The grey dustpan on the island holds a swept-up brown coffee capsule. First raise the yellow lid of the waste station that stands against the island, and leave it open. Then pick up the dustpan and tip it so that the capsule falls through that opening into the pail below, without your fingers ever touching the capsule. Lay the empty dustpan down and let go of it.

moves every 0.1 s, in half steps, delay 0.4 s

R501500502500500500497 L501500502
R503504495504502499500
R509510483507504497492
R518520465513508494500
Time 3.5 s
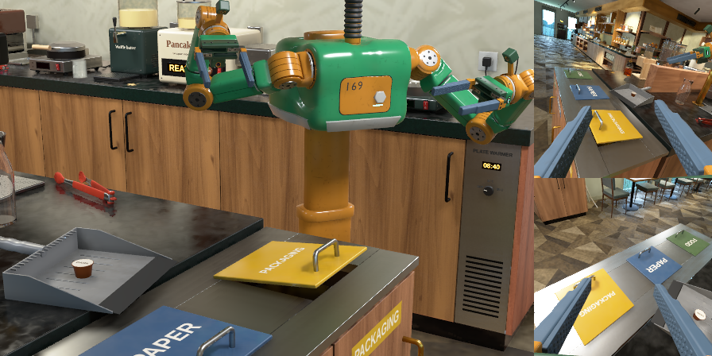C515 R486564655523550417404498473080e464579726 L600574665413507451452469582080e639601732

R524532450521512491493
R532542441524516488500
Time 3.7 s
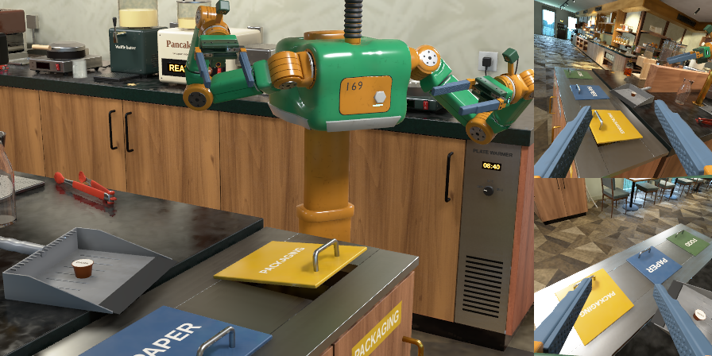C515 R486564655522552417404499473077e464578726 L600574665413507451452468582080e639601732

R539550440526518487492
R543558445526520487500
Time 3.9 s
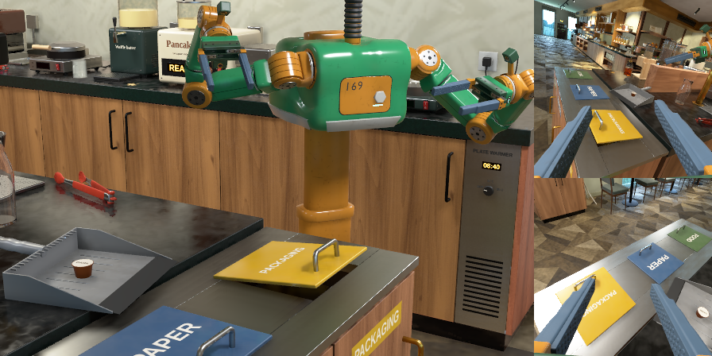C515 R488567651521555419403502476071e462575724 L600574665413507451452469582080e639601732

R548562448524522488494
R552566453523522487500
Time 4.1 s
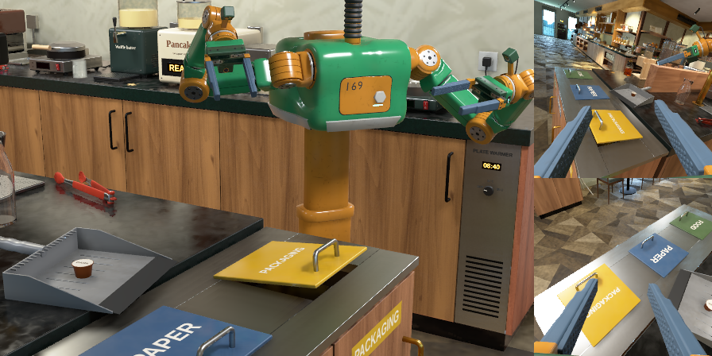C515 R491571644519562424402508482064e461570719 L600574665413507451452469582080e639601732

R556570458522524485500
R558574464520524487500
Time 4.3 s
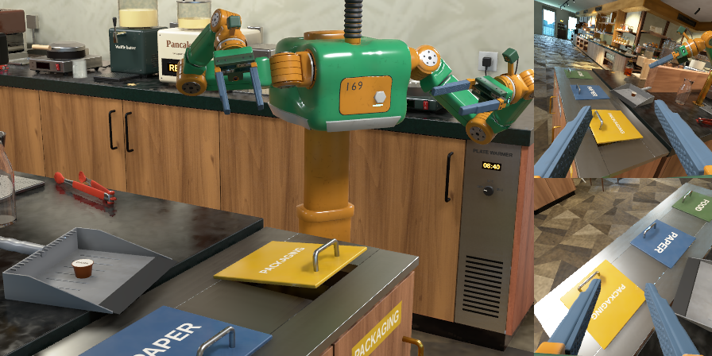C515 R495576639518568428402513488056e460568716 L600574665413507451452468582080e639601732

R561576467520524489500
R563574470520524489500
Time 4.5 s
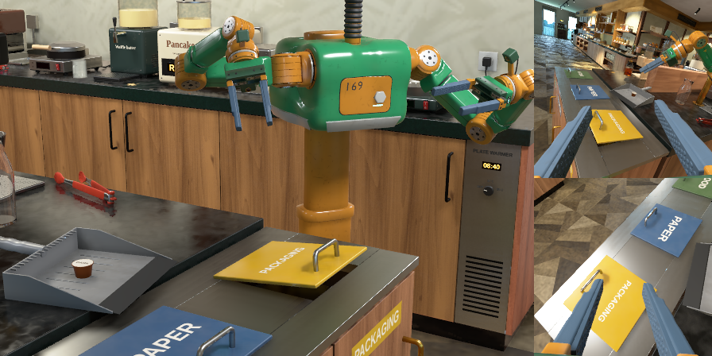C515 R502586632515575436402520500050e461563703 L600574665413507451451468582080e639601732

R563576473518524488500
R564576477517526489500
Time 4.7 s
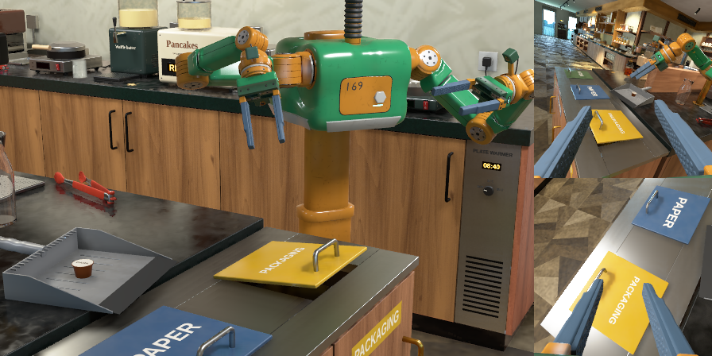C515 R508594628513580441404524511050e463562694 L600574665413507451451468582080e639601732

R567572482517526489500e557512434
R563570483512524490500e559516445
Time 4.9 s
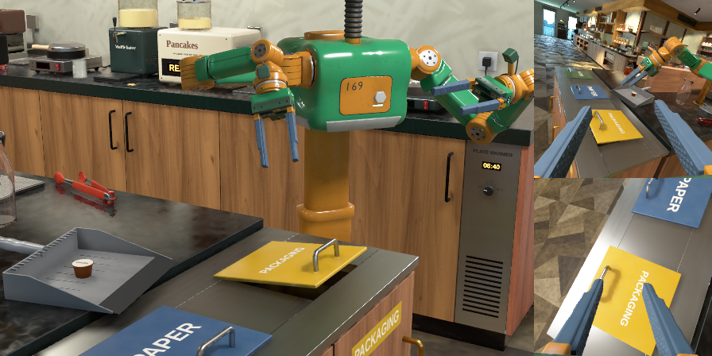C515 R513600625511583445405525520050e466562689 L600574665413507451451468582080e639601732

R552568482509520492500
R533558484508512494500
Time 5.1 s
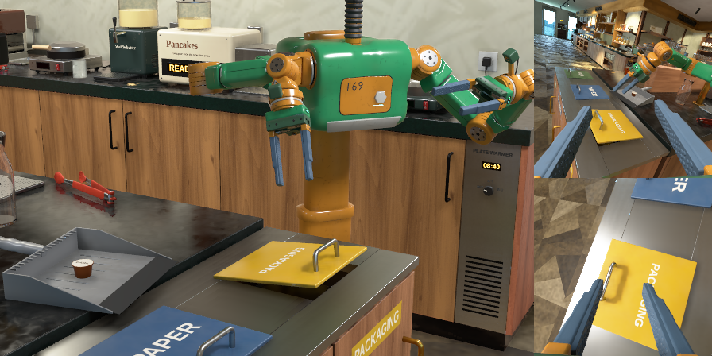C515 R522611621509587452410527533050e474565676 L600574665413507451451468582080e639601732

R513542484
R501524492499500498500
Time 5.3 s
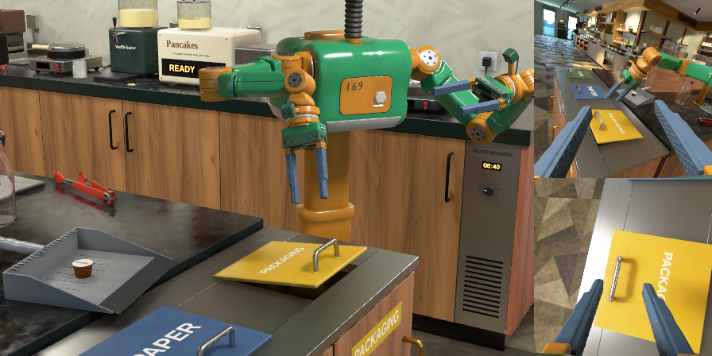C515 R529619619507590457414528543050e480566670 L600574665413507451451468582080e639601732

R499508498
hold
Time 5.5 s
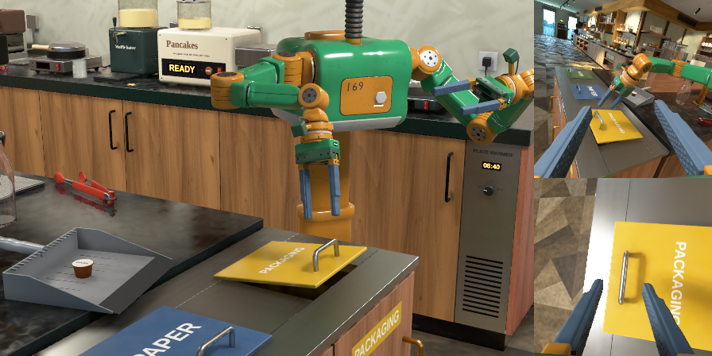C515 R533626617507591460417528549050e485569667 L600574665413507451452468582080e639601732

hold
L500500503
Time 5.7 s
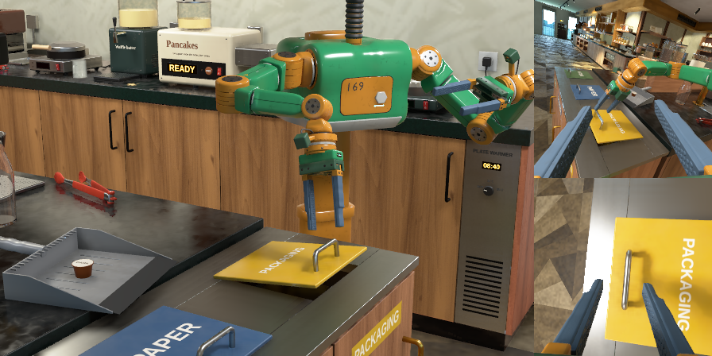C515 R533629615507591460418528549050e486570666 L600574665413507451452468582080e639601732

hold
hold
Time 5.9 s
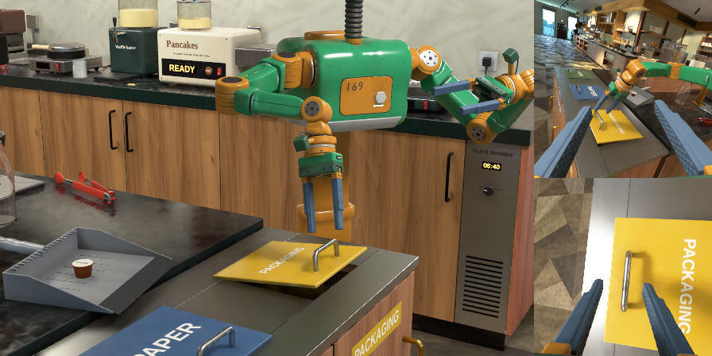C515 R533629615508591459418529549050e486570666 L600574665413507451452468582080e639601732

R498498504
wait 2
R501502502500500500494
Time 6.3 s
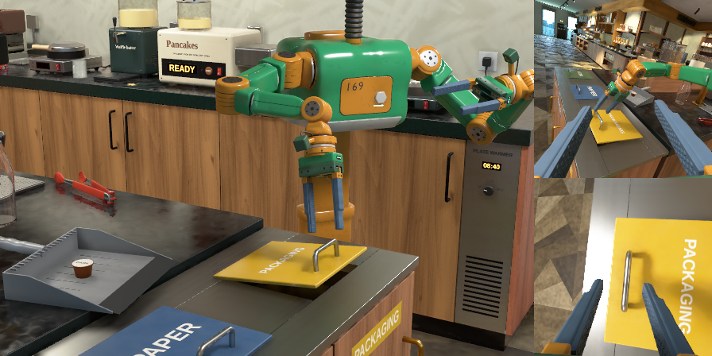C515 R533629615508591459418529549050e486570666 L600574665413507451452468582080e639601732

R502514499
R501526494500500500491
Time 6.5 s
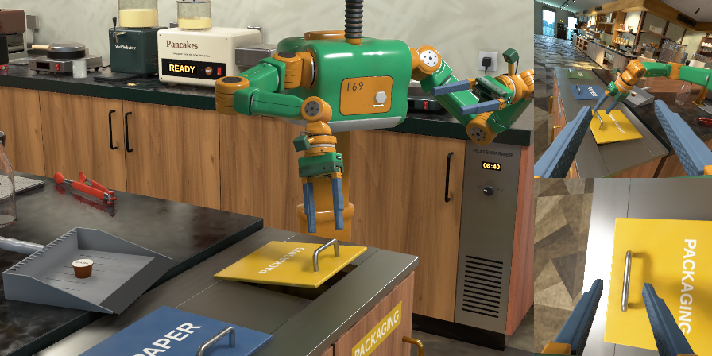C515 R533629615508591459418529549050e486570667 L600574665413507451452468582080e639601732

R500534490
R500538490500500500496
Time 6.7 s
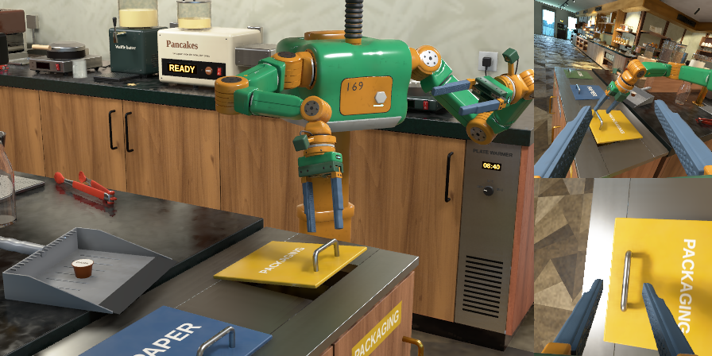C515 R533629616508591459418529549050e486570667 L600574665413507451452468582080e639601732

R501532494
R499520496
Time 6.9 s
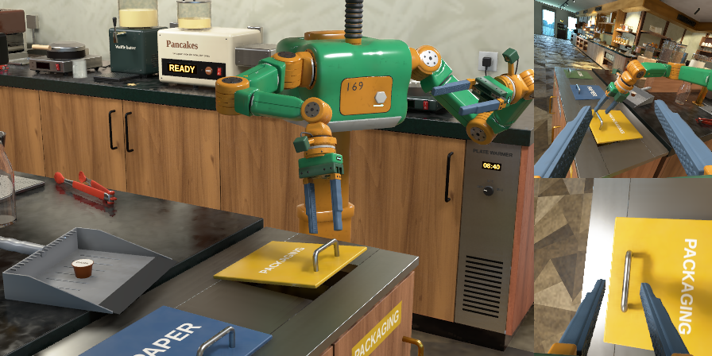C515 R533631615508591460418528549036e487572666 L600574665413507451452468582080e639601732

R499510498
hold
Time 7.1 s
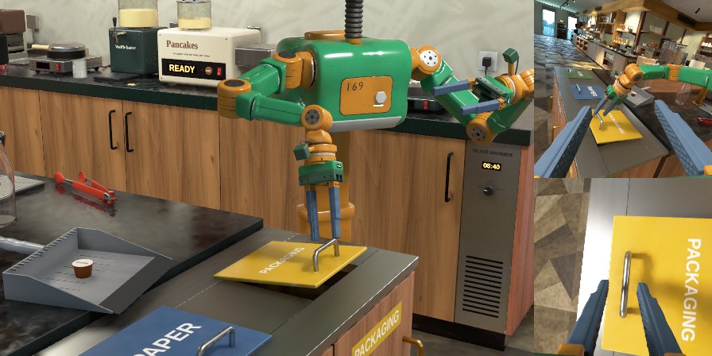C515 R533636613507591460418528549032e488573666 L600574665413507451452468582080e639601732

hold
R500498503500500500468
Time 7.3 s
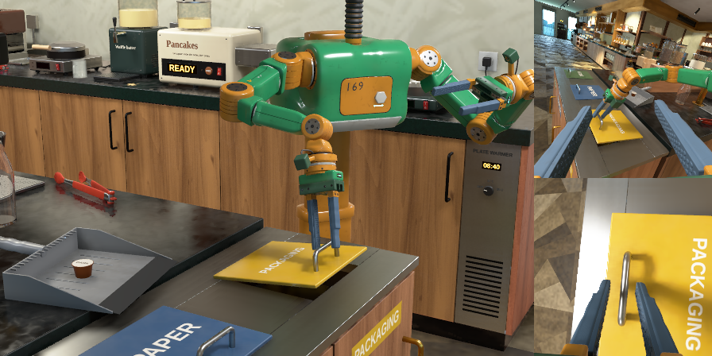C515 R533638613507591460418528549032e488574666 L600574665413507451452468582080e639601732

hold
hold
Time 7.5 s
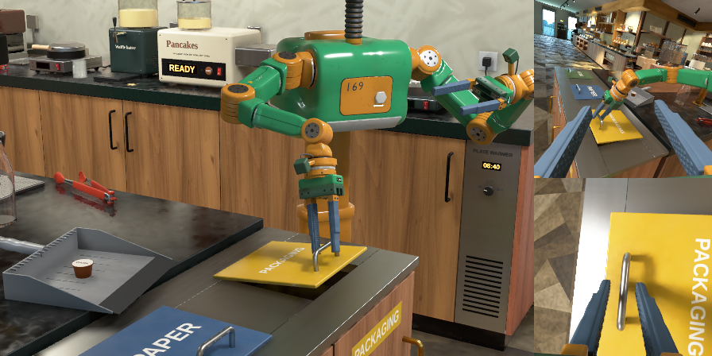C515 R533640612508591460418528549032e489575666 L600574665413507451452468582080e639601732

hold
hold
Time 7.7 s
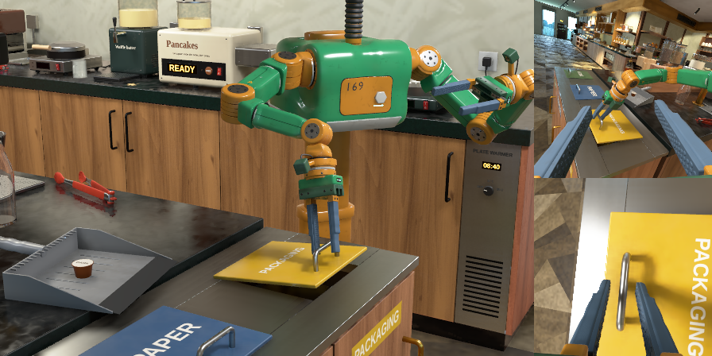C515 R533640612508591460418528549032e489575666 L600574665413507451452468582080e639601732

hold
R497484505
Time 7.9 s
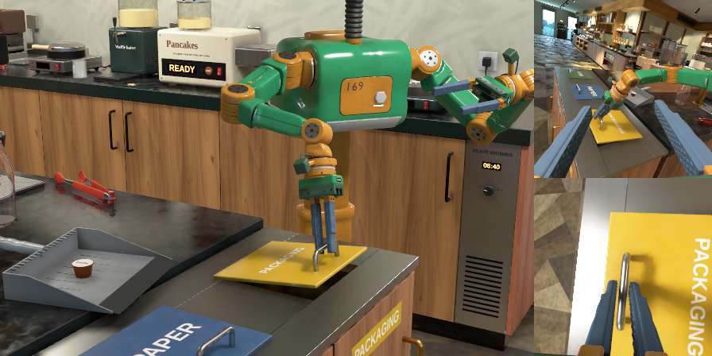C515 R533640612507591460418528549009e489575666 L600574665413507451452468582080e639601732

R489466509
R480446513
R471432521
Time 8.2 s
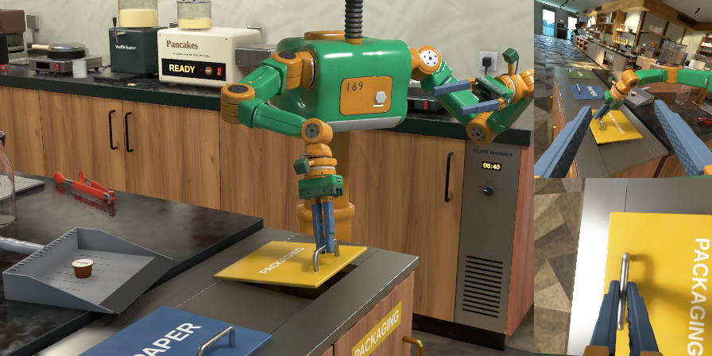C515 R533640612507591460418528549009e489575666 L600574665413507451452468582080e639601732

R460426527
R449424533497500503500
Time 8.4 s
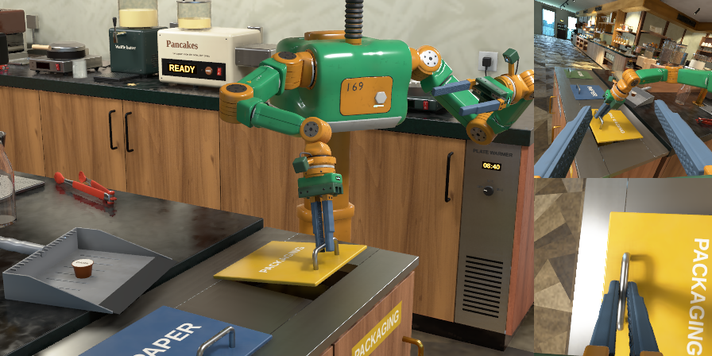C515 R532637613509591460418529549010e487573667 L600574664413507451452468582080e639601732

R439426539
R431432542498500504500
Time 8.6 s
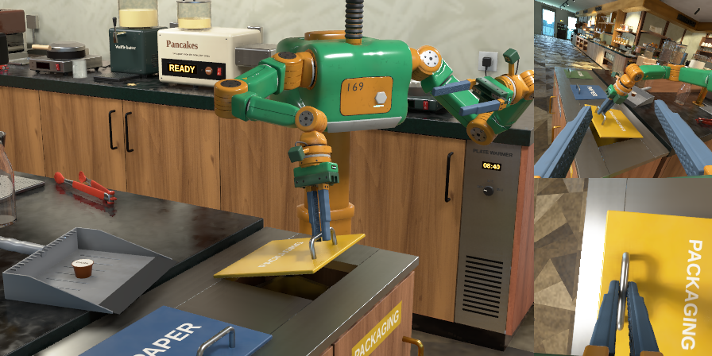C515 R529630614509591460418529549010e483571668 L600574664413507451452468582080e639601732

R427444546
R421454548
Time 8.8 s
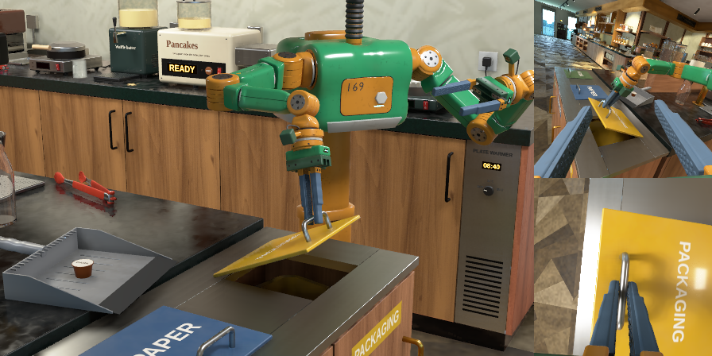C515 R525622617510591460418531549010e478567672 L600574664413507451452468582080e639601733

R416466552499500506500
R413476554
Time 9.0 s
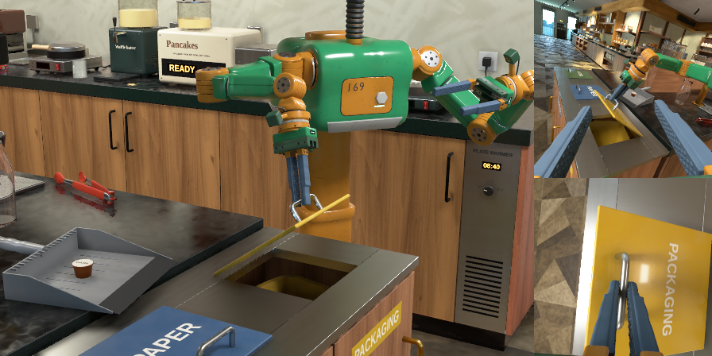C515 R518614621511591459418531549010e472565678 L600574665413507451452468582080e639601733

R410488554
R413500554e483504568
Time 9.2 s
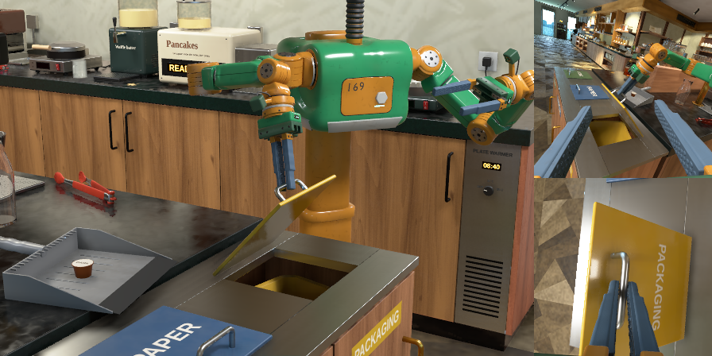C515 R510608626511590459419532548010e467563686 L600574665413507451452468582080e639601733

R421510548e490508562
R434518540502500506500e494508553
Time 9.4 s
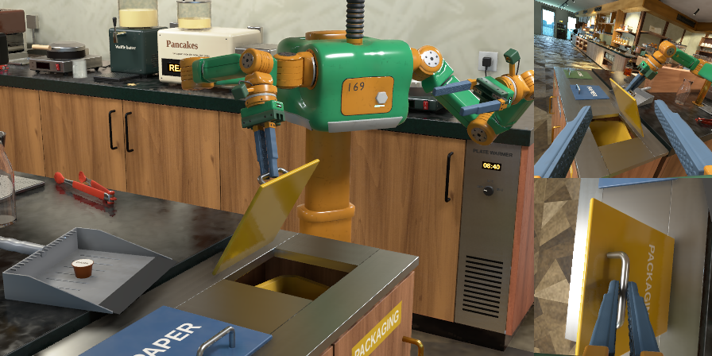C515 R502604631512590458419533548010e463562695 L601574665413507451452468582080e639601733

R453520530
R468518521
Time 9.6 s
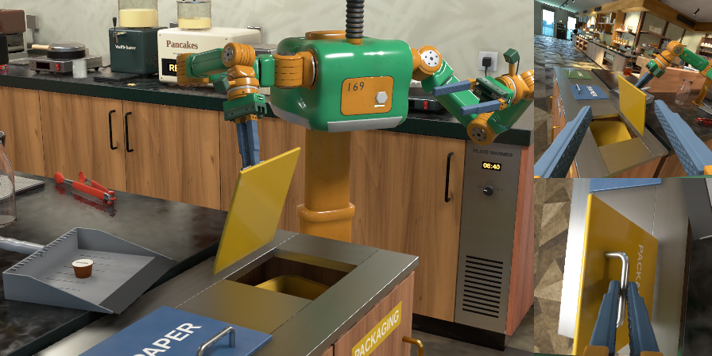C515 R493603636512590458419533548010e461562704 L600574665413507451452468582080e639601732

R478516515
R486514508
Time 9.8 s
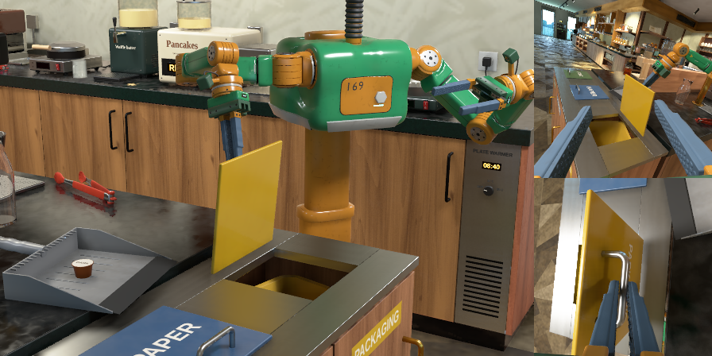C515 R486603641512590458420534549010e460563711 L600574665413507451452469582080e639601732

R492512506
R495512504
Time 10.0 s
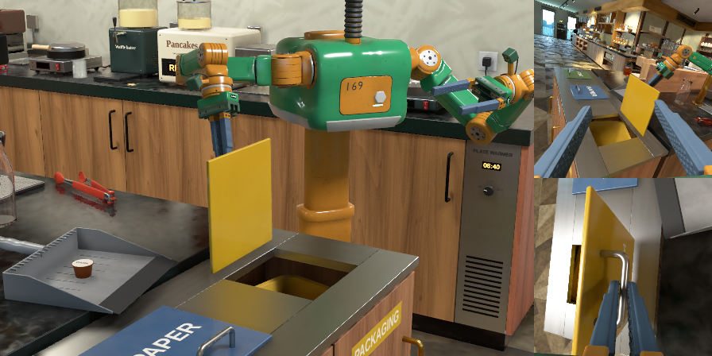C515 R482604643512590458419534549010e460564714 L600574665413507451452469582080e639601732

hold
hold
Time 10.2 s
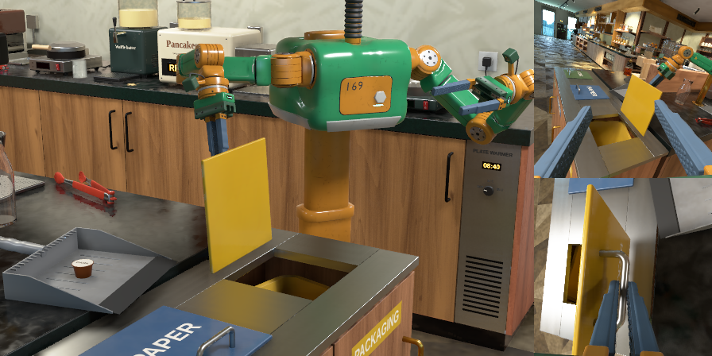C515 R481605644511590458419533549010e460564715 L600574665413507451452468582080e639601732

R497510503501498504514
R498508504
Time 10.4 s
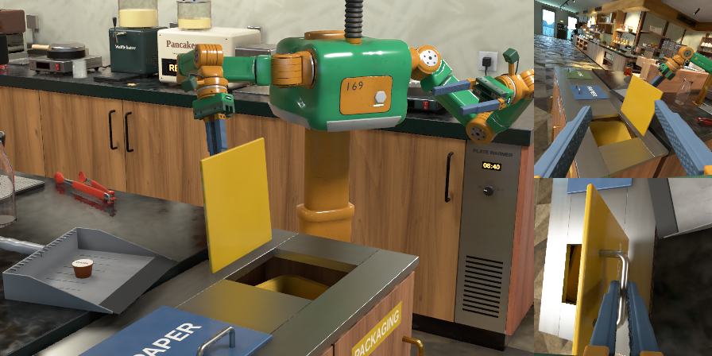C515 R481605644511590458419533549009e460564715 L600574665413507451452468582080e639601732

R497504503
R498494504
R500478513
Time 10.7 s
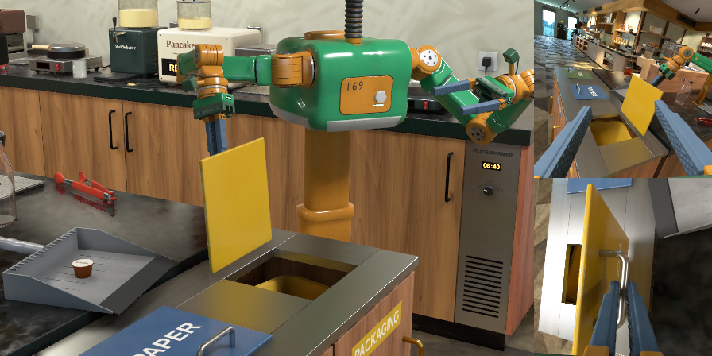C515 R481605644511590458419533549009e460564715 L600574665413507451452468582080e639601732

R496462521498500501496
R479456522498504504500
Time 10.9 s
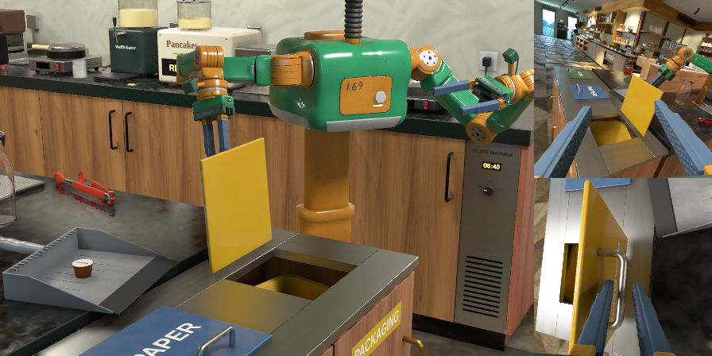C515 R480606644510590458419532549023e460564716 L600574665413507451452468582080e639601732

R460462517499508508494
R436494500497512512500
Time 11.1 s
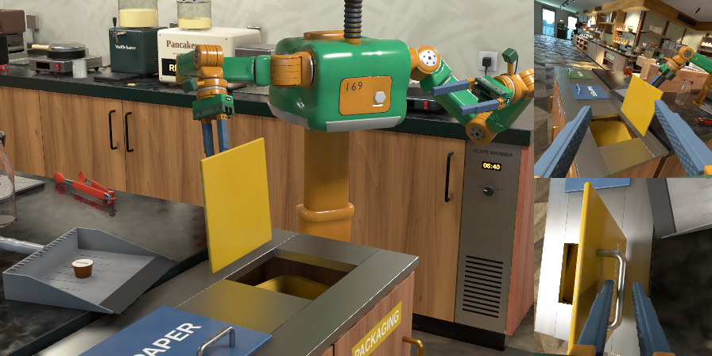C515 R480604645510590458418531549023e460564716 L600574665413507451452468582080e639601732

R418530484497518518494e499504506
R409544476495520522500e498506501
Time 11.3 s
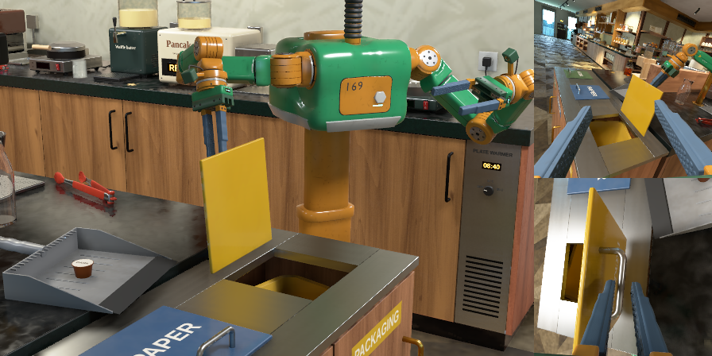C515 R478599647508590457418530549019e460563718 L600574665413507451452468582080e639601732

R406542475494520525494e498502501
R407542480494520525500e498500494
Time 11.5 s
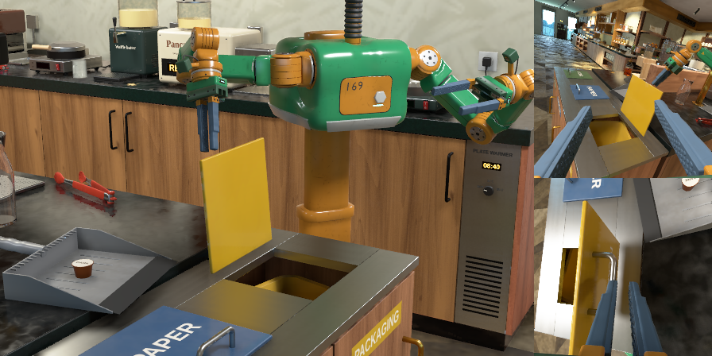C515 R471597647502590456419527552014e460563719 L600574665413507451452468582080e639601732

R410544480494520525500
R411546479493520526500
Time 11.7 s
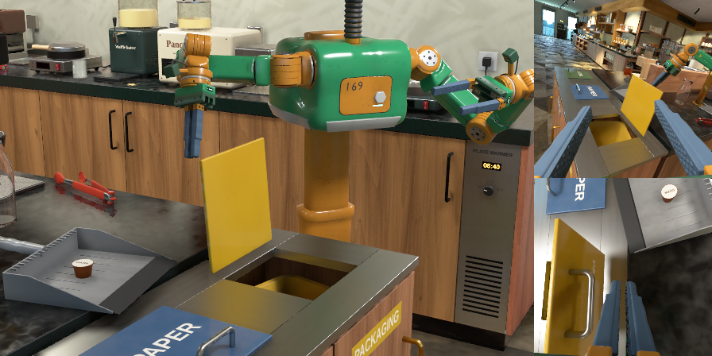C515 R461602644492589455421522558006e460564719 L600574665413507451452468582080e639601732

R413546480493520526500
R413546480493518526500
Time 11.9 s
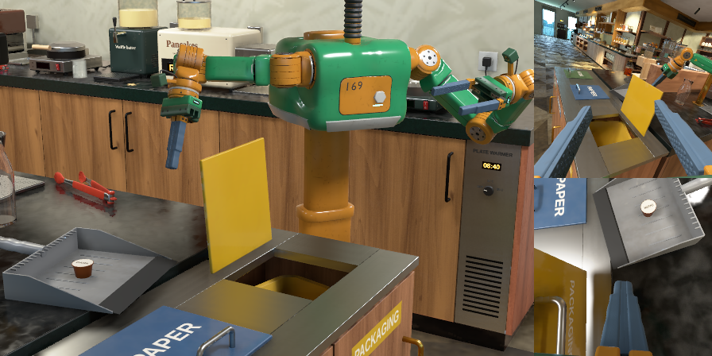C515 R451607641481587455424517563000e460564718 L600574665413507451452468582080e639601732

R414544482493518526500
R419540485493518526500
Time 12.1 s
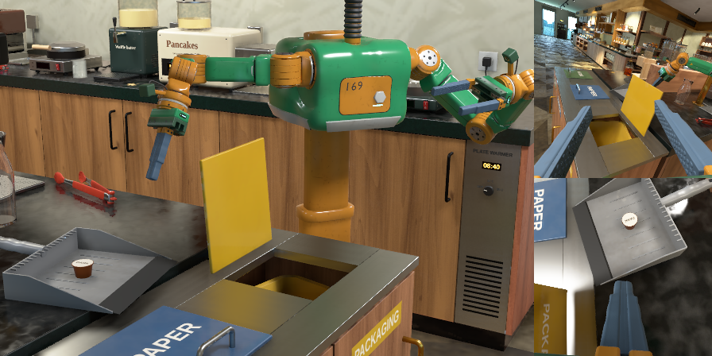C515 R441612638470584454428511568000e460563716 L600574665413507451452468582080e639601732

R428538486493514523500
R453534489497508515500
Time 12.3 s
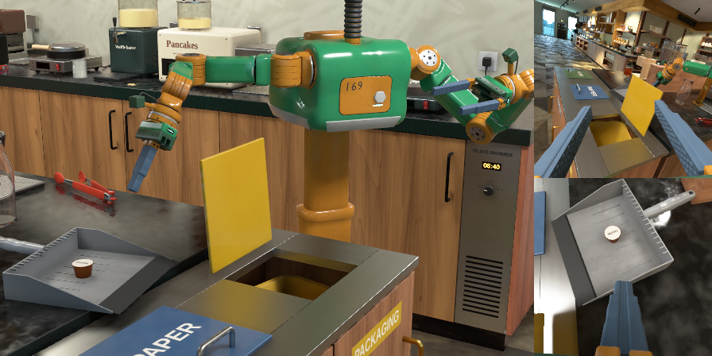C515 R431618636460580455432507573000e460564712 L600574665413507451452468582080e639601732

R479528493
R493516498
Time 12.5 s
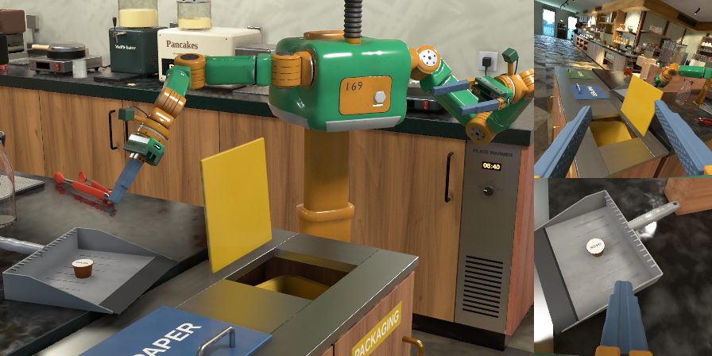C515 R422623634450575456437503577000e460564708 L600574665413507451452468582080e639601732

hold
hold
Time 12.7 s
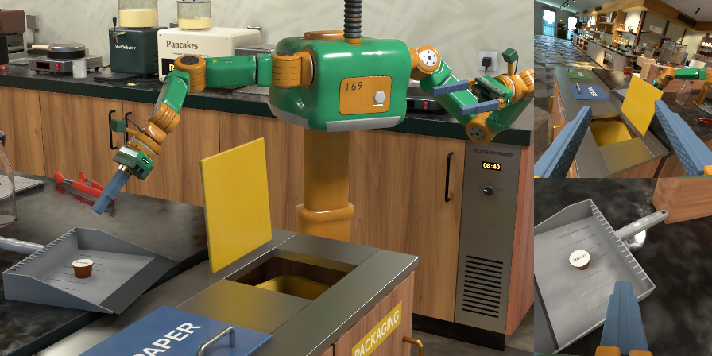C515 R416627632444571457439500579000e461565703 L600574665413507451452468582080e639601732

hold
hold
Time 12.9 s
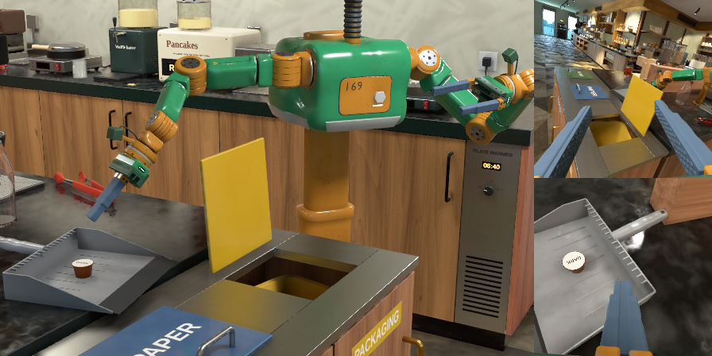C515 R415629632444571457439500579000e461565701 L600574665413507451452468582080e639601732

R503500503
R504502502
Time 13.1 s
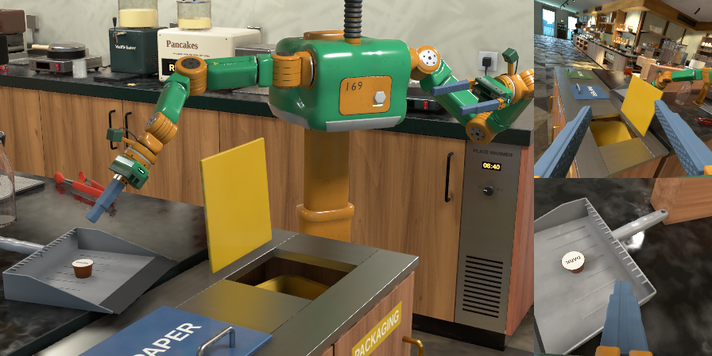C515 R415629632444571457439500579000e461565701 L600574665413507451452468582080e639601732

hold
hold
hold
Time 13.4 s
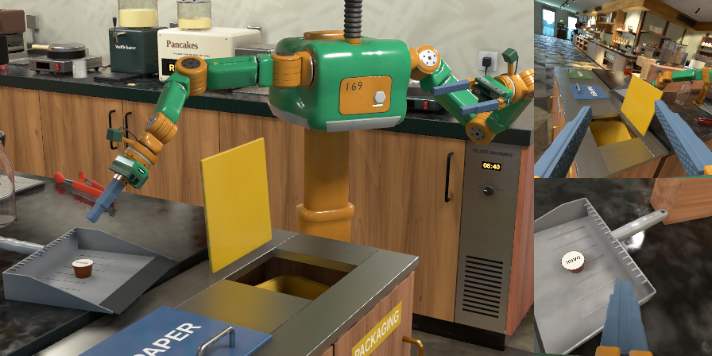C515 R415629632444571457439500580000e461565701 L600574665413507451452468582080e639601732

R497514500
R491530495
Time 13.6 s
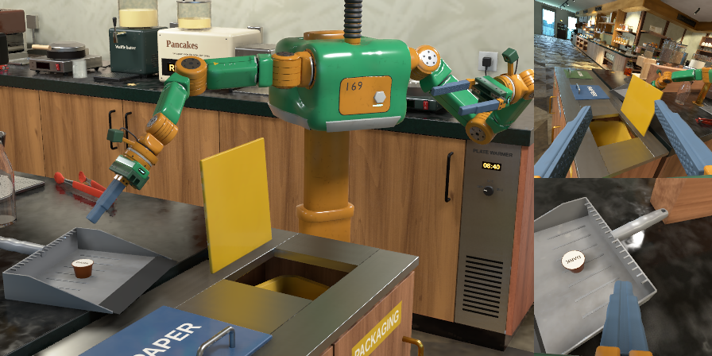C515 R415630632444571457439500580000e461565701 L600574665413507451452468582080e639601732

R488538492
R488540492498500501500
R495532504
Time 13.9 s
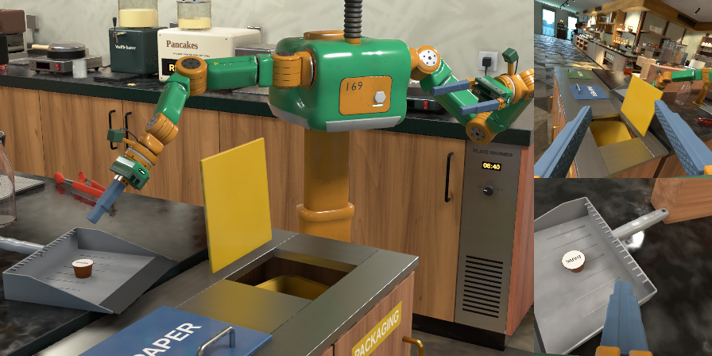C515 R415630632444571457439500580000e462565700 L600574665413507451452468582080e639601732

R503520520
R505508535
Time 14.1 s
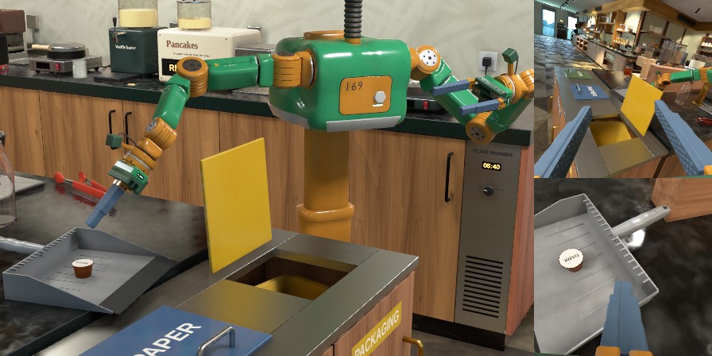C515 R414634631444571458440500580000e463566696 L600574665413507451452468582080e639601732

R505502545
R504502553
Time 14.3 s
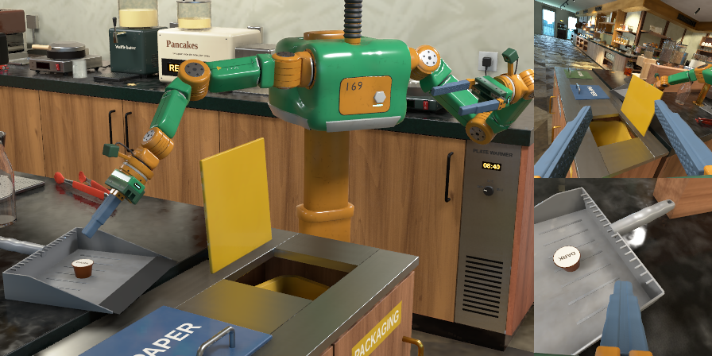C515 R412639630443571457440500580000e464567693 L600574665413507451452468582080e639601732

R502502557
R500502548
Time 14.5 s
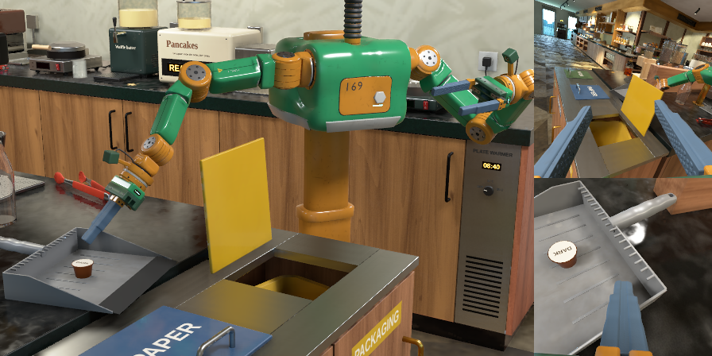C515 R413641632443570457440500580000e463567695 L600574665413507451452468582080e639601732

R500502536
R500502526
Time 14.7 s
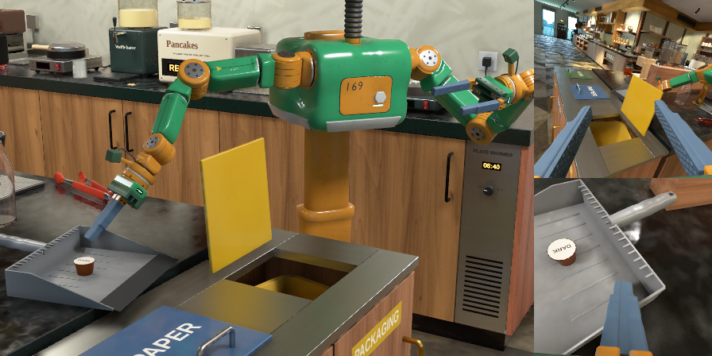C515 R413641637443570457440500580000e462566700 L600574665413507451452468582080e639601732

R501502517
R500502510
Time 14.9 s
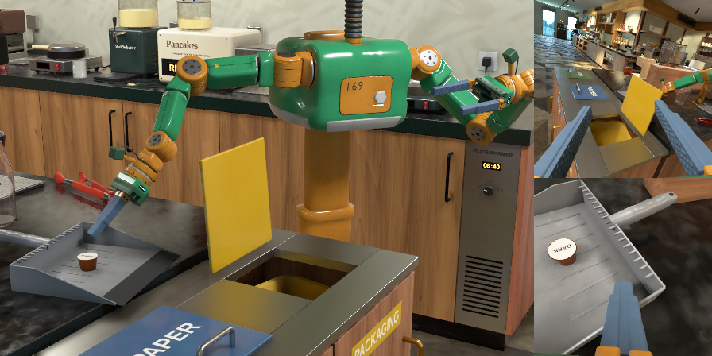C515 R414641643443570457440500580000e461565705 L600574665413507451452468582080e639601732

hold
hold
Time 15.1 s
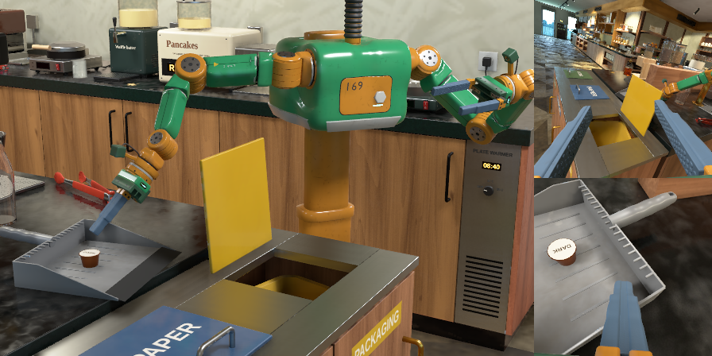C515 R414641646443570457440500580000e460564707 L600574665413507451452468582080e639601732

R504482512
R512460518
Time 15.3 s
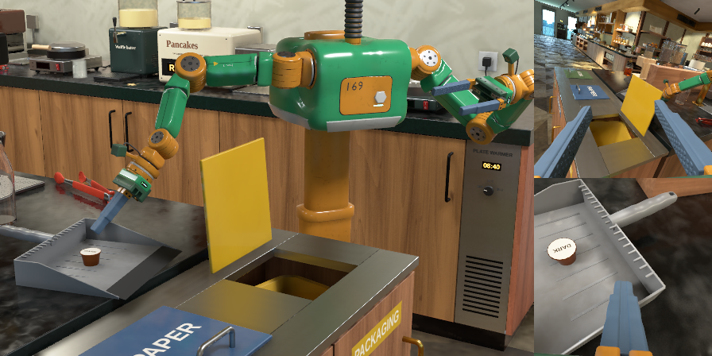C515 R414641647443571457440500580000e460564708 L600574665413507451452468582080e639601732

R522436521499500498500
R528424522499502498511
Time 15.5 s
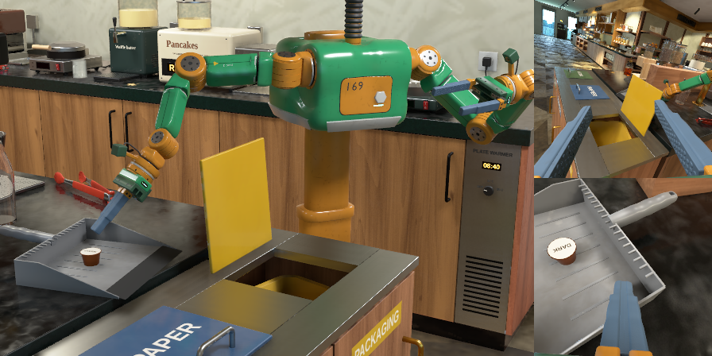C515 R414641647444571457440500580000e460564708 L600574665413507451452468582080e639601732

R518450513500516497500
R506486501502530496517
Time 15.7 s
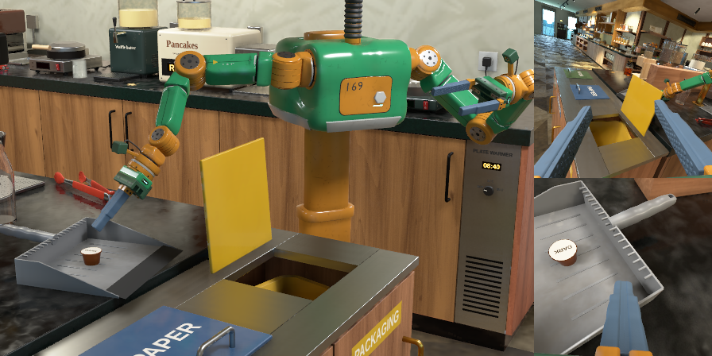C515 R415637649443571458440500580000e460562712 L599574665413507451452468582080e639601732

R500502497501534494500
R500502497499534496510
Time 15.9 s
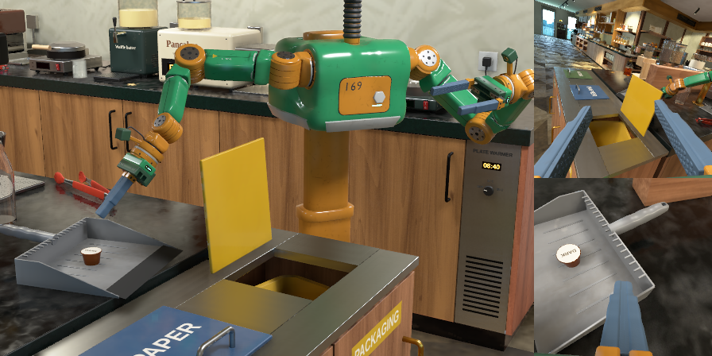C515 R418628651444571458440501580004e461558717 L600574665413507451452469582080e639601732

R504500499499536496500
R508500504501536494505
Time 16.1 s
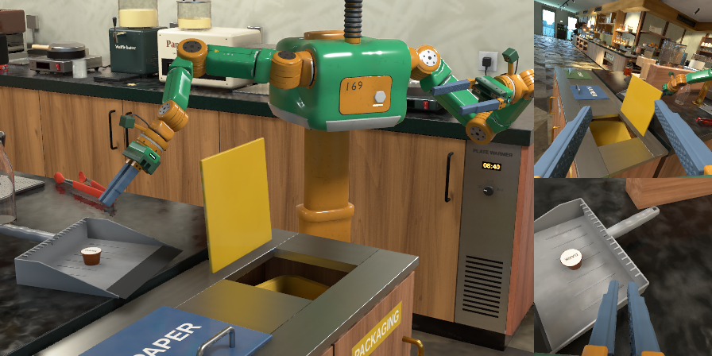C515 R419626651440572465450501586021e460558715 L600574665413507451452469582080e639601732

R509500505502536496500
R508500504500536497500
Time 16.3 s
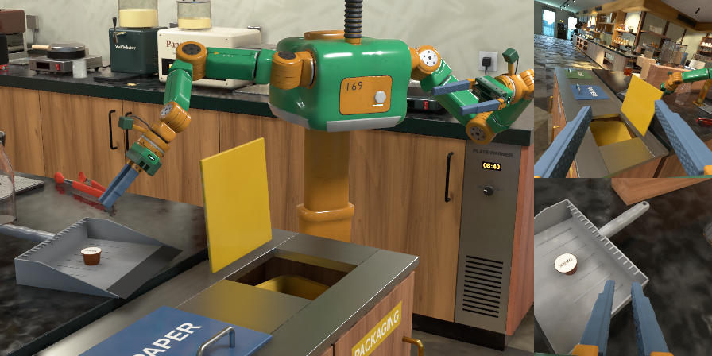C515 R418627651438573473461501592031e460559711 L600574665413507451452468582080e639601732

R510500502499534496500
R511500504501534494500
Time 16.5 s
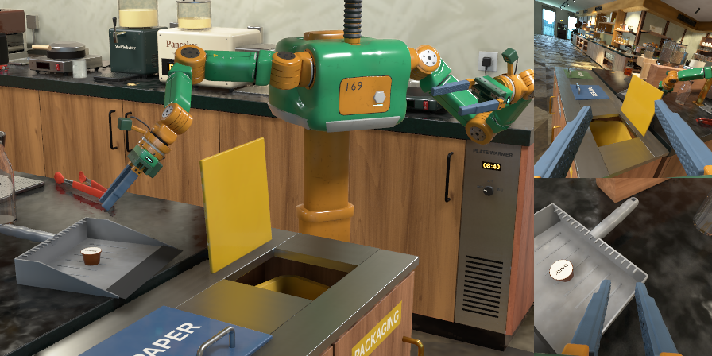C515 R419627651436575482475502597036e460561707 L600574665413507451452468582080e639601732

R514498504502536496500
R515496506500536497500
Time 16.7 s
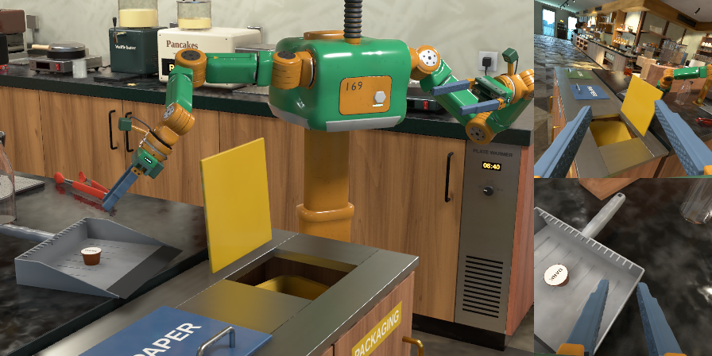C515 R419627651435575489485501599036e461561704 L600574665413507451452468582080e639601732

R516496507500534497500
R515500506500530497500
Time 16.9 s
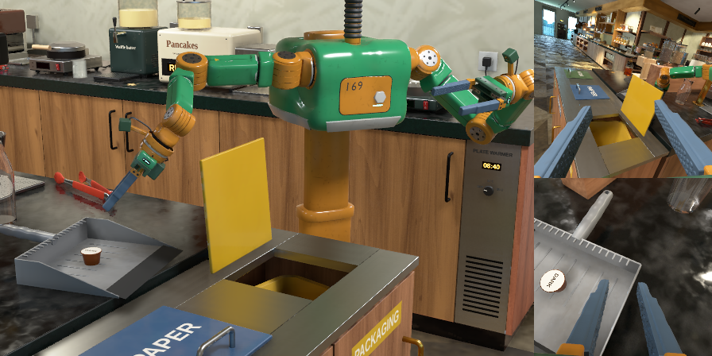C515 R420627651436577498498501600036e462563700 L600574665413507451452468582080e639601732

R505514506500518497500
R495524507500506500500
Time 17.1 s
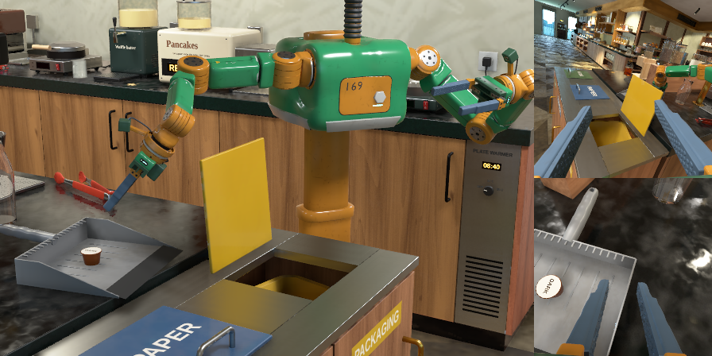C515 R422627651438578510516501599036e464564693 L600574665413507451452468582080e639601732

R494516505
R498504504
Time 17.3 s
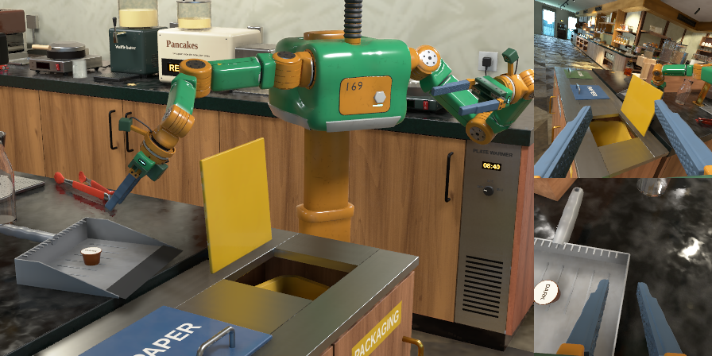C515 R423627651441579517528500596036e465566689 L600574665413507451452468582080e639601732

hold
hold
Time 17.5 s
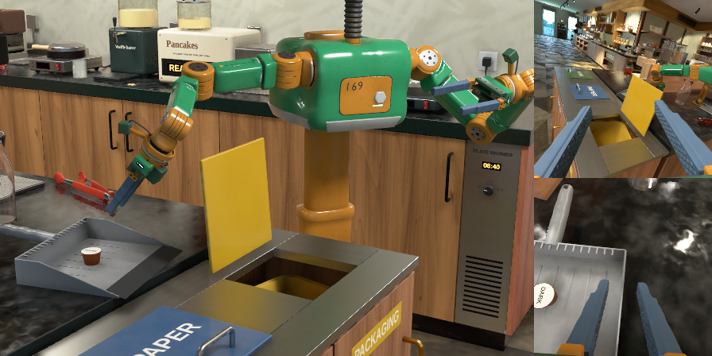C515 R423630652441579519531500595036e466566688 L600574665413507451452468582080e639601732

R497512503500500500497
R491528505500500500495
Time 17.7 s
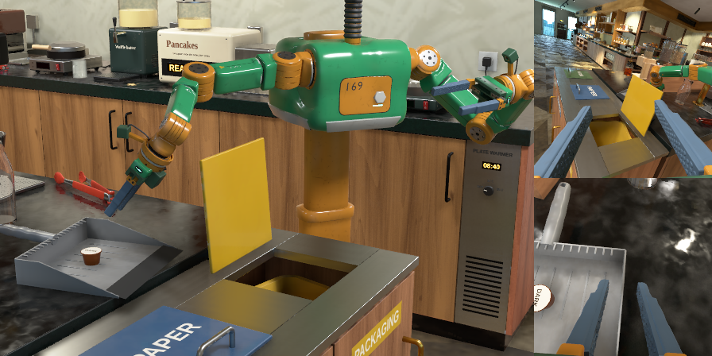C515 R422631652441579519530500595036e466567688 L600574665413507451452468582080e639601732

R488534507
R486536508498500501497
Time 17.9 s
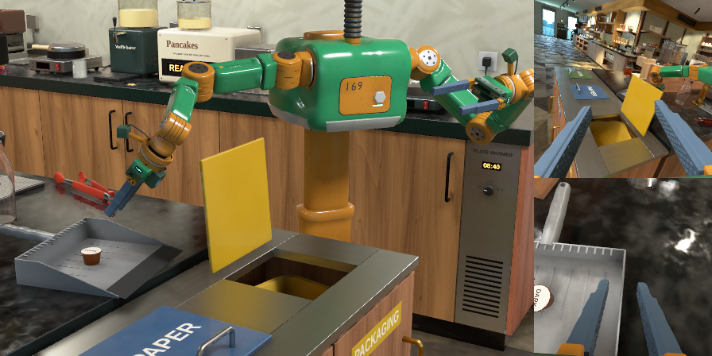C515 R422631652441579519530500595036e466566688 L600574665413507451452468582080e639601732

R486538508
R488538507
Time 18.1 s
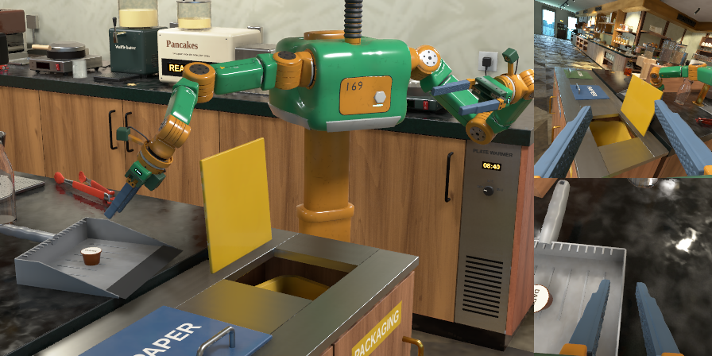C515 R421634652441579519531500595031e467567686 L600574665413507451452468582080e639601732

R491530508
R494520505
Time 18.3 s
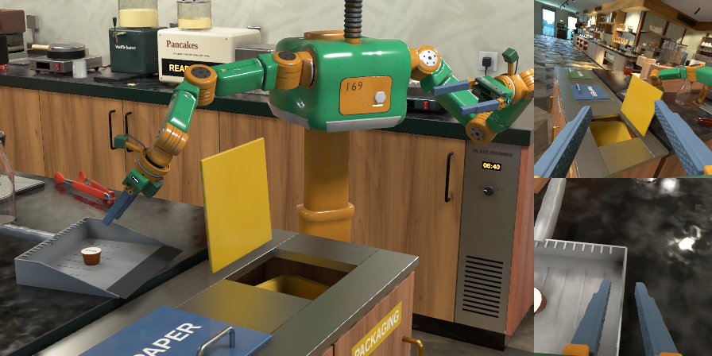C515 R419638653441578519531500595028e468569685 L600574665413507451452468582080e639601732

R498510504
R501500504499498498497
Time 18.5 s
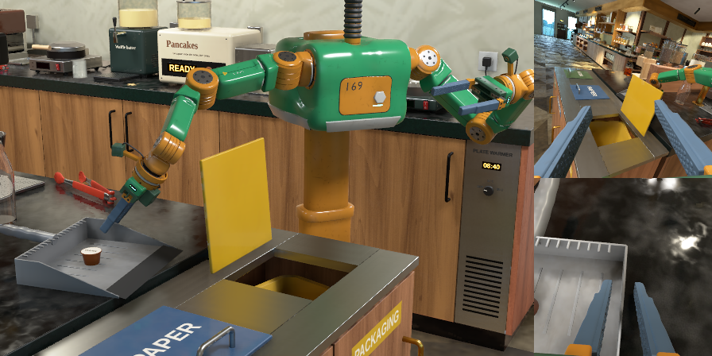C515 R418643654441578519531500595028e469571684 L600574665413507451452468582080e639601732

R501498504499498498497
R500498503500500500475
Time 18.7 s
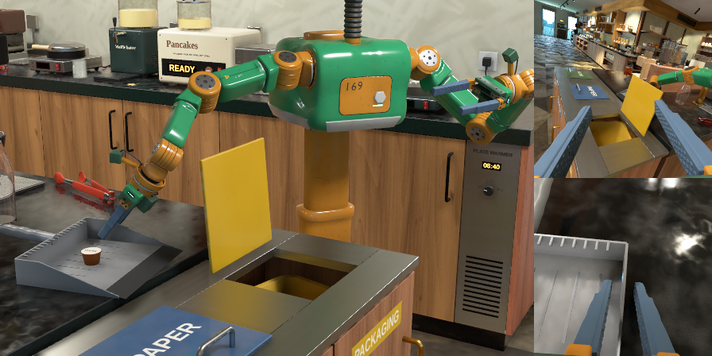C515 R417645654441578519531500595028e469572683 L600574665413507451452468582080e639601732

R501498502
hold
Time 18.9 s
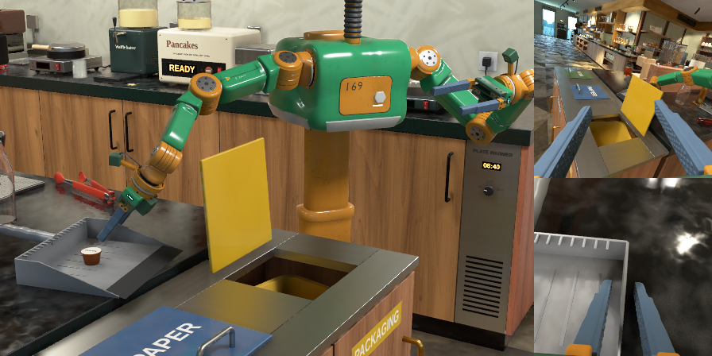C515 R417645654441579519530500595025e469572683 L600574665413507451452468582080e639601732

hold
hold
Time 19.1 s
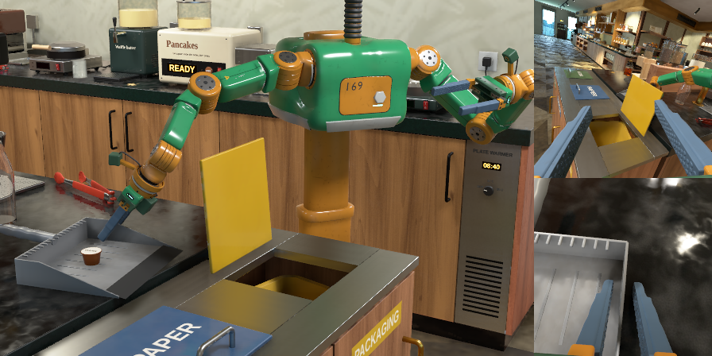C515 R417645654441579518530500595014e469572683 L600574665413507451452468582080e639601732

hold
R503492503
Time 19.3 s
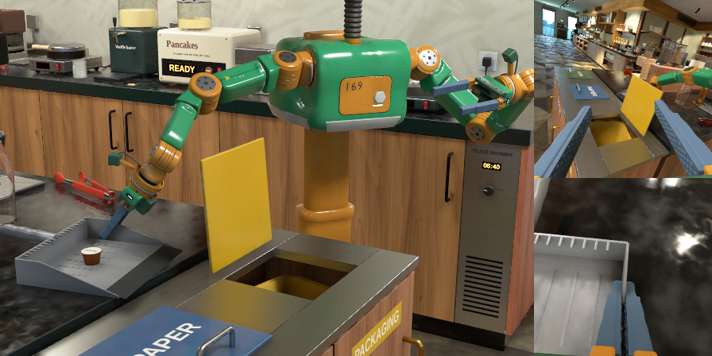C515 R416645654441579519531500595003e470572683 L600574665413507451452468582080e639601732

R503482503
R501466502
R501454502
R501454504494502502500
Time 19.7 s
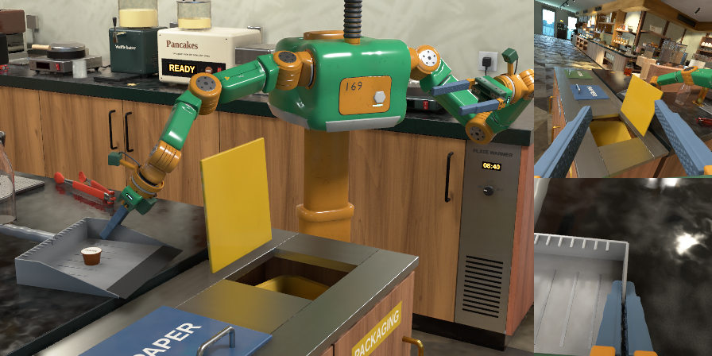C515 R417645654441579519531500595003e470572683 L600574665413507451452468582080e639601732

R501466504494502502500
R501482502
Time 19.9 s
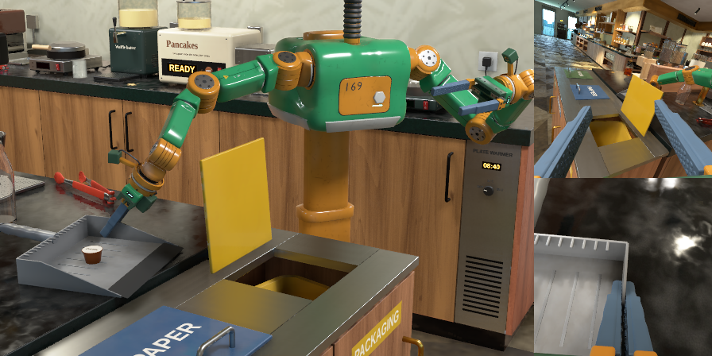C515 R417642654441579520530498595003e468571684 L600574664413507451452468582080e639601732

hold
hold
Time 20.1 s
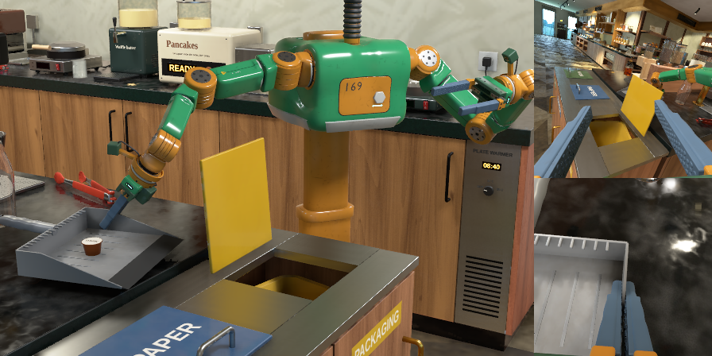C515 R417638654441579520530499595003e468569685 L600574665413507451452468582080e639601732

hold
R502486499496498501500
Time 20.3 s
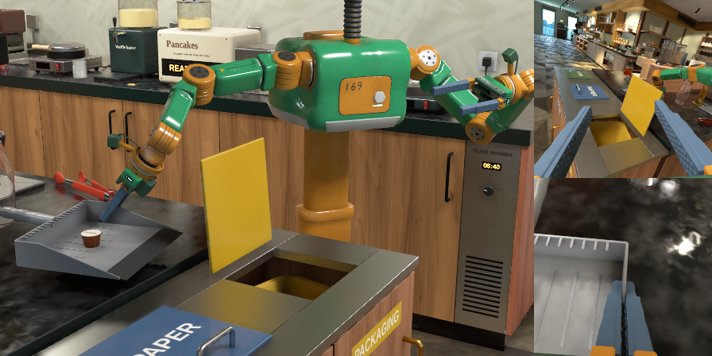C515 R417635654441578519530499595003e467568687 L600574665413507451452468582080e639601732

R501474494494496499500
R498460488494494499500
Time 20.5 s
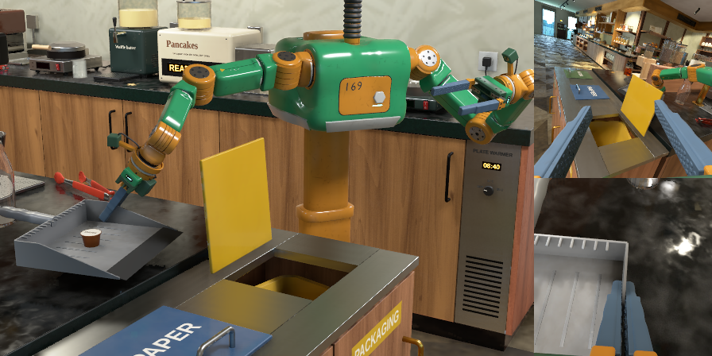C515 R417635654441578520530499595003e467568687 L600574665413507451452468582080e639601732

R496446483496492501500
R496430473497486503500
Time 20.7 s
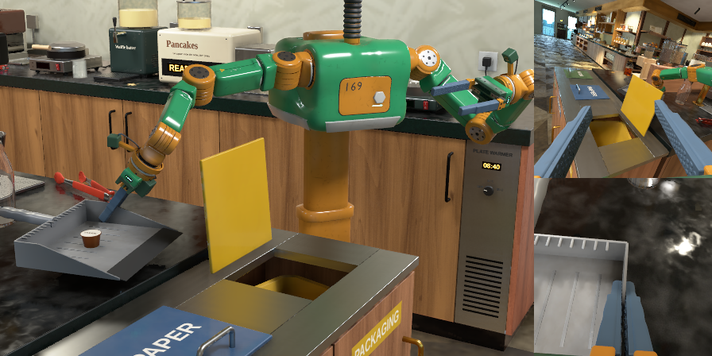C515 R417635654441578519530499595003e467568687 L600574665413507451452468582080e639601732

R495416468497484503500
R497406467496482501500
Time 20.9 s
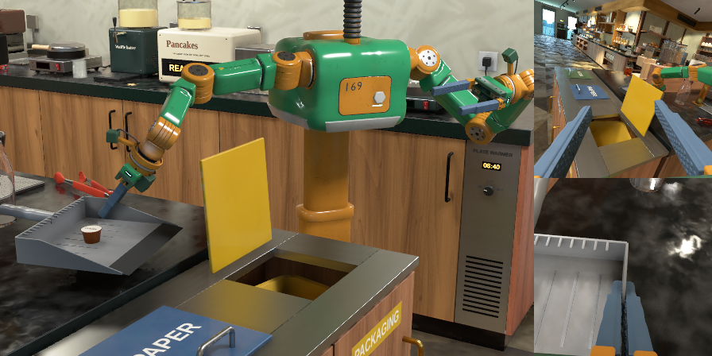C515 R416631652441579517527499596003e466567688 L600574665413507451452468582080e639601732

R500402464496480501500
R501400463495478504500
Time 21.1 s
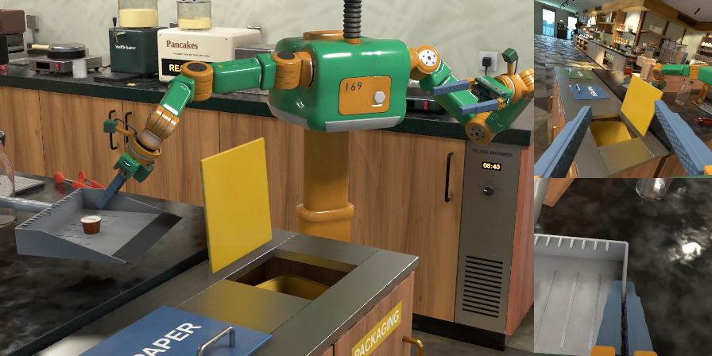C515 R416623649440579514521499598003e466565688 L600574665413507451452468582080e639601732

R507400461495476504500
R516402459496472501500
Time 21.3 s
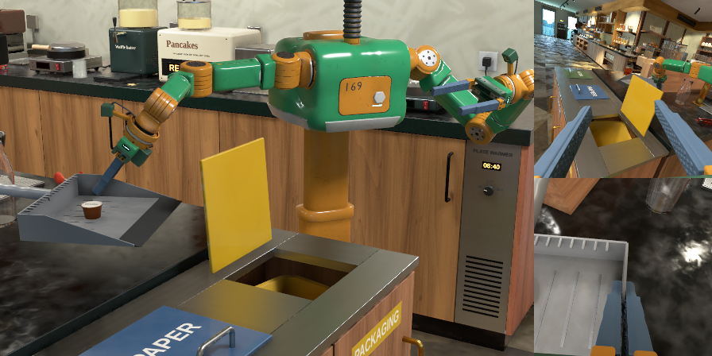C515 R415613645440579509514499599003e466564688 L600574665413507451452468582080e639601732

R525408454496470501500
R539422446497468503500e526470472
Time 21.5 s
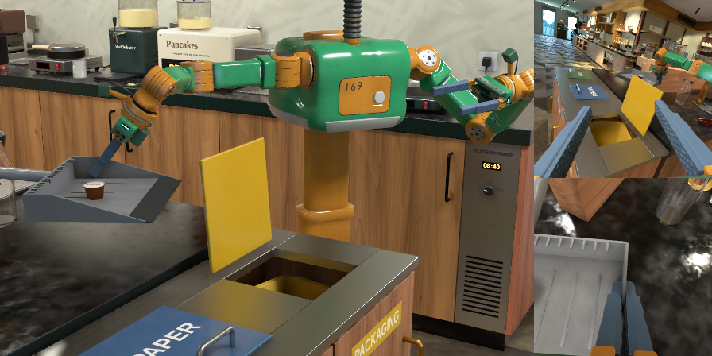C515 R415602640439579503505499600003e467563686 L600574665413507451452468582080e639601732

R552438440497466503500
R563454434494464499500
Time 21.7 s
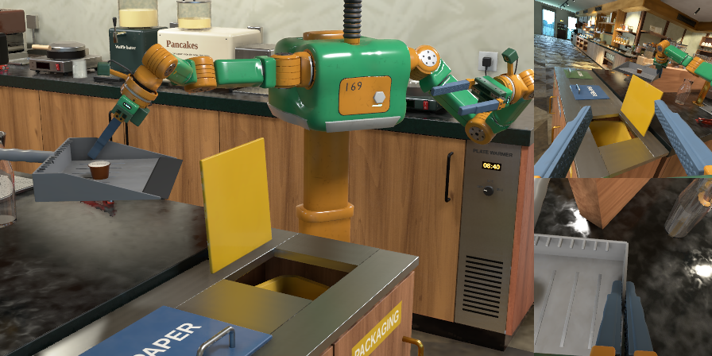C515 R416592636439579496494500600003e469561683 L600574665413507451452468582080e639601732

R570470431494464499500
R574482433494466499500
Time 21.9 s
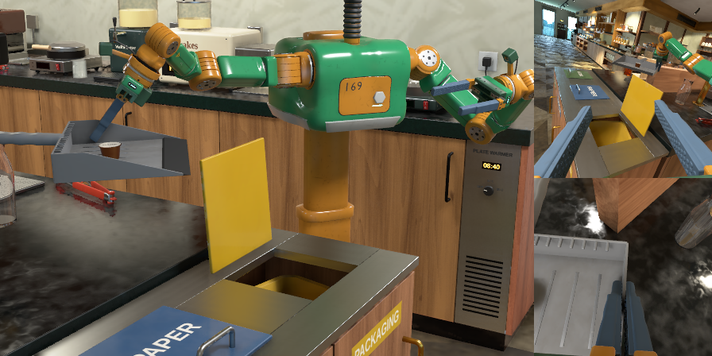C515 R419585631440579491484500599003e470559681 L600574665413507451452468582080e639601732

R577492433495464497500
R580500433495464497500
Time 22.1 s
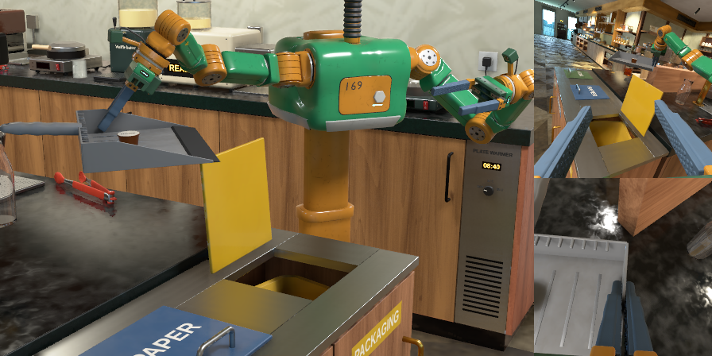C515 R427578622442579481467499594003e474555677 L600574665413507451452468582080e639601733

R581506435495464497500
R580512436497464497500
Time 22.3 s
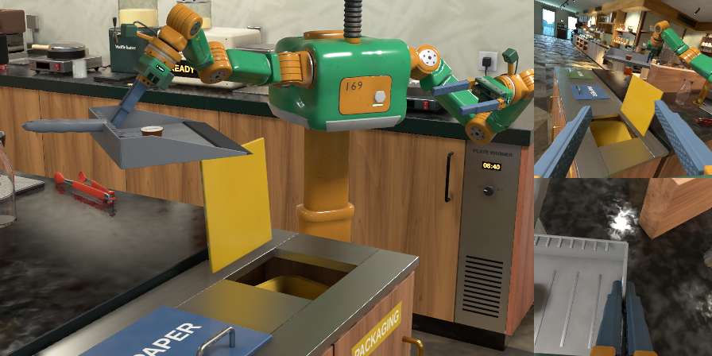C515 R435577614444578473455499589003e477554674 L600574665413507451452468582080e639601733

R578516440496464495500
R573524444496464495500
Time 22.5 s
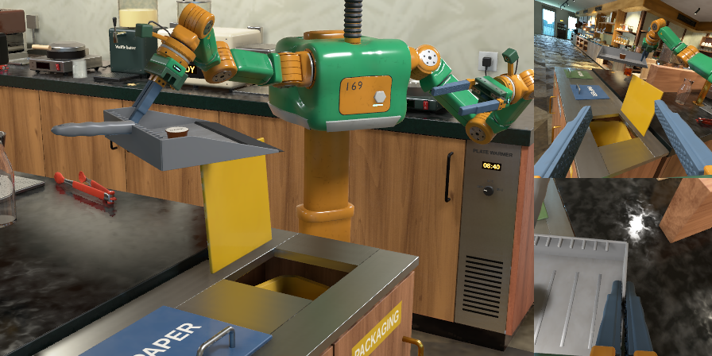C515 R441577608448579467445499584003e478554673 L600574665413507451452468582080e639601733

R567530449496464495500
R561540454496464495500
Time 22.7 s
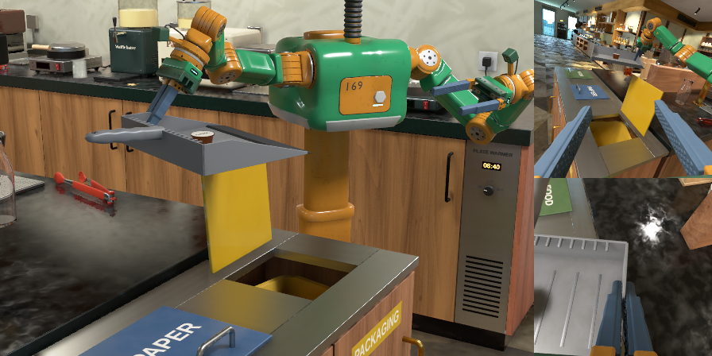C515 R452579599454579459432498573003e483554669 L600574665413507451452468582080e639601733

R556546461498464494500
R549548468498466494500
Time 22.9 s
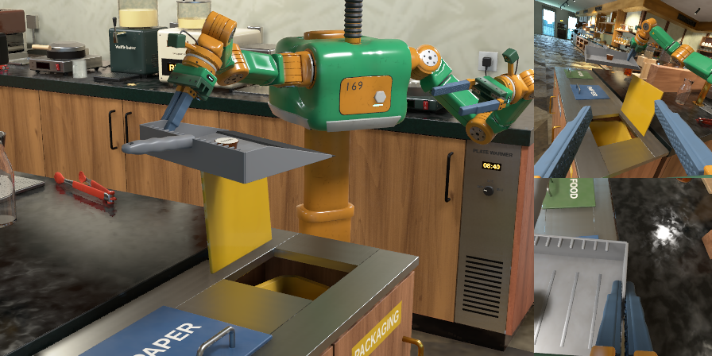C515 R460581592460579453422498563003e485555667 L600574665413507451452468582080e639601733

R543548473498468494500
R535542482498474494500
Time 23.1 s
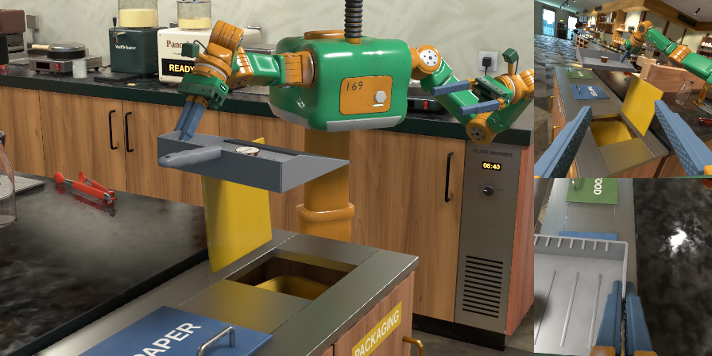C515 R466586586467578447414498551003e487557666 L600574665413507451452468582080e639601733

R529534492499480496500
R522522498499486496500
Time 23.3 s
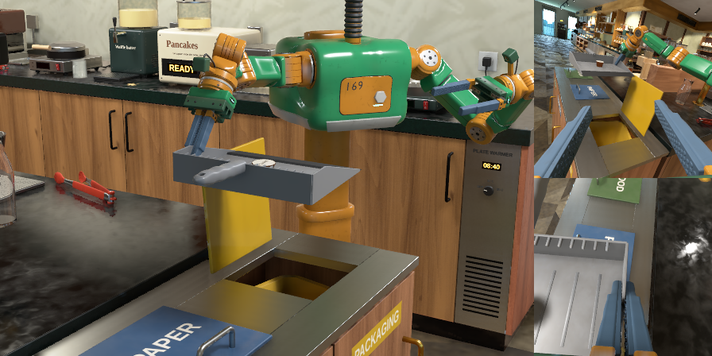C515 R472592582475579444408499539003e488559665 L600574665413507451452468582080e639601733

R514510502499492496500
R509504505501496494500
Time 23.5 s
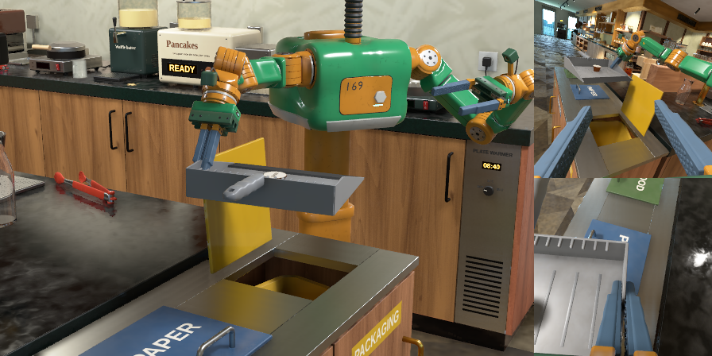C515 R475597579481578441404499529003e489561664 L600574665413507451452468582080e639601733

R508502507
hold
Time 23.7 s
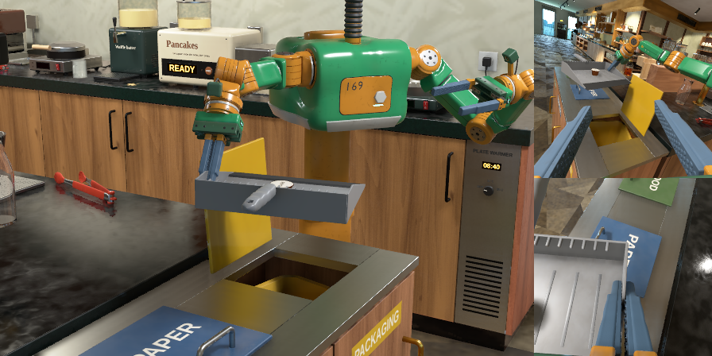C515 R478600577485578440403499523003e489562664 L600574665413507451452468582080e639601733

R503496507498500494500
hold
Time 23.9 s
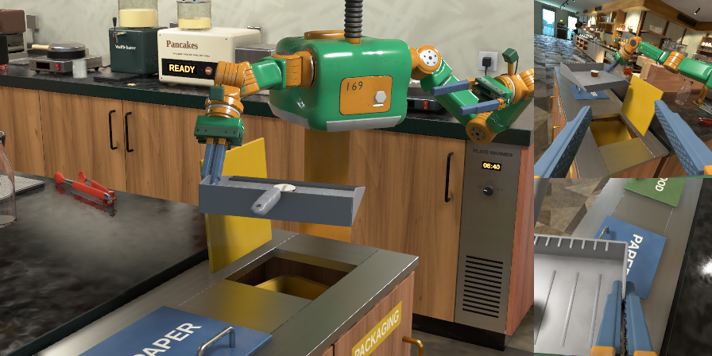C515 R478601577486579440402499522003e490563664 L600574665413507451452468582080e639601733

hold
R505496509501500494500
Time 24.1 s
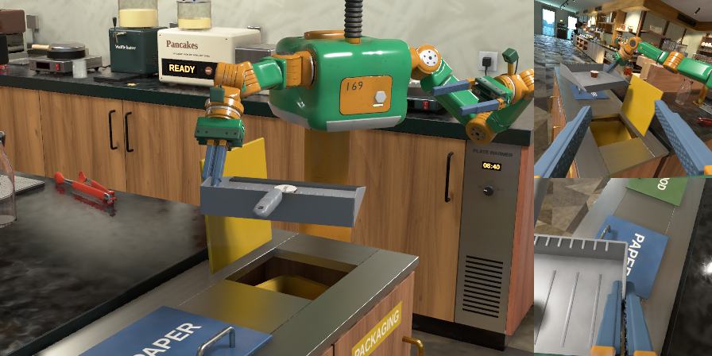C515 R479601577486579440402499521003e490563664 L600574665413507451452468582080e639601733

hold
R505496503496498495500
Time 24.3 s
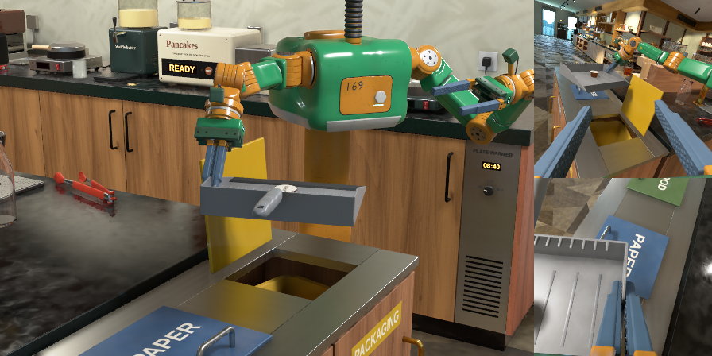C515 R478601577487578439402500521003e490563664 L600574665413507451452468582080e639601733

R505498496492496496500
R505498491486494498500
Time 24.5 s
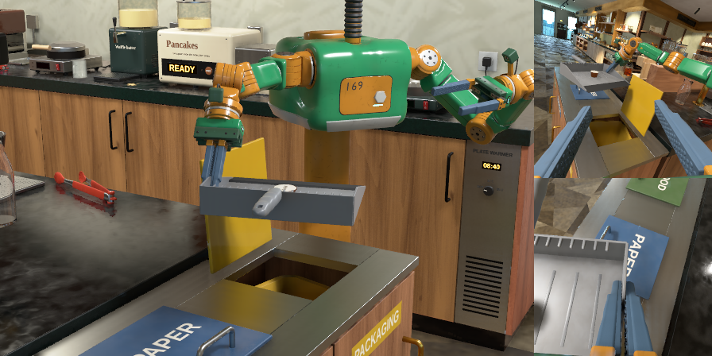C515 R478601577487579440402500521003e490563664 L600574665413507451452468582080e639601733

R509498485482490499500
R510498484479488499500
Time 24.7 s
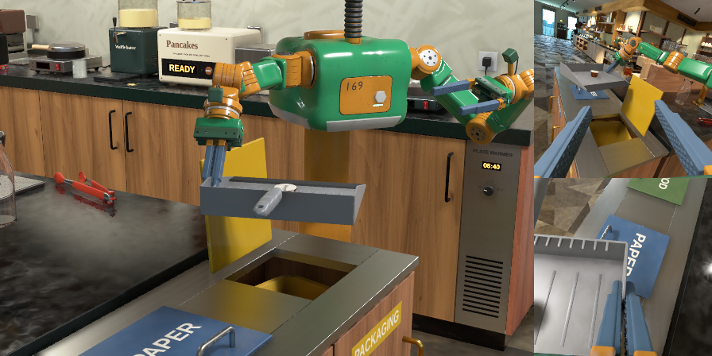C515 R479601577488579439402501521003e490563664 L600574665413507451452468582080e639601733

R512496486479488499500
R514494489482490499500
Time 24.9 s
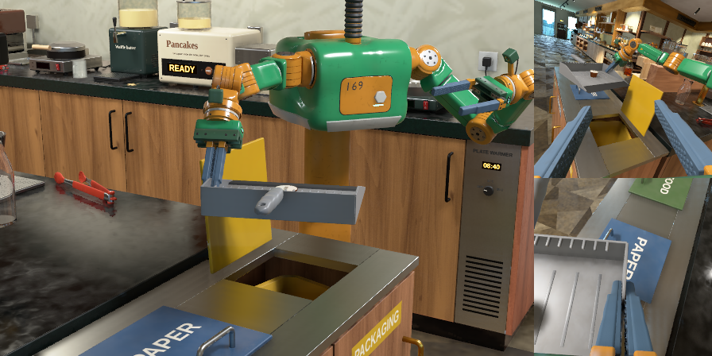C515 R479601575489575435402501518003e489564665 L600574665413507451452468582080e639601733

R517492492483490498500
R518492493482490497500
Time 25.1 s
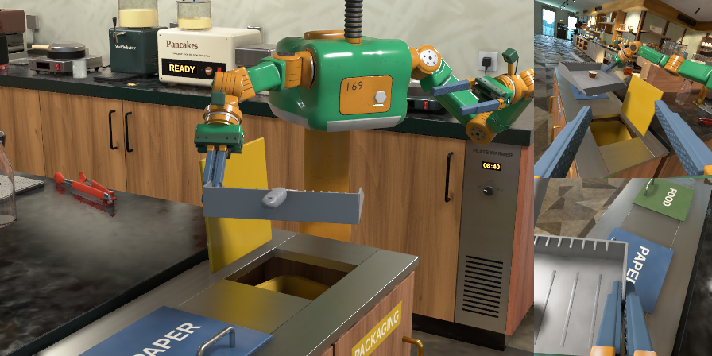C515 R480602572491569428401501514003e486567666 L600574665413507451452468582080e639601733

R518492493482492497500
R517490496480492498500
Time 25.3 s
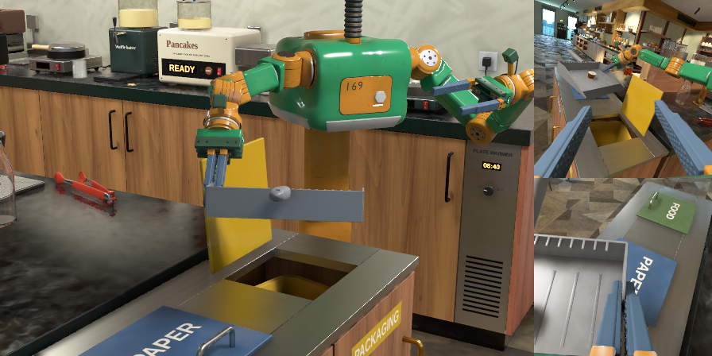C515 R481602570493563423400501510003e485568667 L600574665413507451452468582080e639601733

R520486499480490498500
R524482501479488496500
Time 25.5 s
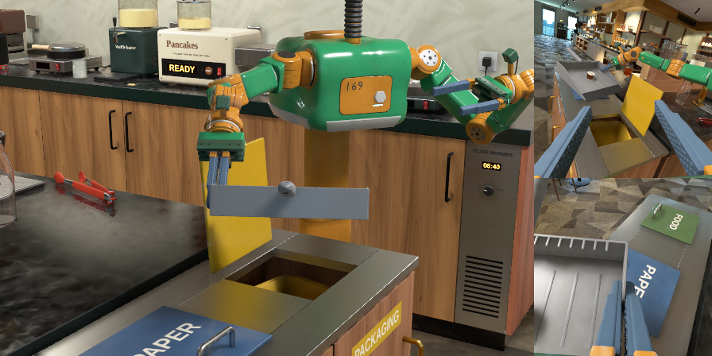C515 R482601569495559420400501507003e484569668 L600574665413507451452468582080e639601733

R527478504476488496500
R527472509476486496500
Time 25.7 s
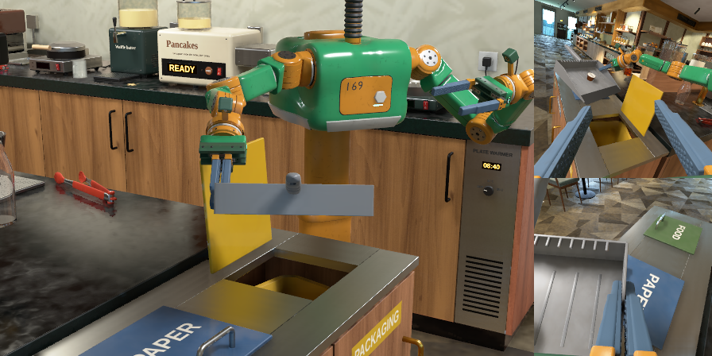C515 R484600567498551414400501503003e482571669 L600574665413507451452468582080e639601733

R530466512475484494500
R529458517474484493500
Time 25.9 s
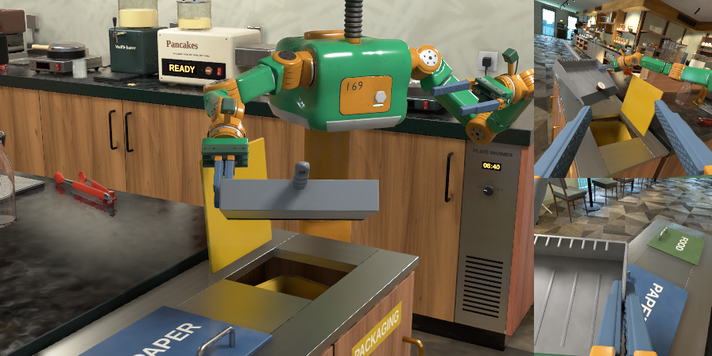C515 R486599566501546411400501499003e481572670 L600574665413507451452468582080e639601733

R529454520474484493500
R529450523474484493500
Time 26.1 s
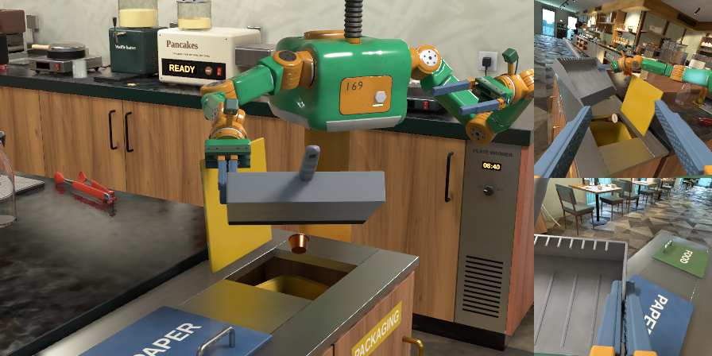C515 R489597566506537407400501494003e479573672 L600574665413507451452468582080e639601733

R527444524474484490500
R522446524476486489500
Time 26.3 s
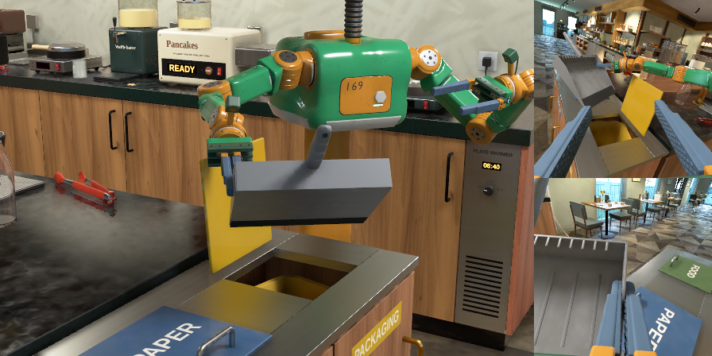C515 R493592568515525404401501485003e476574676 L600574665413507451452468582080e639601733

R516452520477490490500
R513462516484492493500
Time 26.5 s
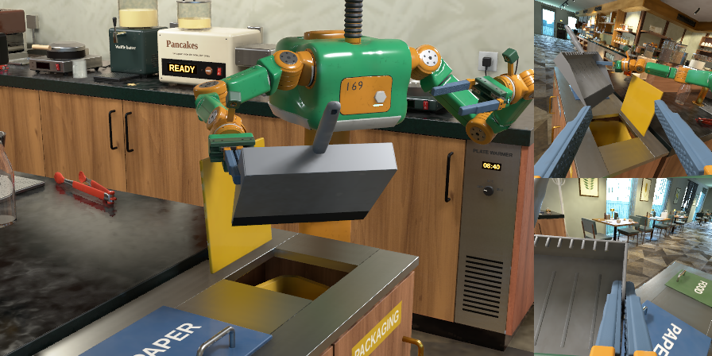C515 R495588569520517404402501480003e475574677 L600574665413507451452468582080e639601733

R509474511489494493500
R506484508
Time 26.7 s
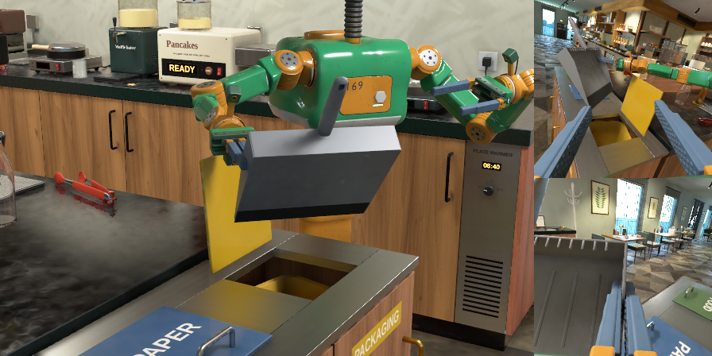C515 R499581572529505404404501472003e472575680 L600574665413507451452468582080e639601733

hold
R502496506
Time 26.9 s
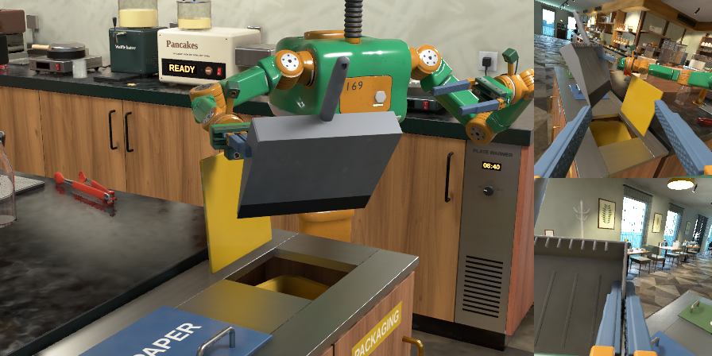C515 R500576573532497405405501468003e472576681 L600574665413507451452468582080e639601733

hold
hold
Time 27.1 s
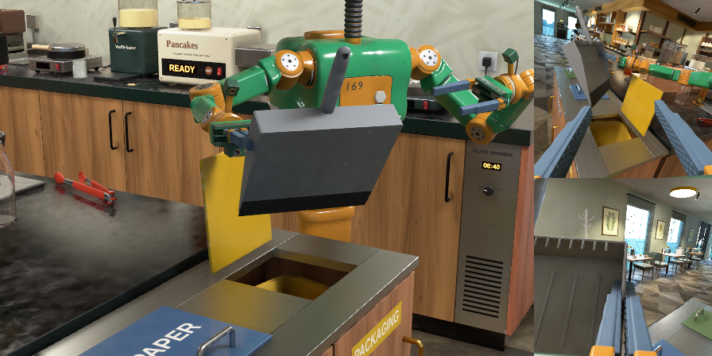C515 R500575574533495406406501467003e472576681 L600574665413507451452468582080e639601733

hold
R503496507
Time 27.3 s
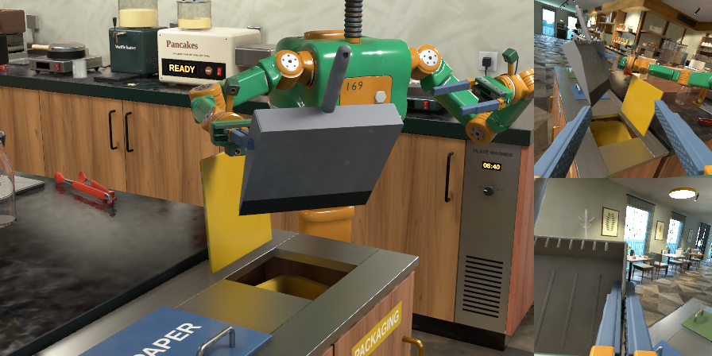C515 R500575574533495406406501467003e472576681 L600574665413507451452468582080e639601733

R503494510
hold
hold
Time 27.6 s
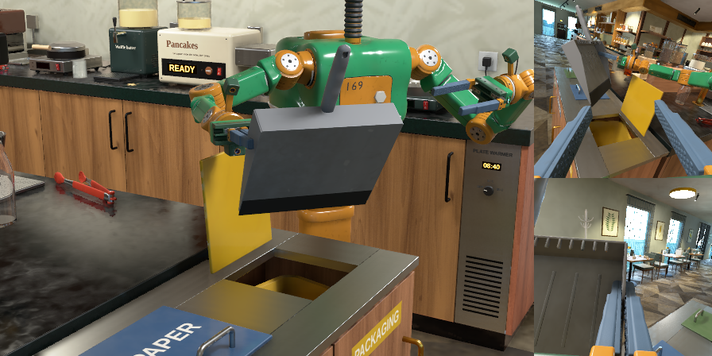C515 R500575574533495406406501467003e472576681 L600574665413507451452468582080e639601733

hold
R490492498505506496500
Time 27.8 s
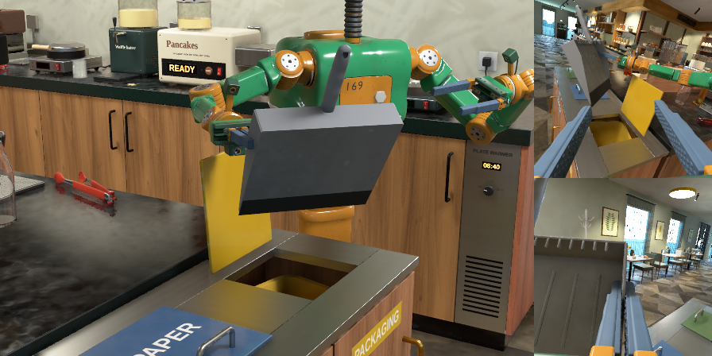C515 R501574574533495406406501467003e472576681 L600574665413507451452468582080e639601733

R475484492512512498500
R462478487516516500500
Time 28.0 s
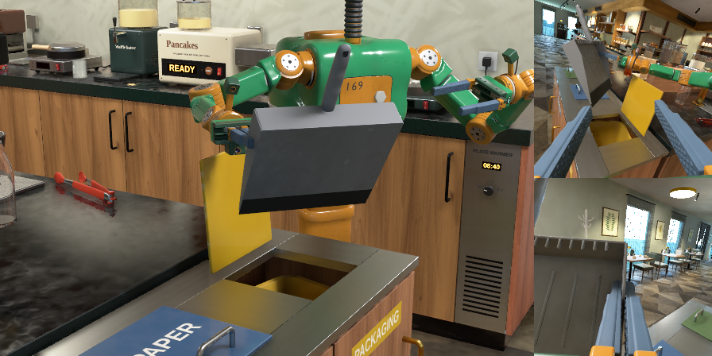C515 R500574574533495406406500467003e472576681 L600574665413507451452468582080e639601733

R449474487518522501500
R441470491520526499500
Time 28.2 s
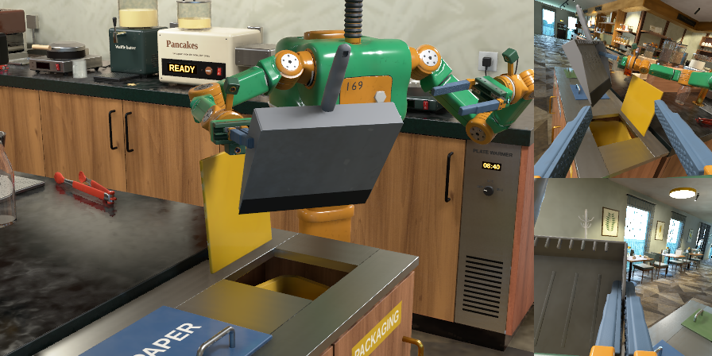C515 R499574573531496405405501469003e472576681 L600574665413507451452468582080e639601733

R441470493522526498500
R442472498522528495500
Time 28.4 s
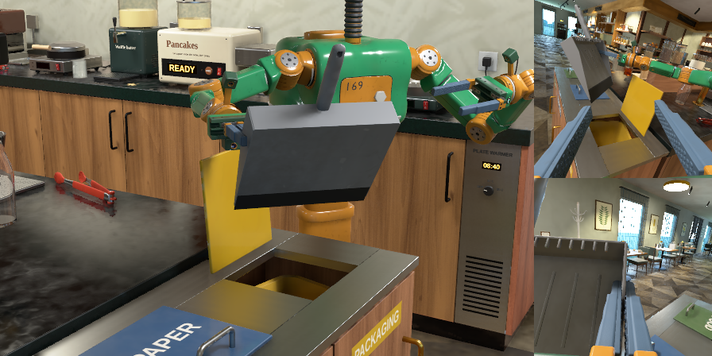C515 R496573572527501404404501473003e472574680 L600574665413507451452468582080e639601733

R443474502522528495500
R445474508521528494500
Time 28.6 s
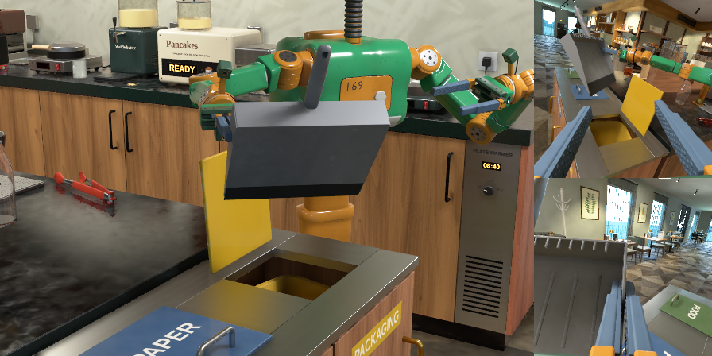C515 R489571569516509402401501484003e472569679 L600574665413507451452468582080e639601733

R447474514519528492500
R446478523517528492500
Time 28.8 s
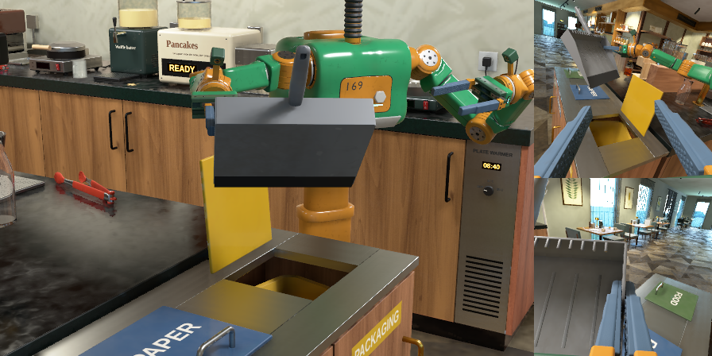C515 R482568568506518402400501494003e473567678 L600574665413507451452468582080e639601733

R450482530517530492500
R452484536517530492500
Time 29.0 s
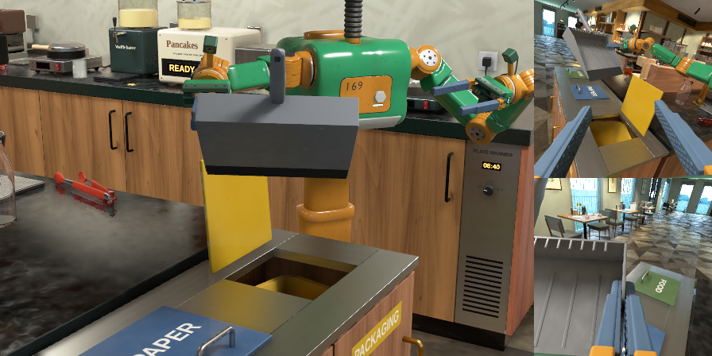C515 R474565568492528404400501509003e476564674 L600574665413507451452468582080e639601733

R451488542515530490500
R451492547512532490500
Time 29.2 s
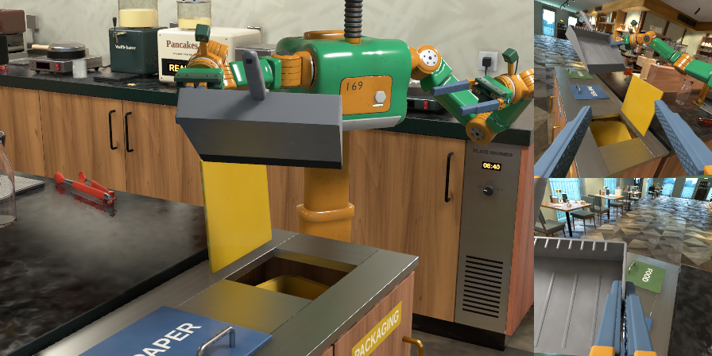C515 R469563569484534407401501517003e478562672 L600574665413507451452468582080e639601733

R453496553512532490500
R452500559511532488500
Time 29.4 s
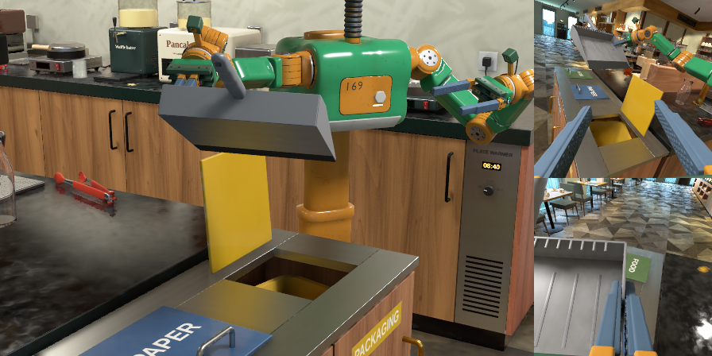C515 R462562572474541413404501529003e480560671 L600574665413507451452468582080e639601733

R453502563511534488500
R451506567510534487500
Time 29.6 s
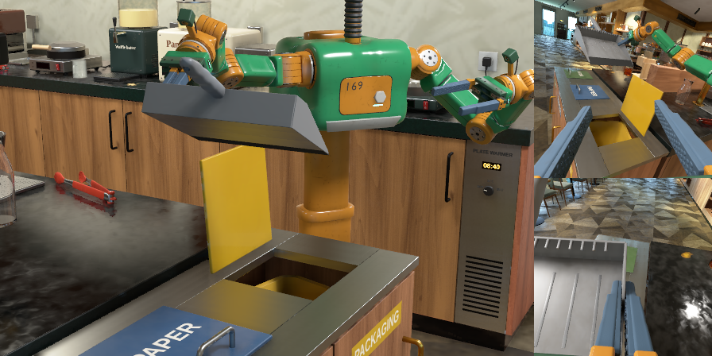C515 R455561577463548421410501543003e482556670 L600574665413507451452468582080e639601733

R451510570508534488500
R451514573507534489500
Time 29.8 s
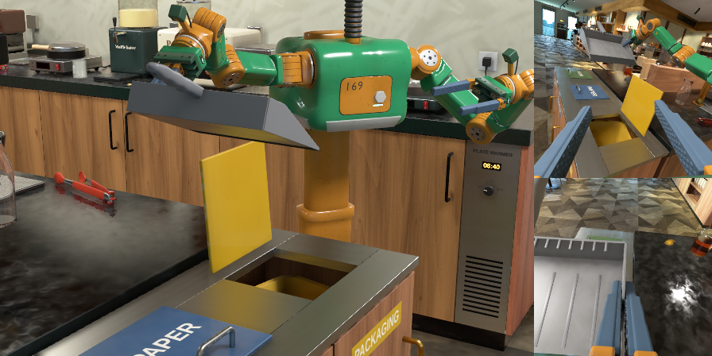C515 R449562583455554429416501554003e482554670 L600574665413507451452468582080e639601733

R449516574506534488500
R448520575506534488500
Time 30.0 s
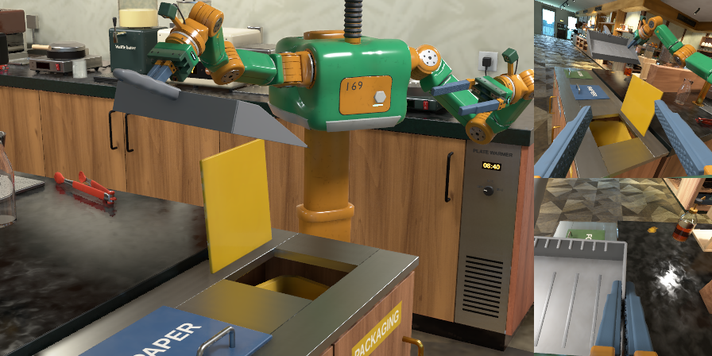C515 R443563589448559438424501565003e481553670 L600574665413507451452468582080e639601733

R450524576504534486500
R453530576503534488500
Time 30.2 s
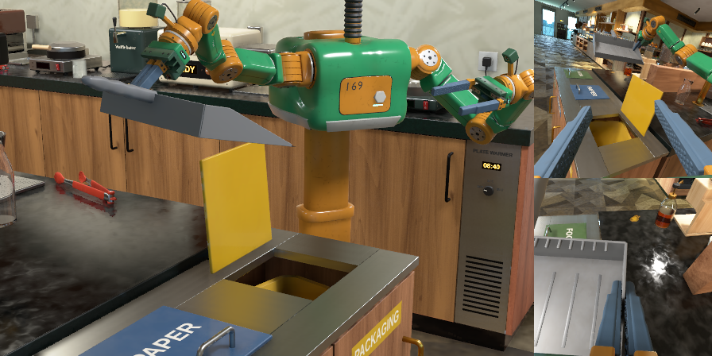C515 R437565597442562448433500574003e480553672 L600574665413507451452468582080e639601733

R455538575501534489500
R458550572501536489500
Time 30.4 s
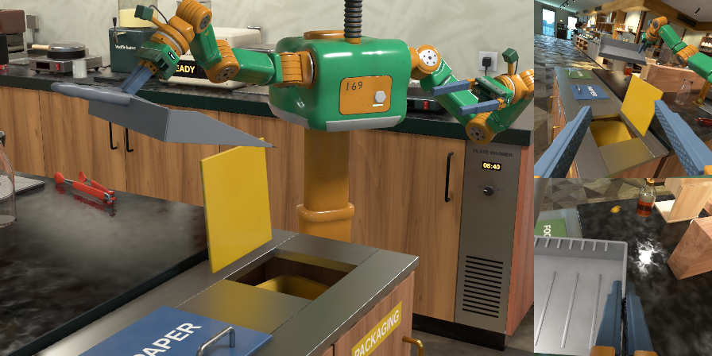C515 R431567605438566457443500582003e478553673 L600574665413507451452468582080e639601733

R465560569501534489500
R475572561500532490500
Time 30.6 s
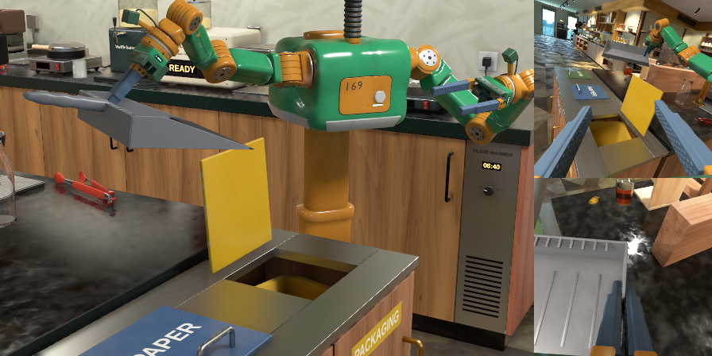C515 R426570611437569465452501588003e478553674 L600574665413507451452468582080e639601733

R484582557498532491500
R491588553498530491500
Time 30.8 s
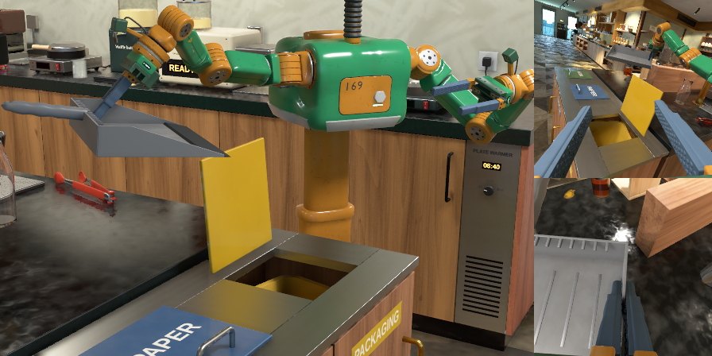C515 R421575619435572475465500594003e475555676 L600574665413507451452468582080e639601733

R497590551497528493500
R503590552497526493500
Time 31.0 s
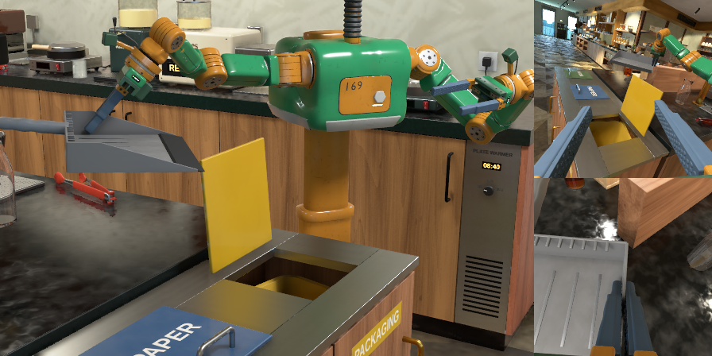C515 R416585627434574488481499598003e472559679 L600574665413507451452468582080e639601733

R506588549495526494500
R508588548495524494500
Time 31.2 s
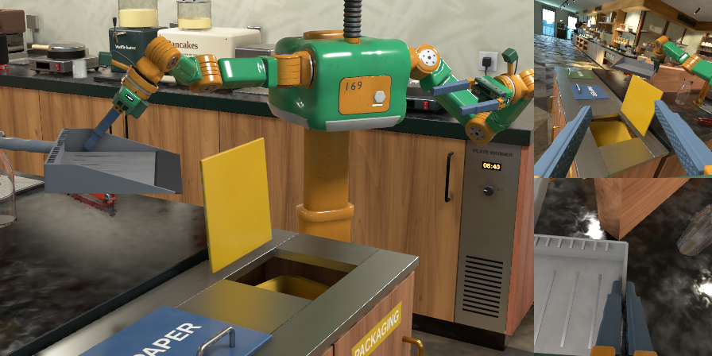C515 R414593632434575495491499600003e470561681 L600574665413507451452468582080e639601733

R510588548493522495500
R513584551493522495500
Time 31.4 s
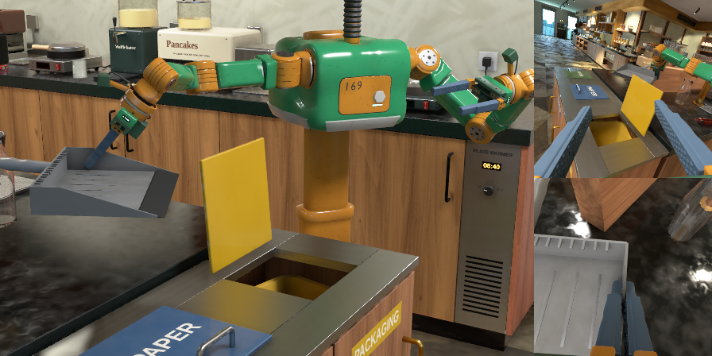C515 R414606638436577504504498600003e468564685 L600574665413507451452468582080e639601733

R516580552495522497500
R513568536495514497500
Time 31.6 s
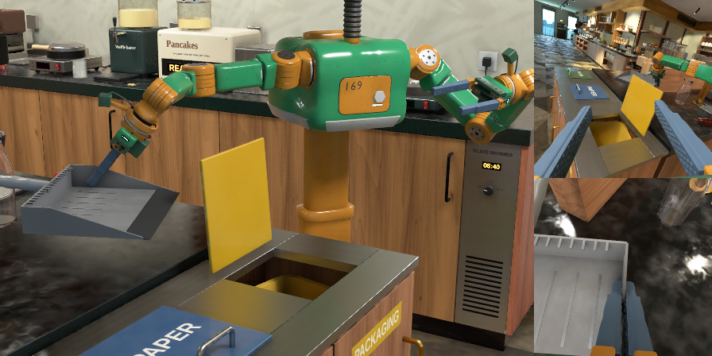C515 R414617644438578511514498599003e467566686 L600574665413507451452468582080e639601733

R509558518493506498500
R505542506
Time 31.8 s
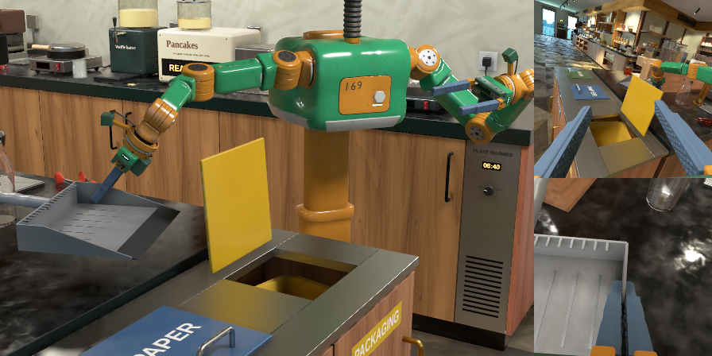C515 R415625648439578514521498598003e467566687 L600574665413507451452468582080e639601732

R503530500
R502522499497498500500
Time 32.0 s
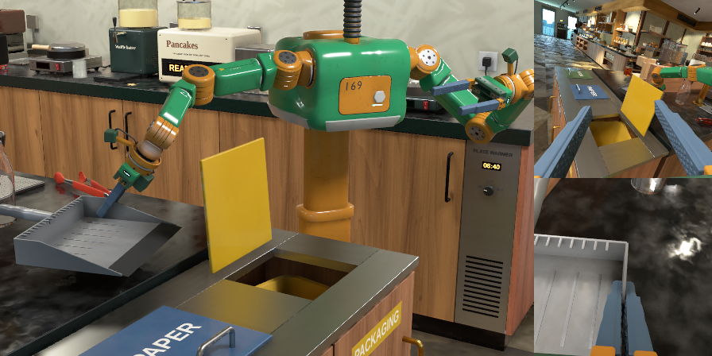C515 R416636654442579520530498596003e467569686 L600574665413507451452468582080e639601732

R503514500
R505506503
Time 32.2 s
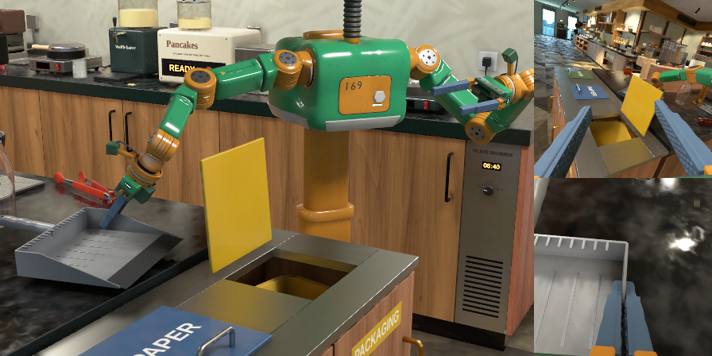C515 R417642655442579520531498595003e468571685 L600574665413507451452468582080e639601732

hold
R503504503
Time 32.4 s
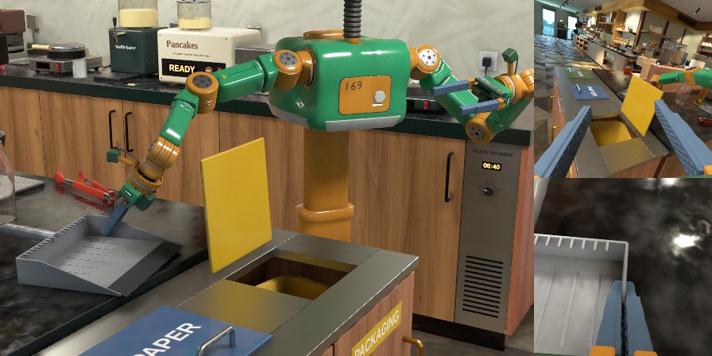C515 R416645654442579519531500595003e469573684 L600574665413507451452468582080e639601732

hold
R503506503500500500527
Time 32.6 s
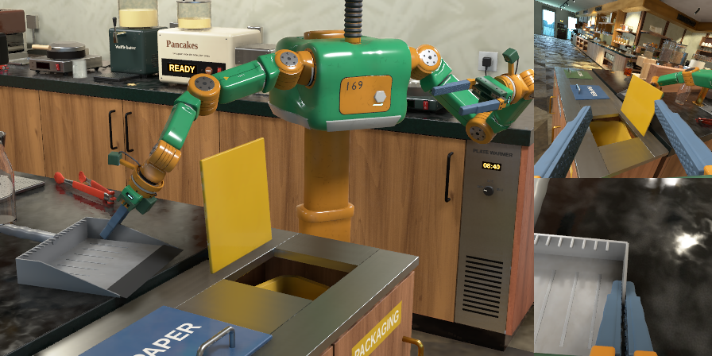C515 R417645654441579519530500595003e469573684 L600574665413507451452468582080e639601732

R503504503
hold
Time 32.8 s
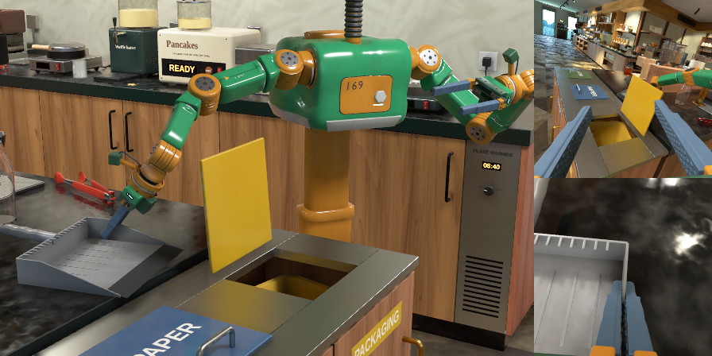C515 R417645654441579519530500595003e469573684 L600574665413507451452468582080e639601732

R501496502
R501494502
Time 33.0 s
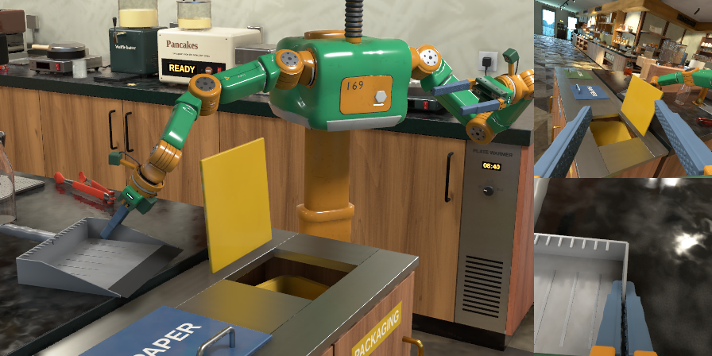C515 R417645654441578519530500595004e469573684 L600574665413507451452468582080e639601732

R503492503
R505488503500500500511
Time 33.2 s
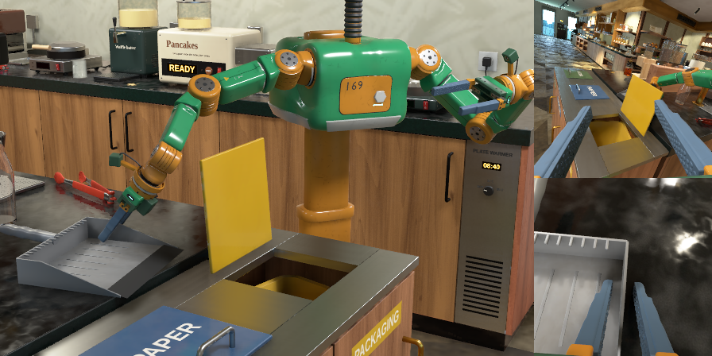C515 R417646654441579519530500595030e469573684 L600574665413507451452468582080e639601732

R508480501
R512470498500500500517
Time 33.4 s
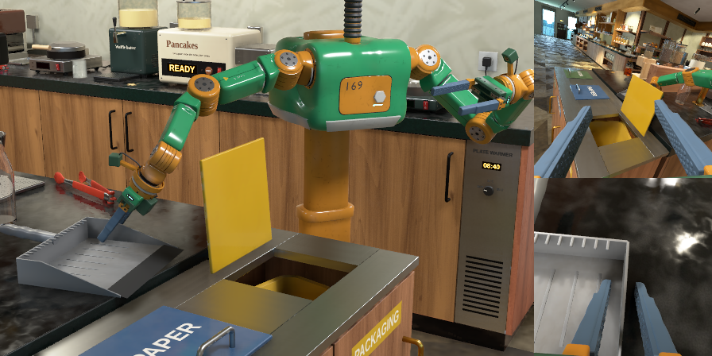C515 R417645654441579519530500595030e469573684 L600574665413507451452468582080e639601732

R516454497
R519442498500500500515
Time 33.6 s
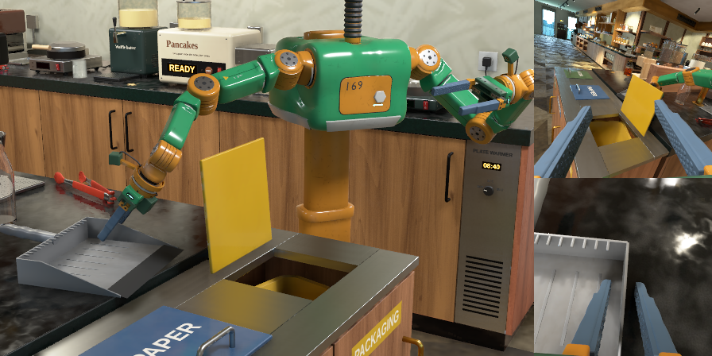C515 R417644654441579519530500595041e469572685 L600574665413507451452468582080e639601732

R520440497
R519444498500502500507
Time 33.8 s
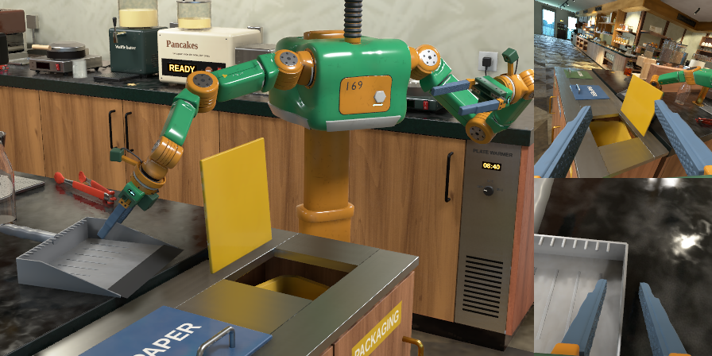C515 R418641654441579519530500595058e468571686 L600574665413507451452468582080e639601732

R516456500
R511470501
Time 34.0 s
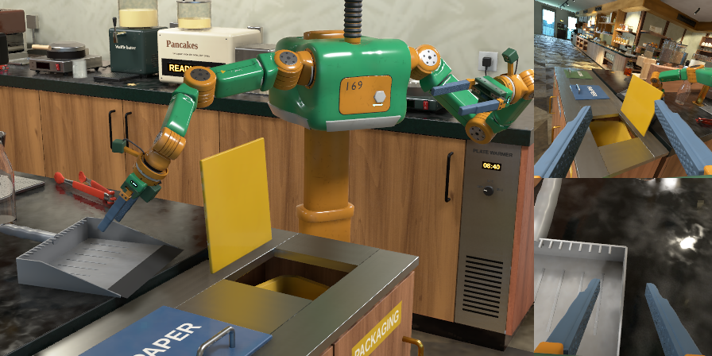C515 R420635653441579518530500595073e466568688 L600574665413507451452468582080e639601732

R506486501
hold
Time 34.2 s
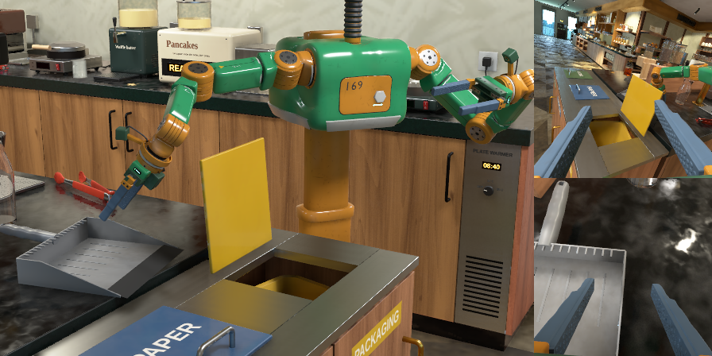C515 R422628653441579518530500595080e465566689 L600574665413507451452468582080e639601732

hold
hold
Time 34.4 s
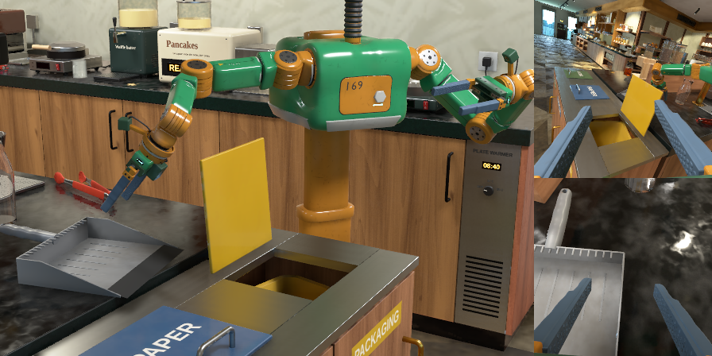C515 R424625652441579519530500595080e465565690 L600574665413507451452468582080e639601732

hold
hold
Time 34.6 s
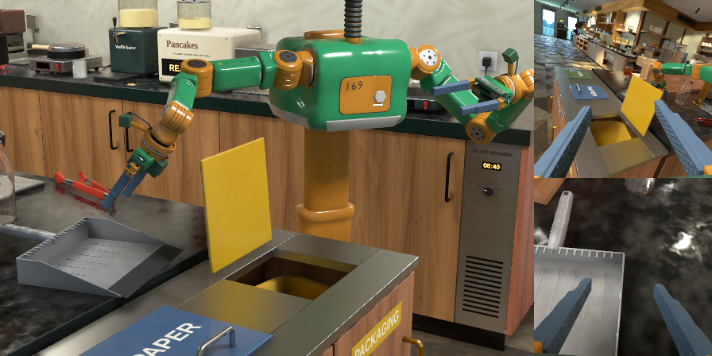C515 R424625652441579519531500595080e465565689 L600574665413507451452468582080e639601732

R503500500
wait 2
R501498502
hold
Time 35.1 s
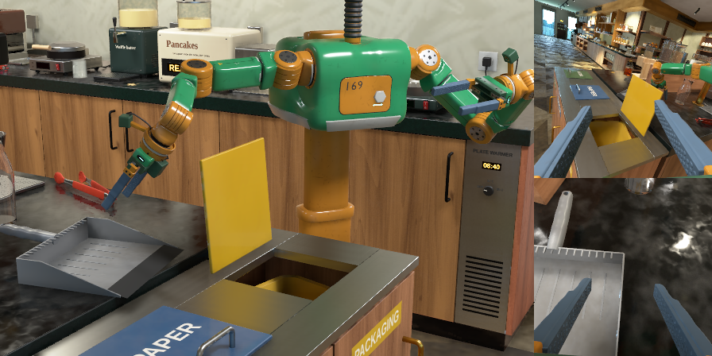C515 R424625652441579519531500595080e465565689 L600574665413507451452468582080e639601732

hold
hold
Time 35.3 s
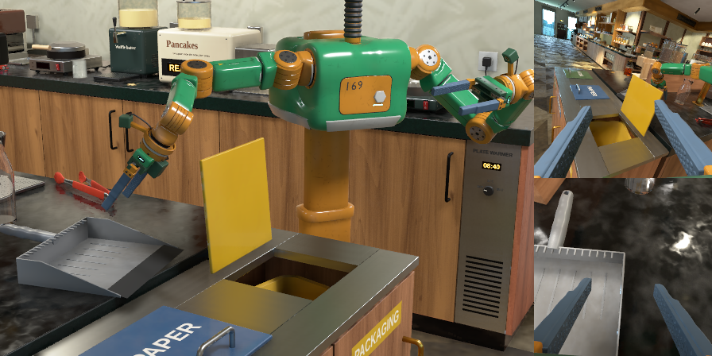C515 R424625652441579519531500595080e465565689 L600574665413507451452468582080e639601732

hold
hold
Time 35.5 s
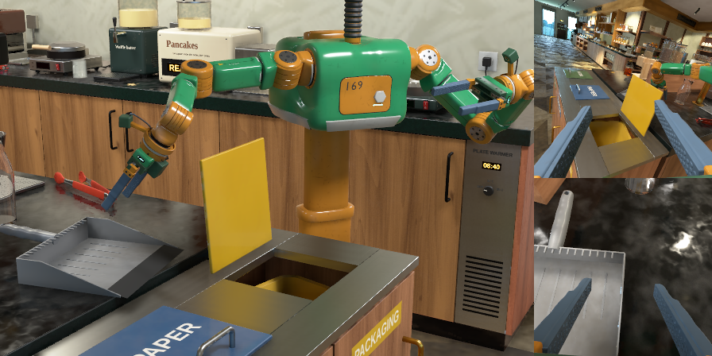C515 R424625652441579519531500595080e465565689 L600574665413507451452468582080e639601732

hold
hold
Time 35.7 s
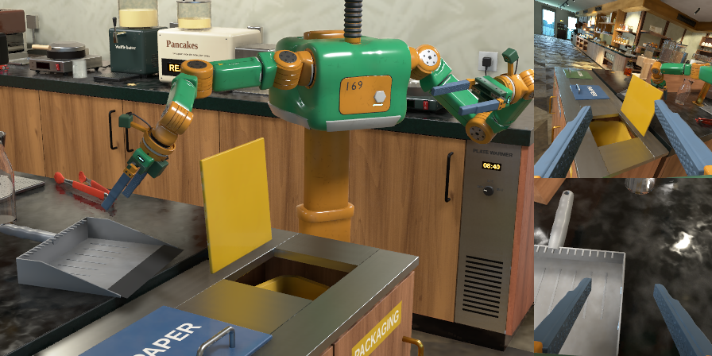C515 R424625652441579519531500595080e465565689 L600574665413507451452468582080e639601732

hold
hold
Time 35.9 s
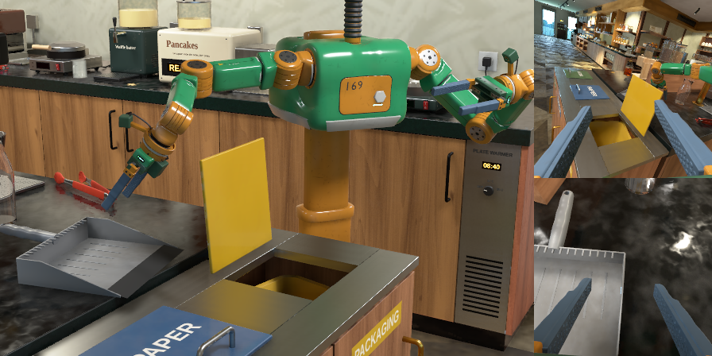C515 R424625652441579519531500595080e465565689 L600574665413507451452468582080e639601732

done
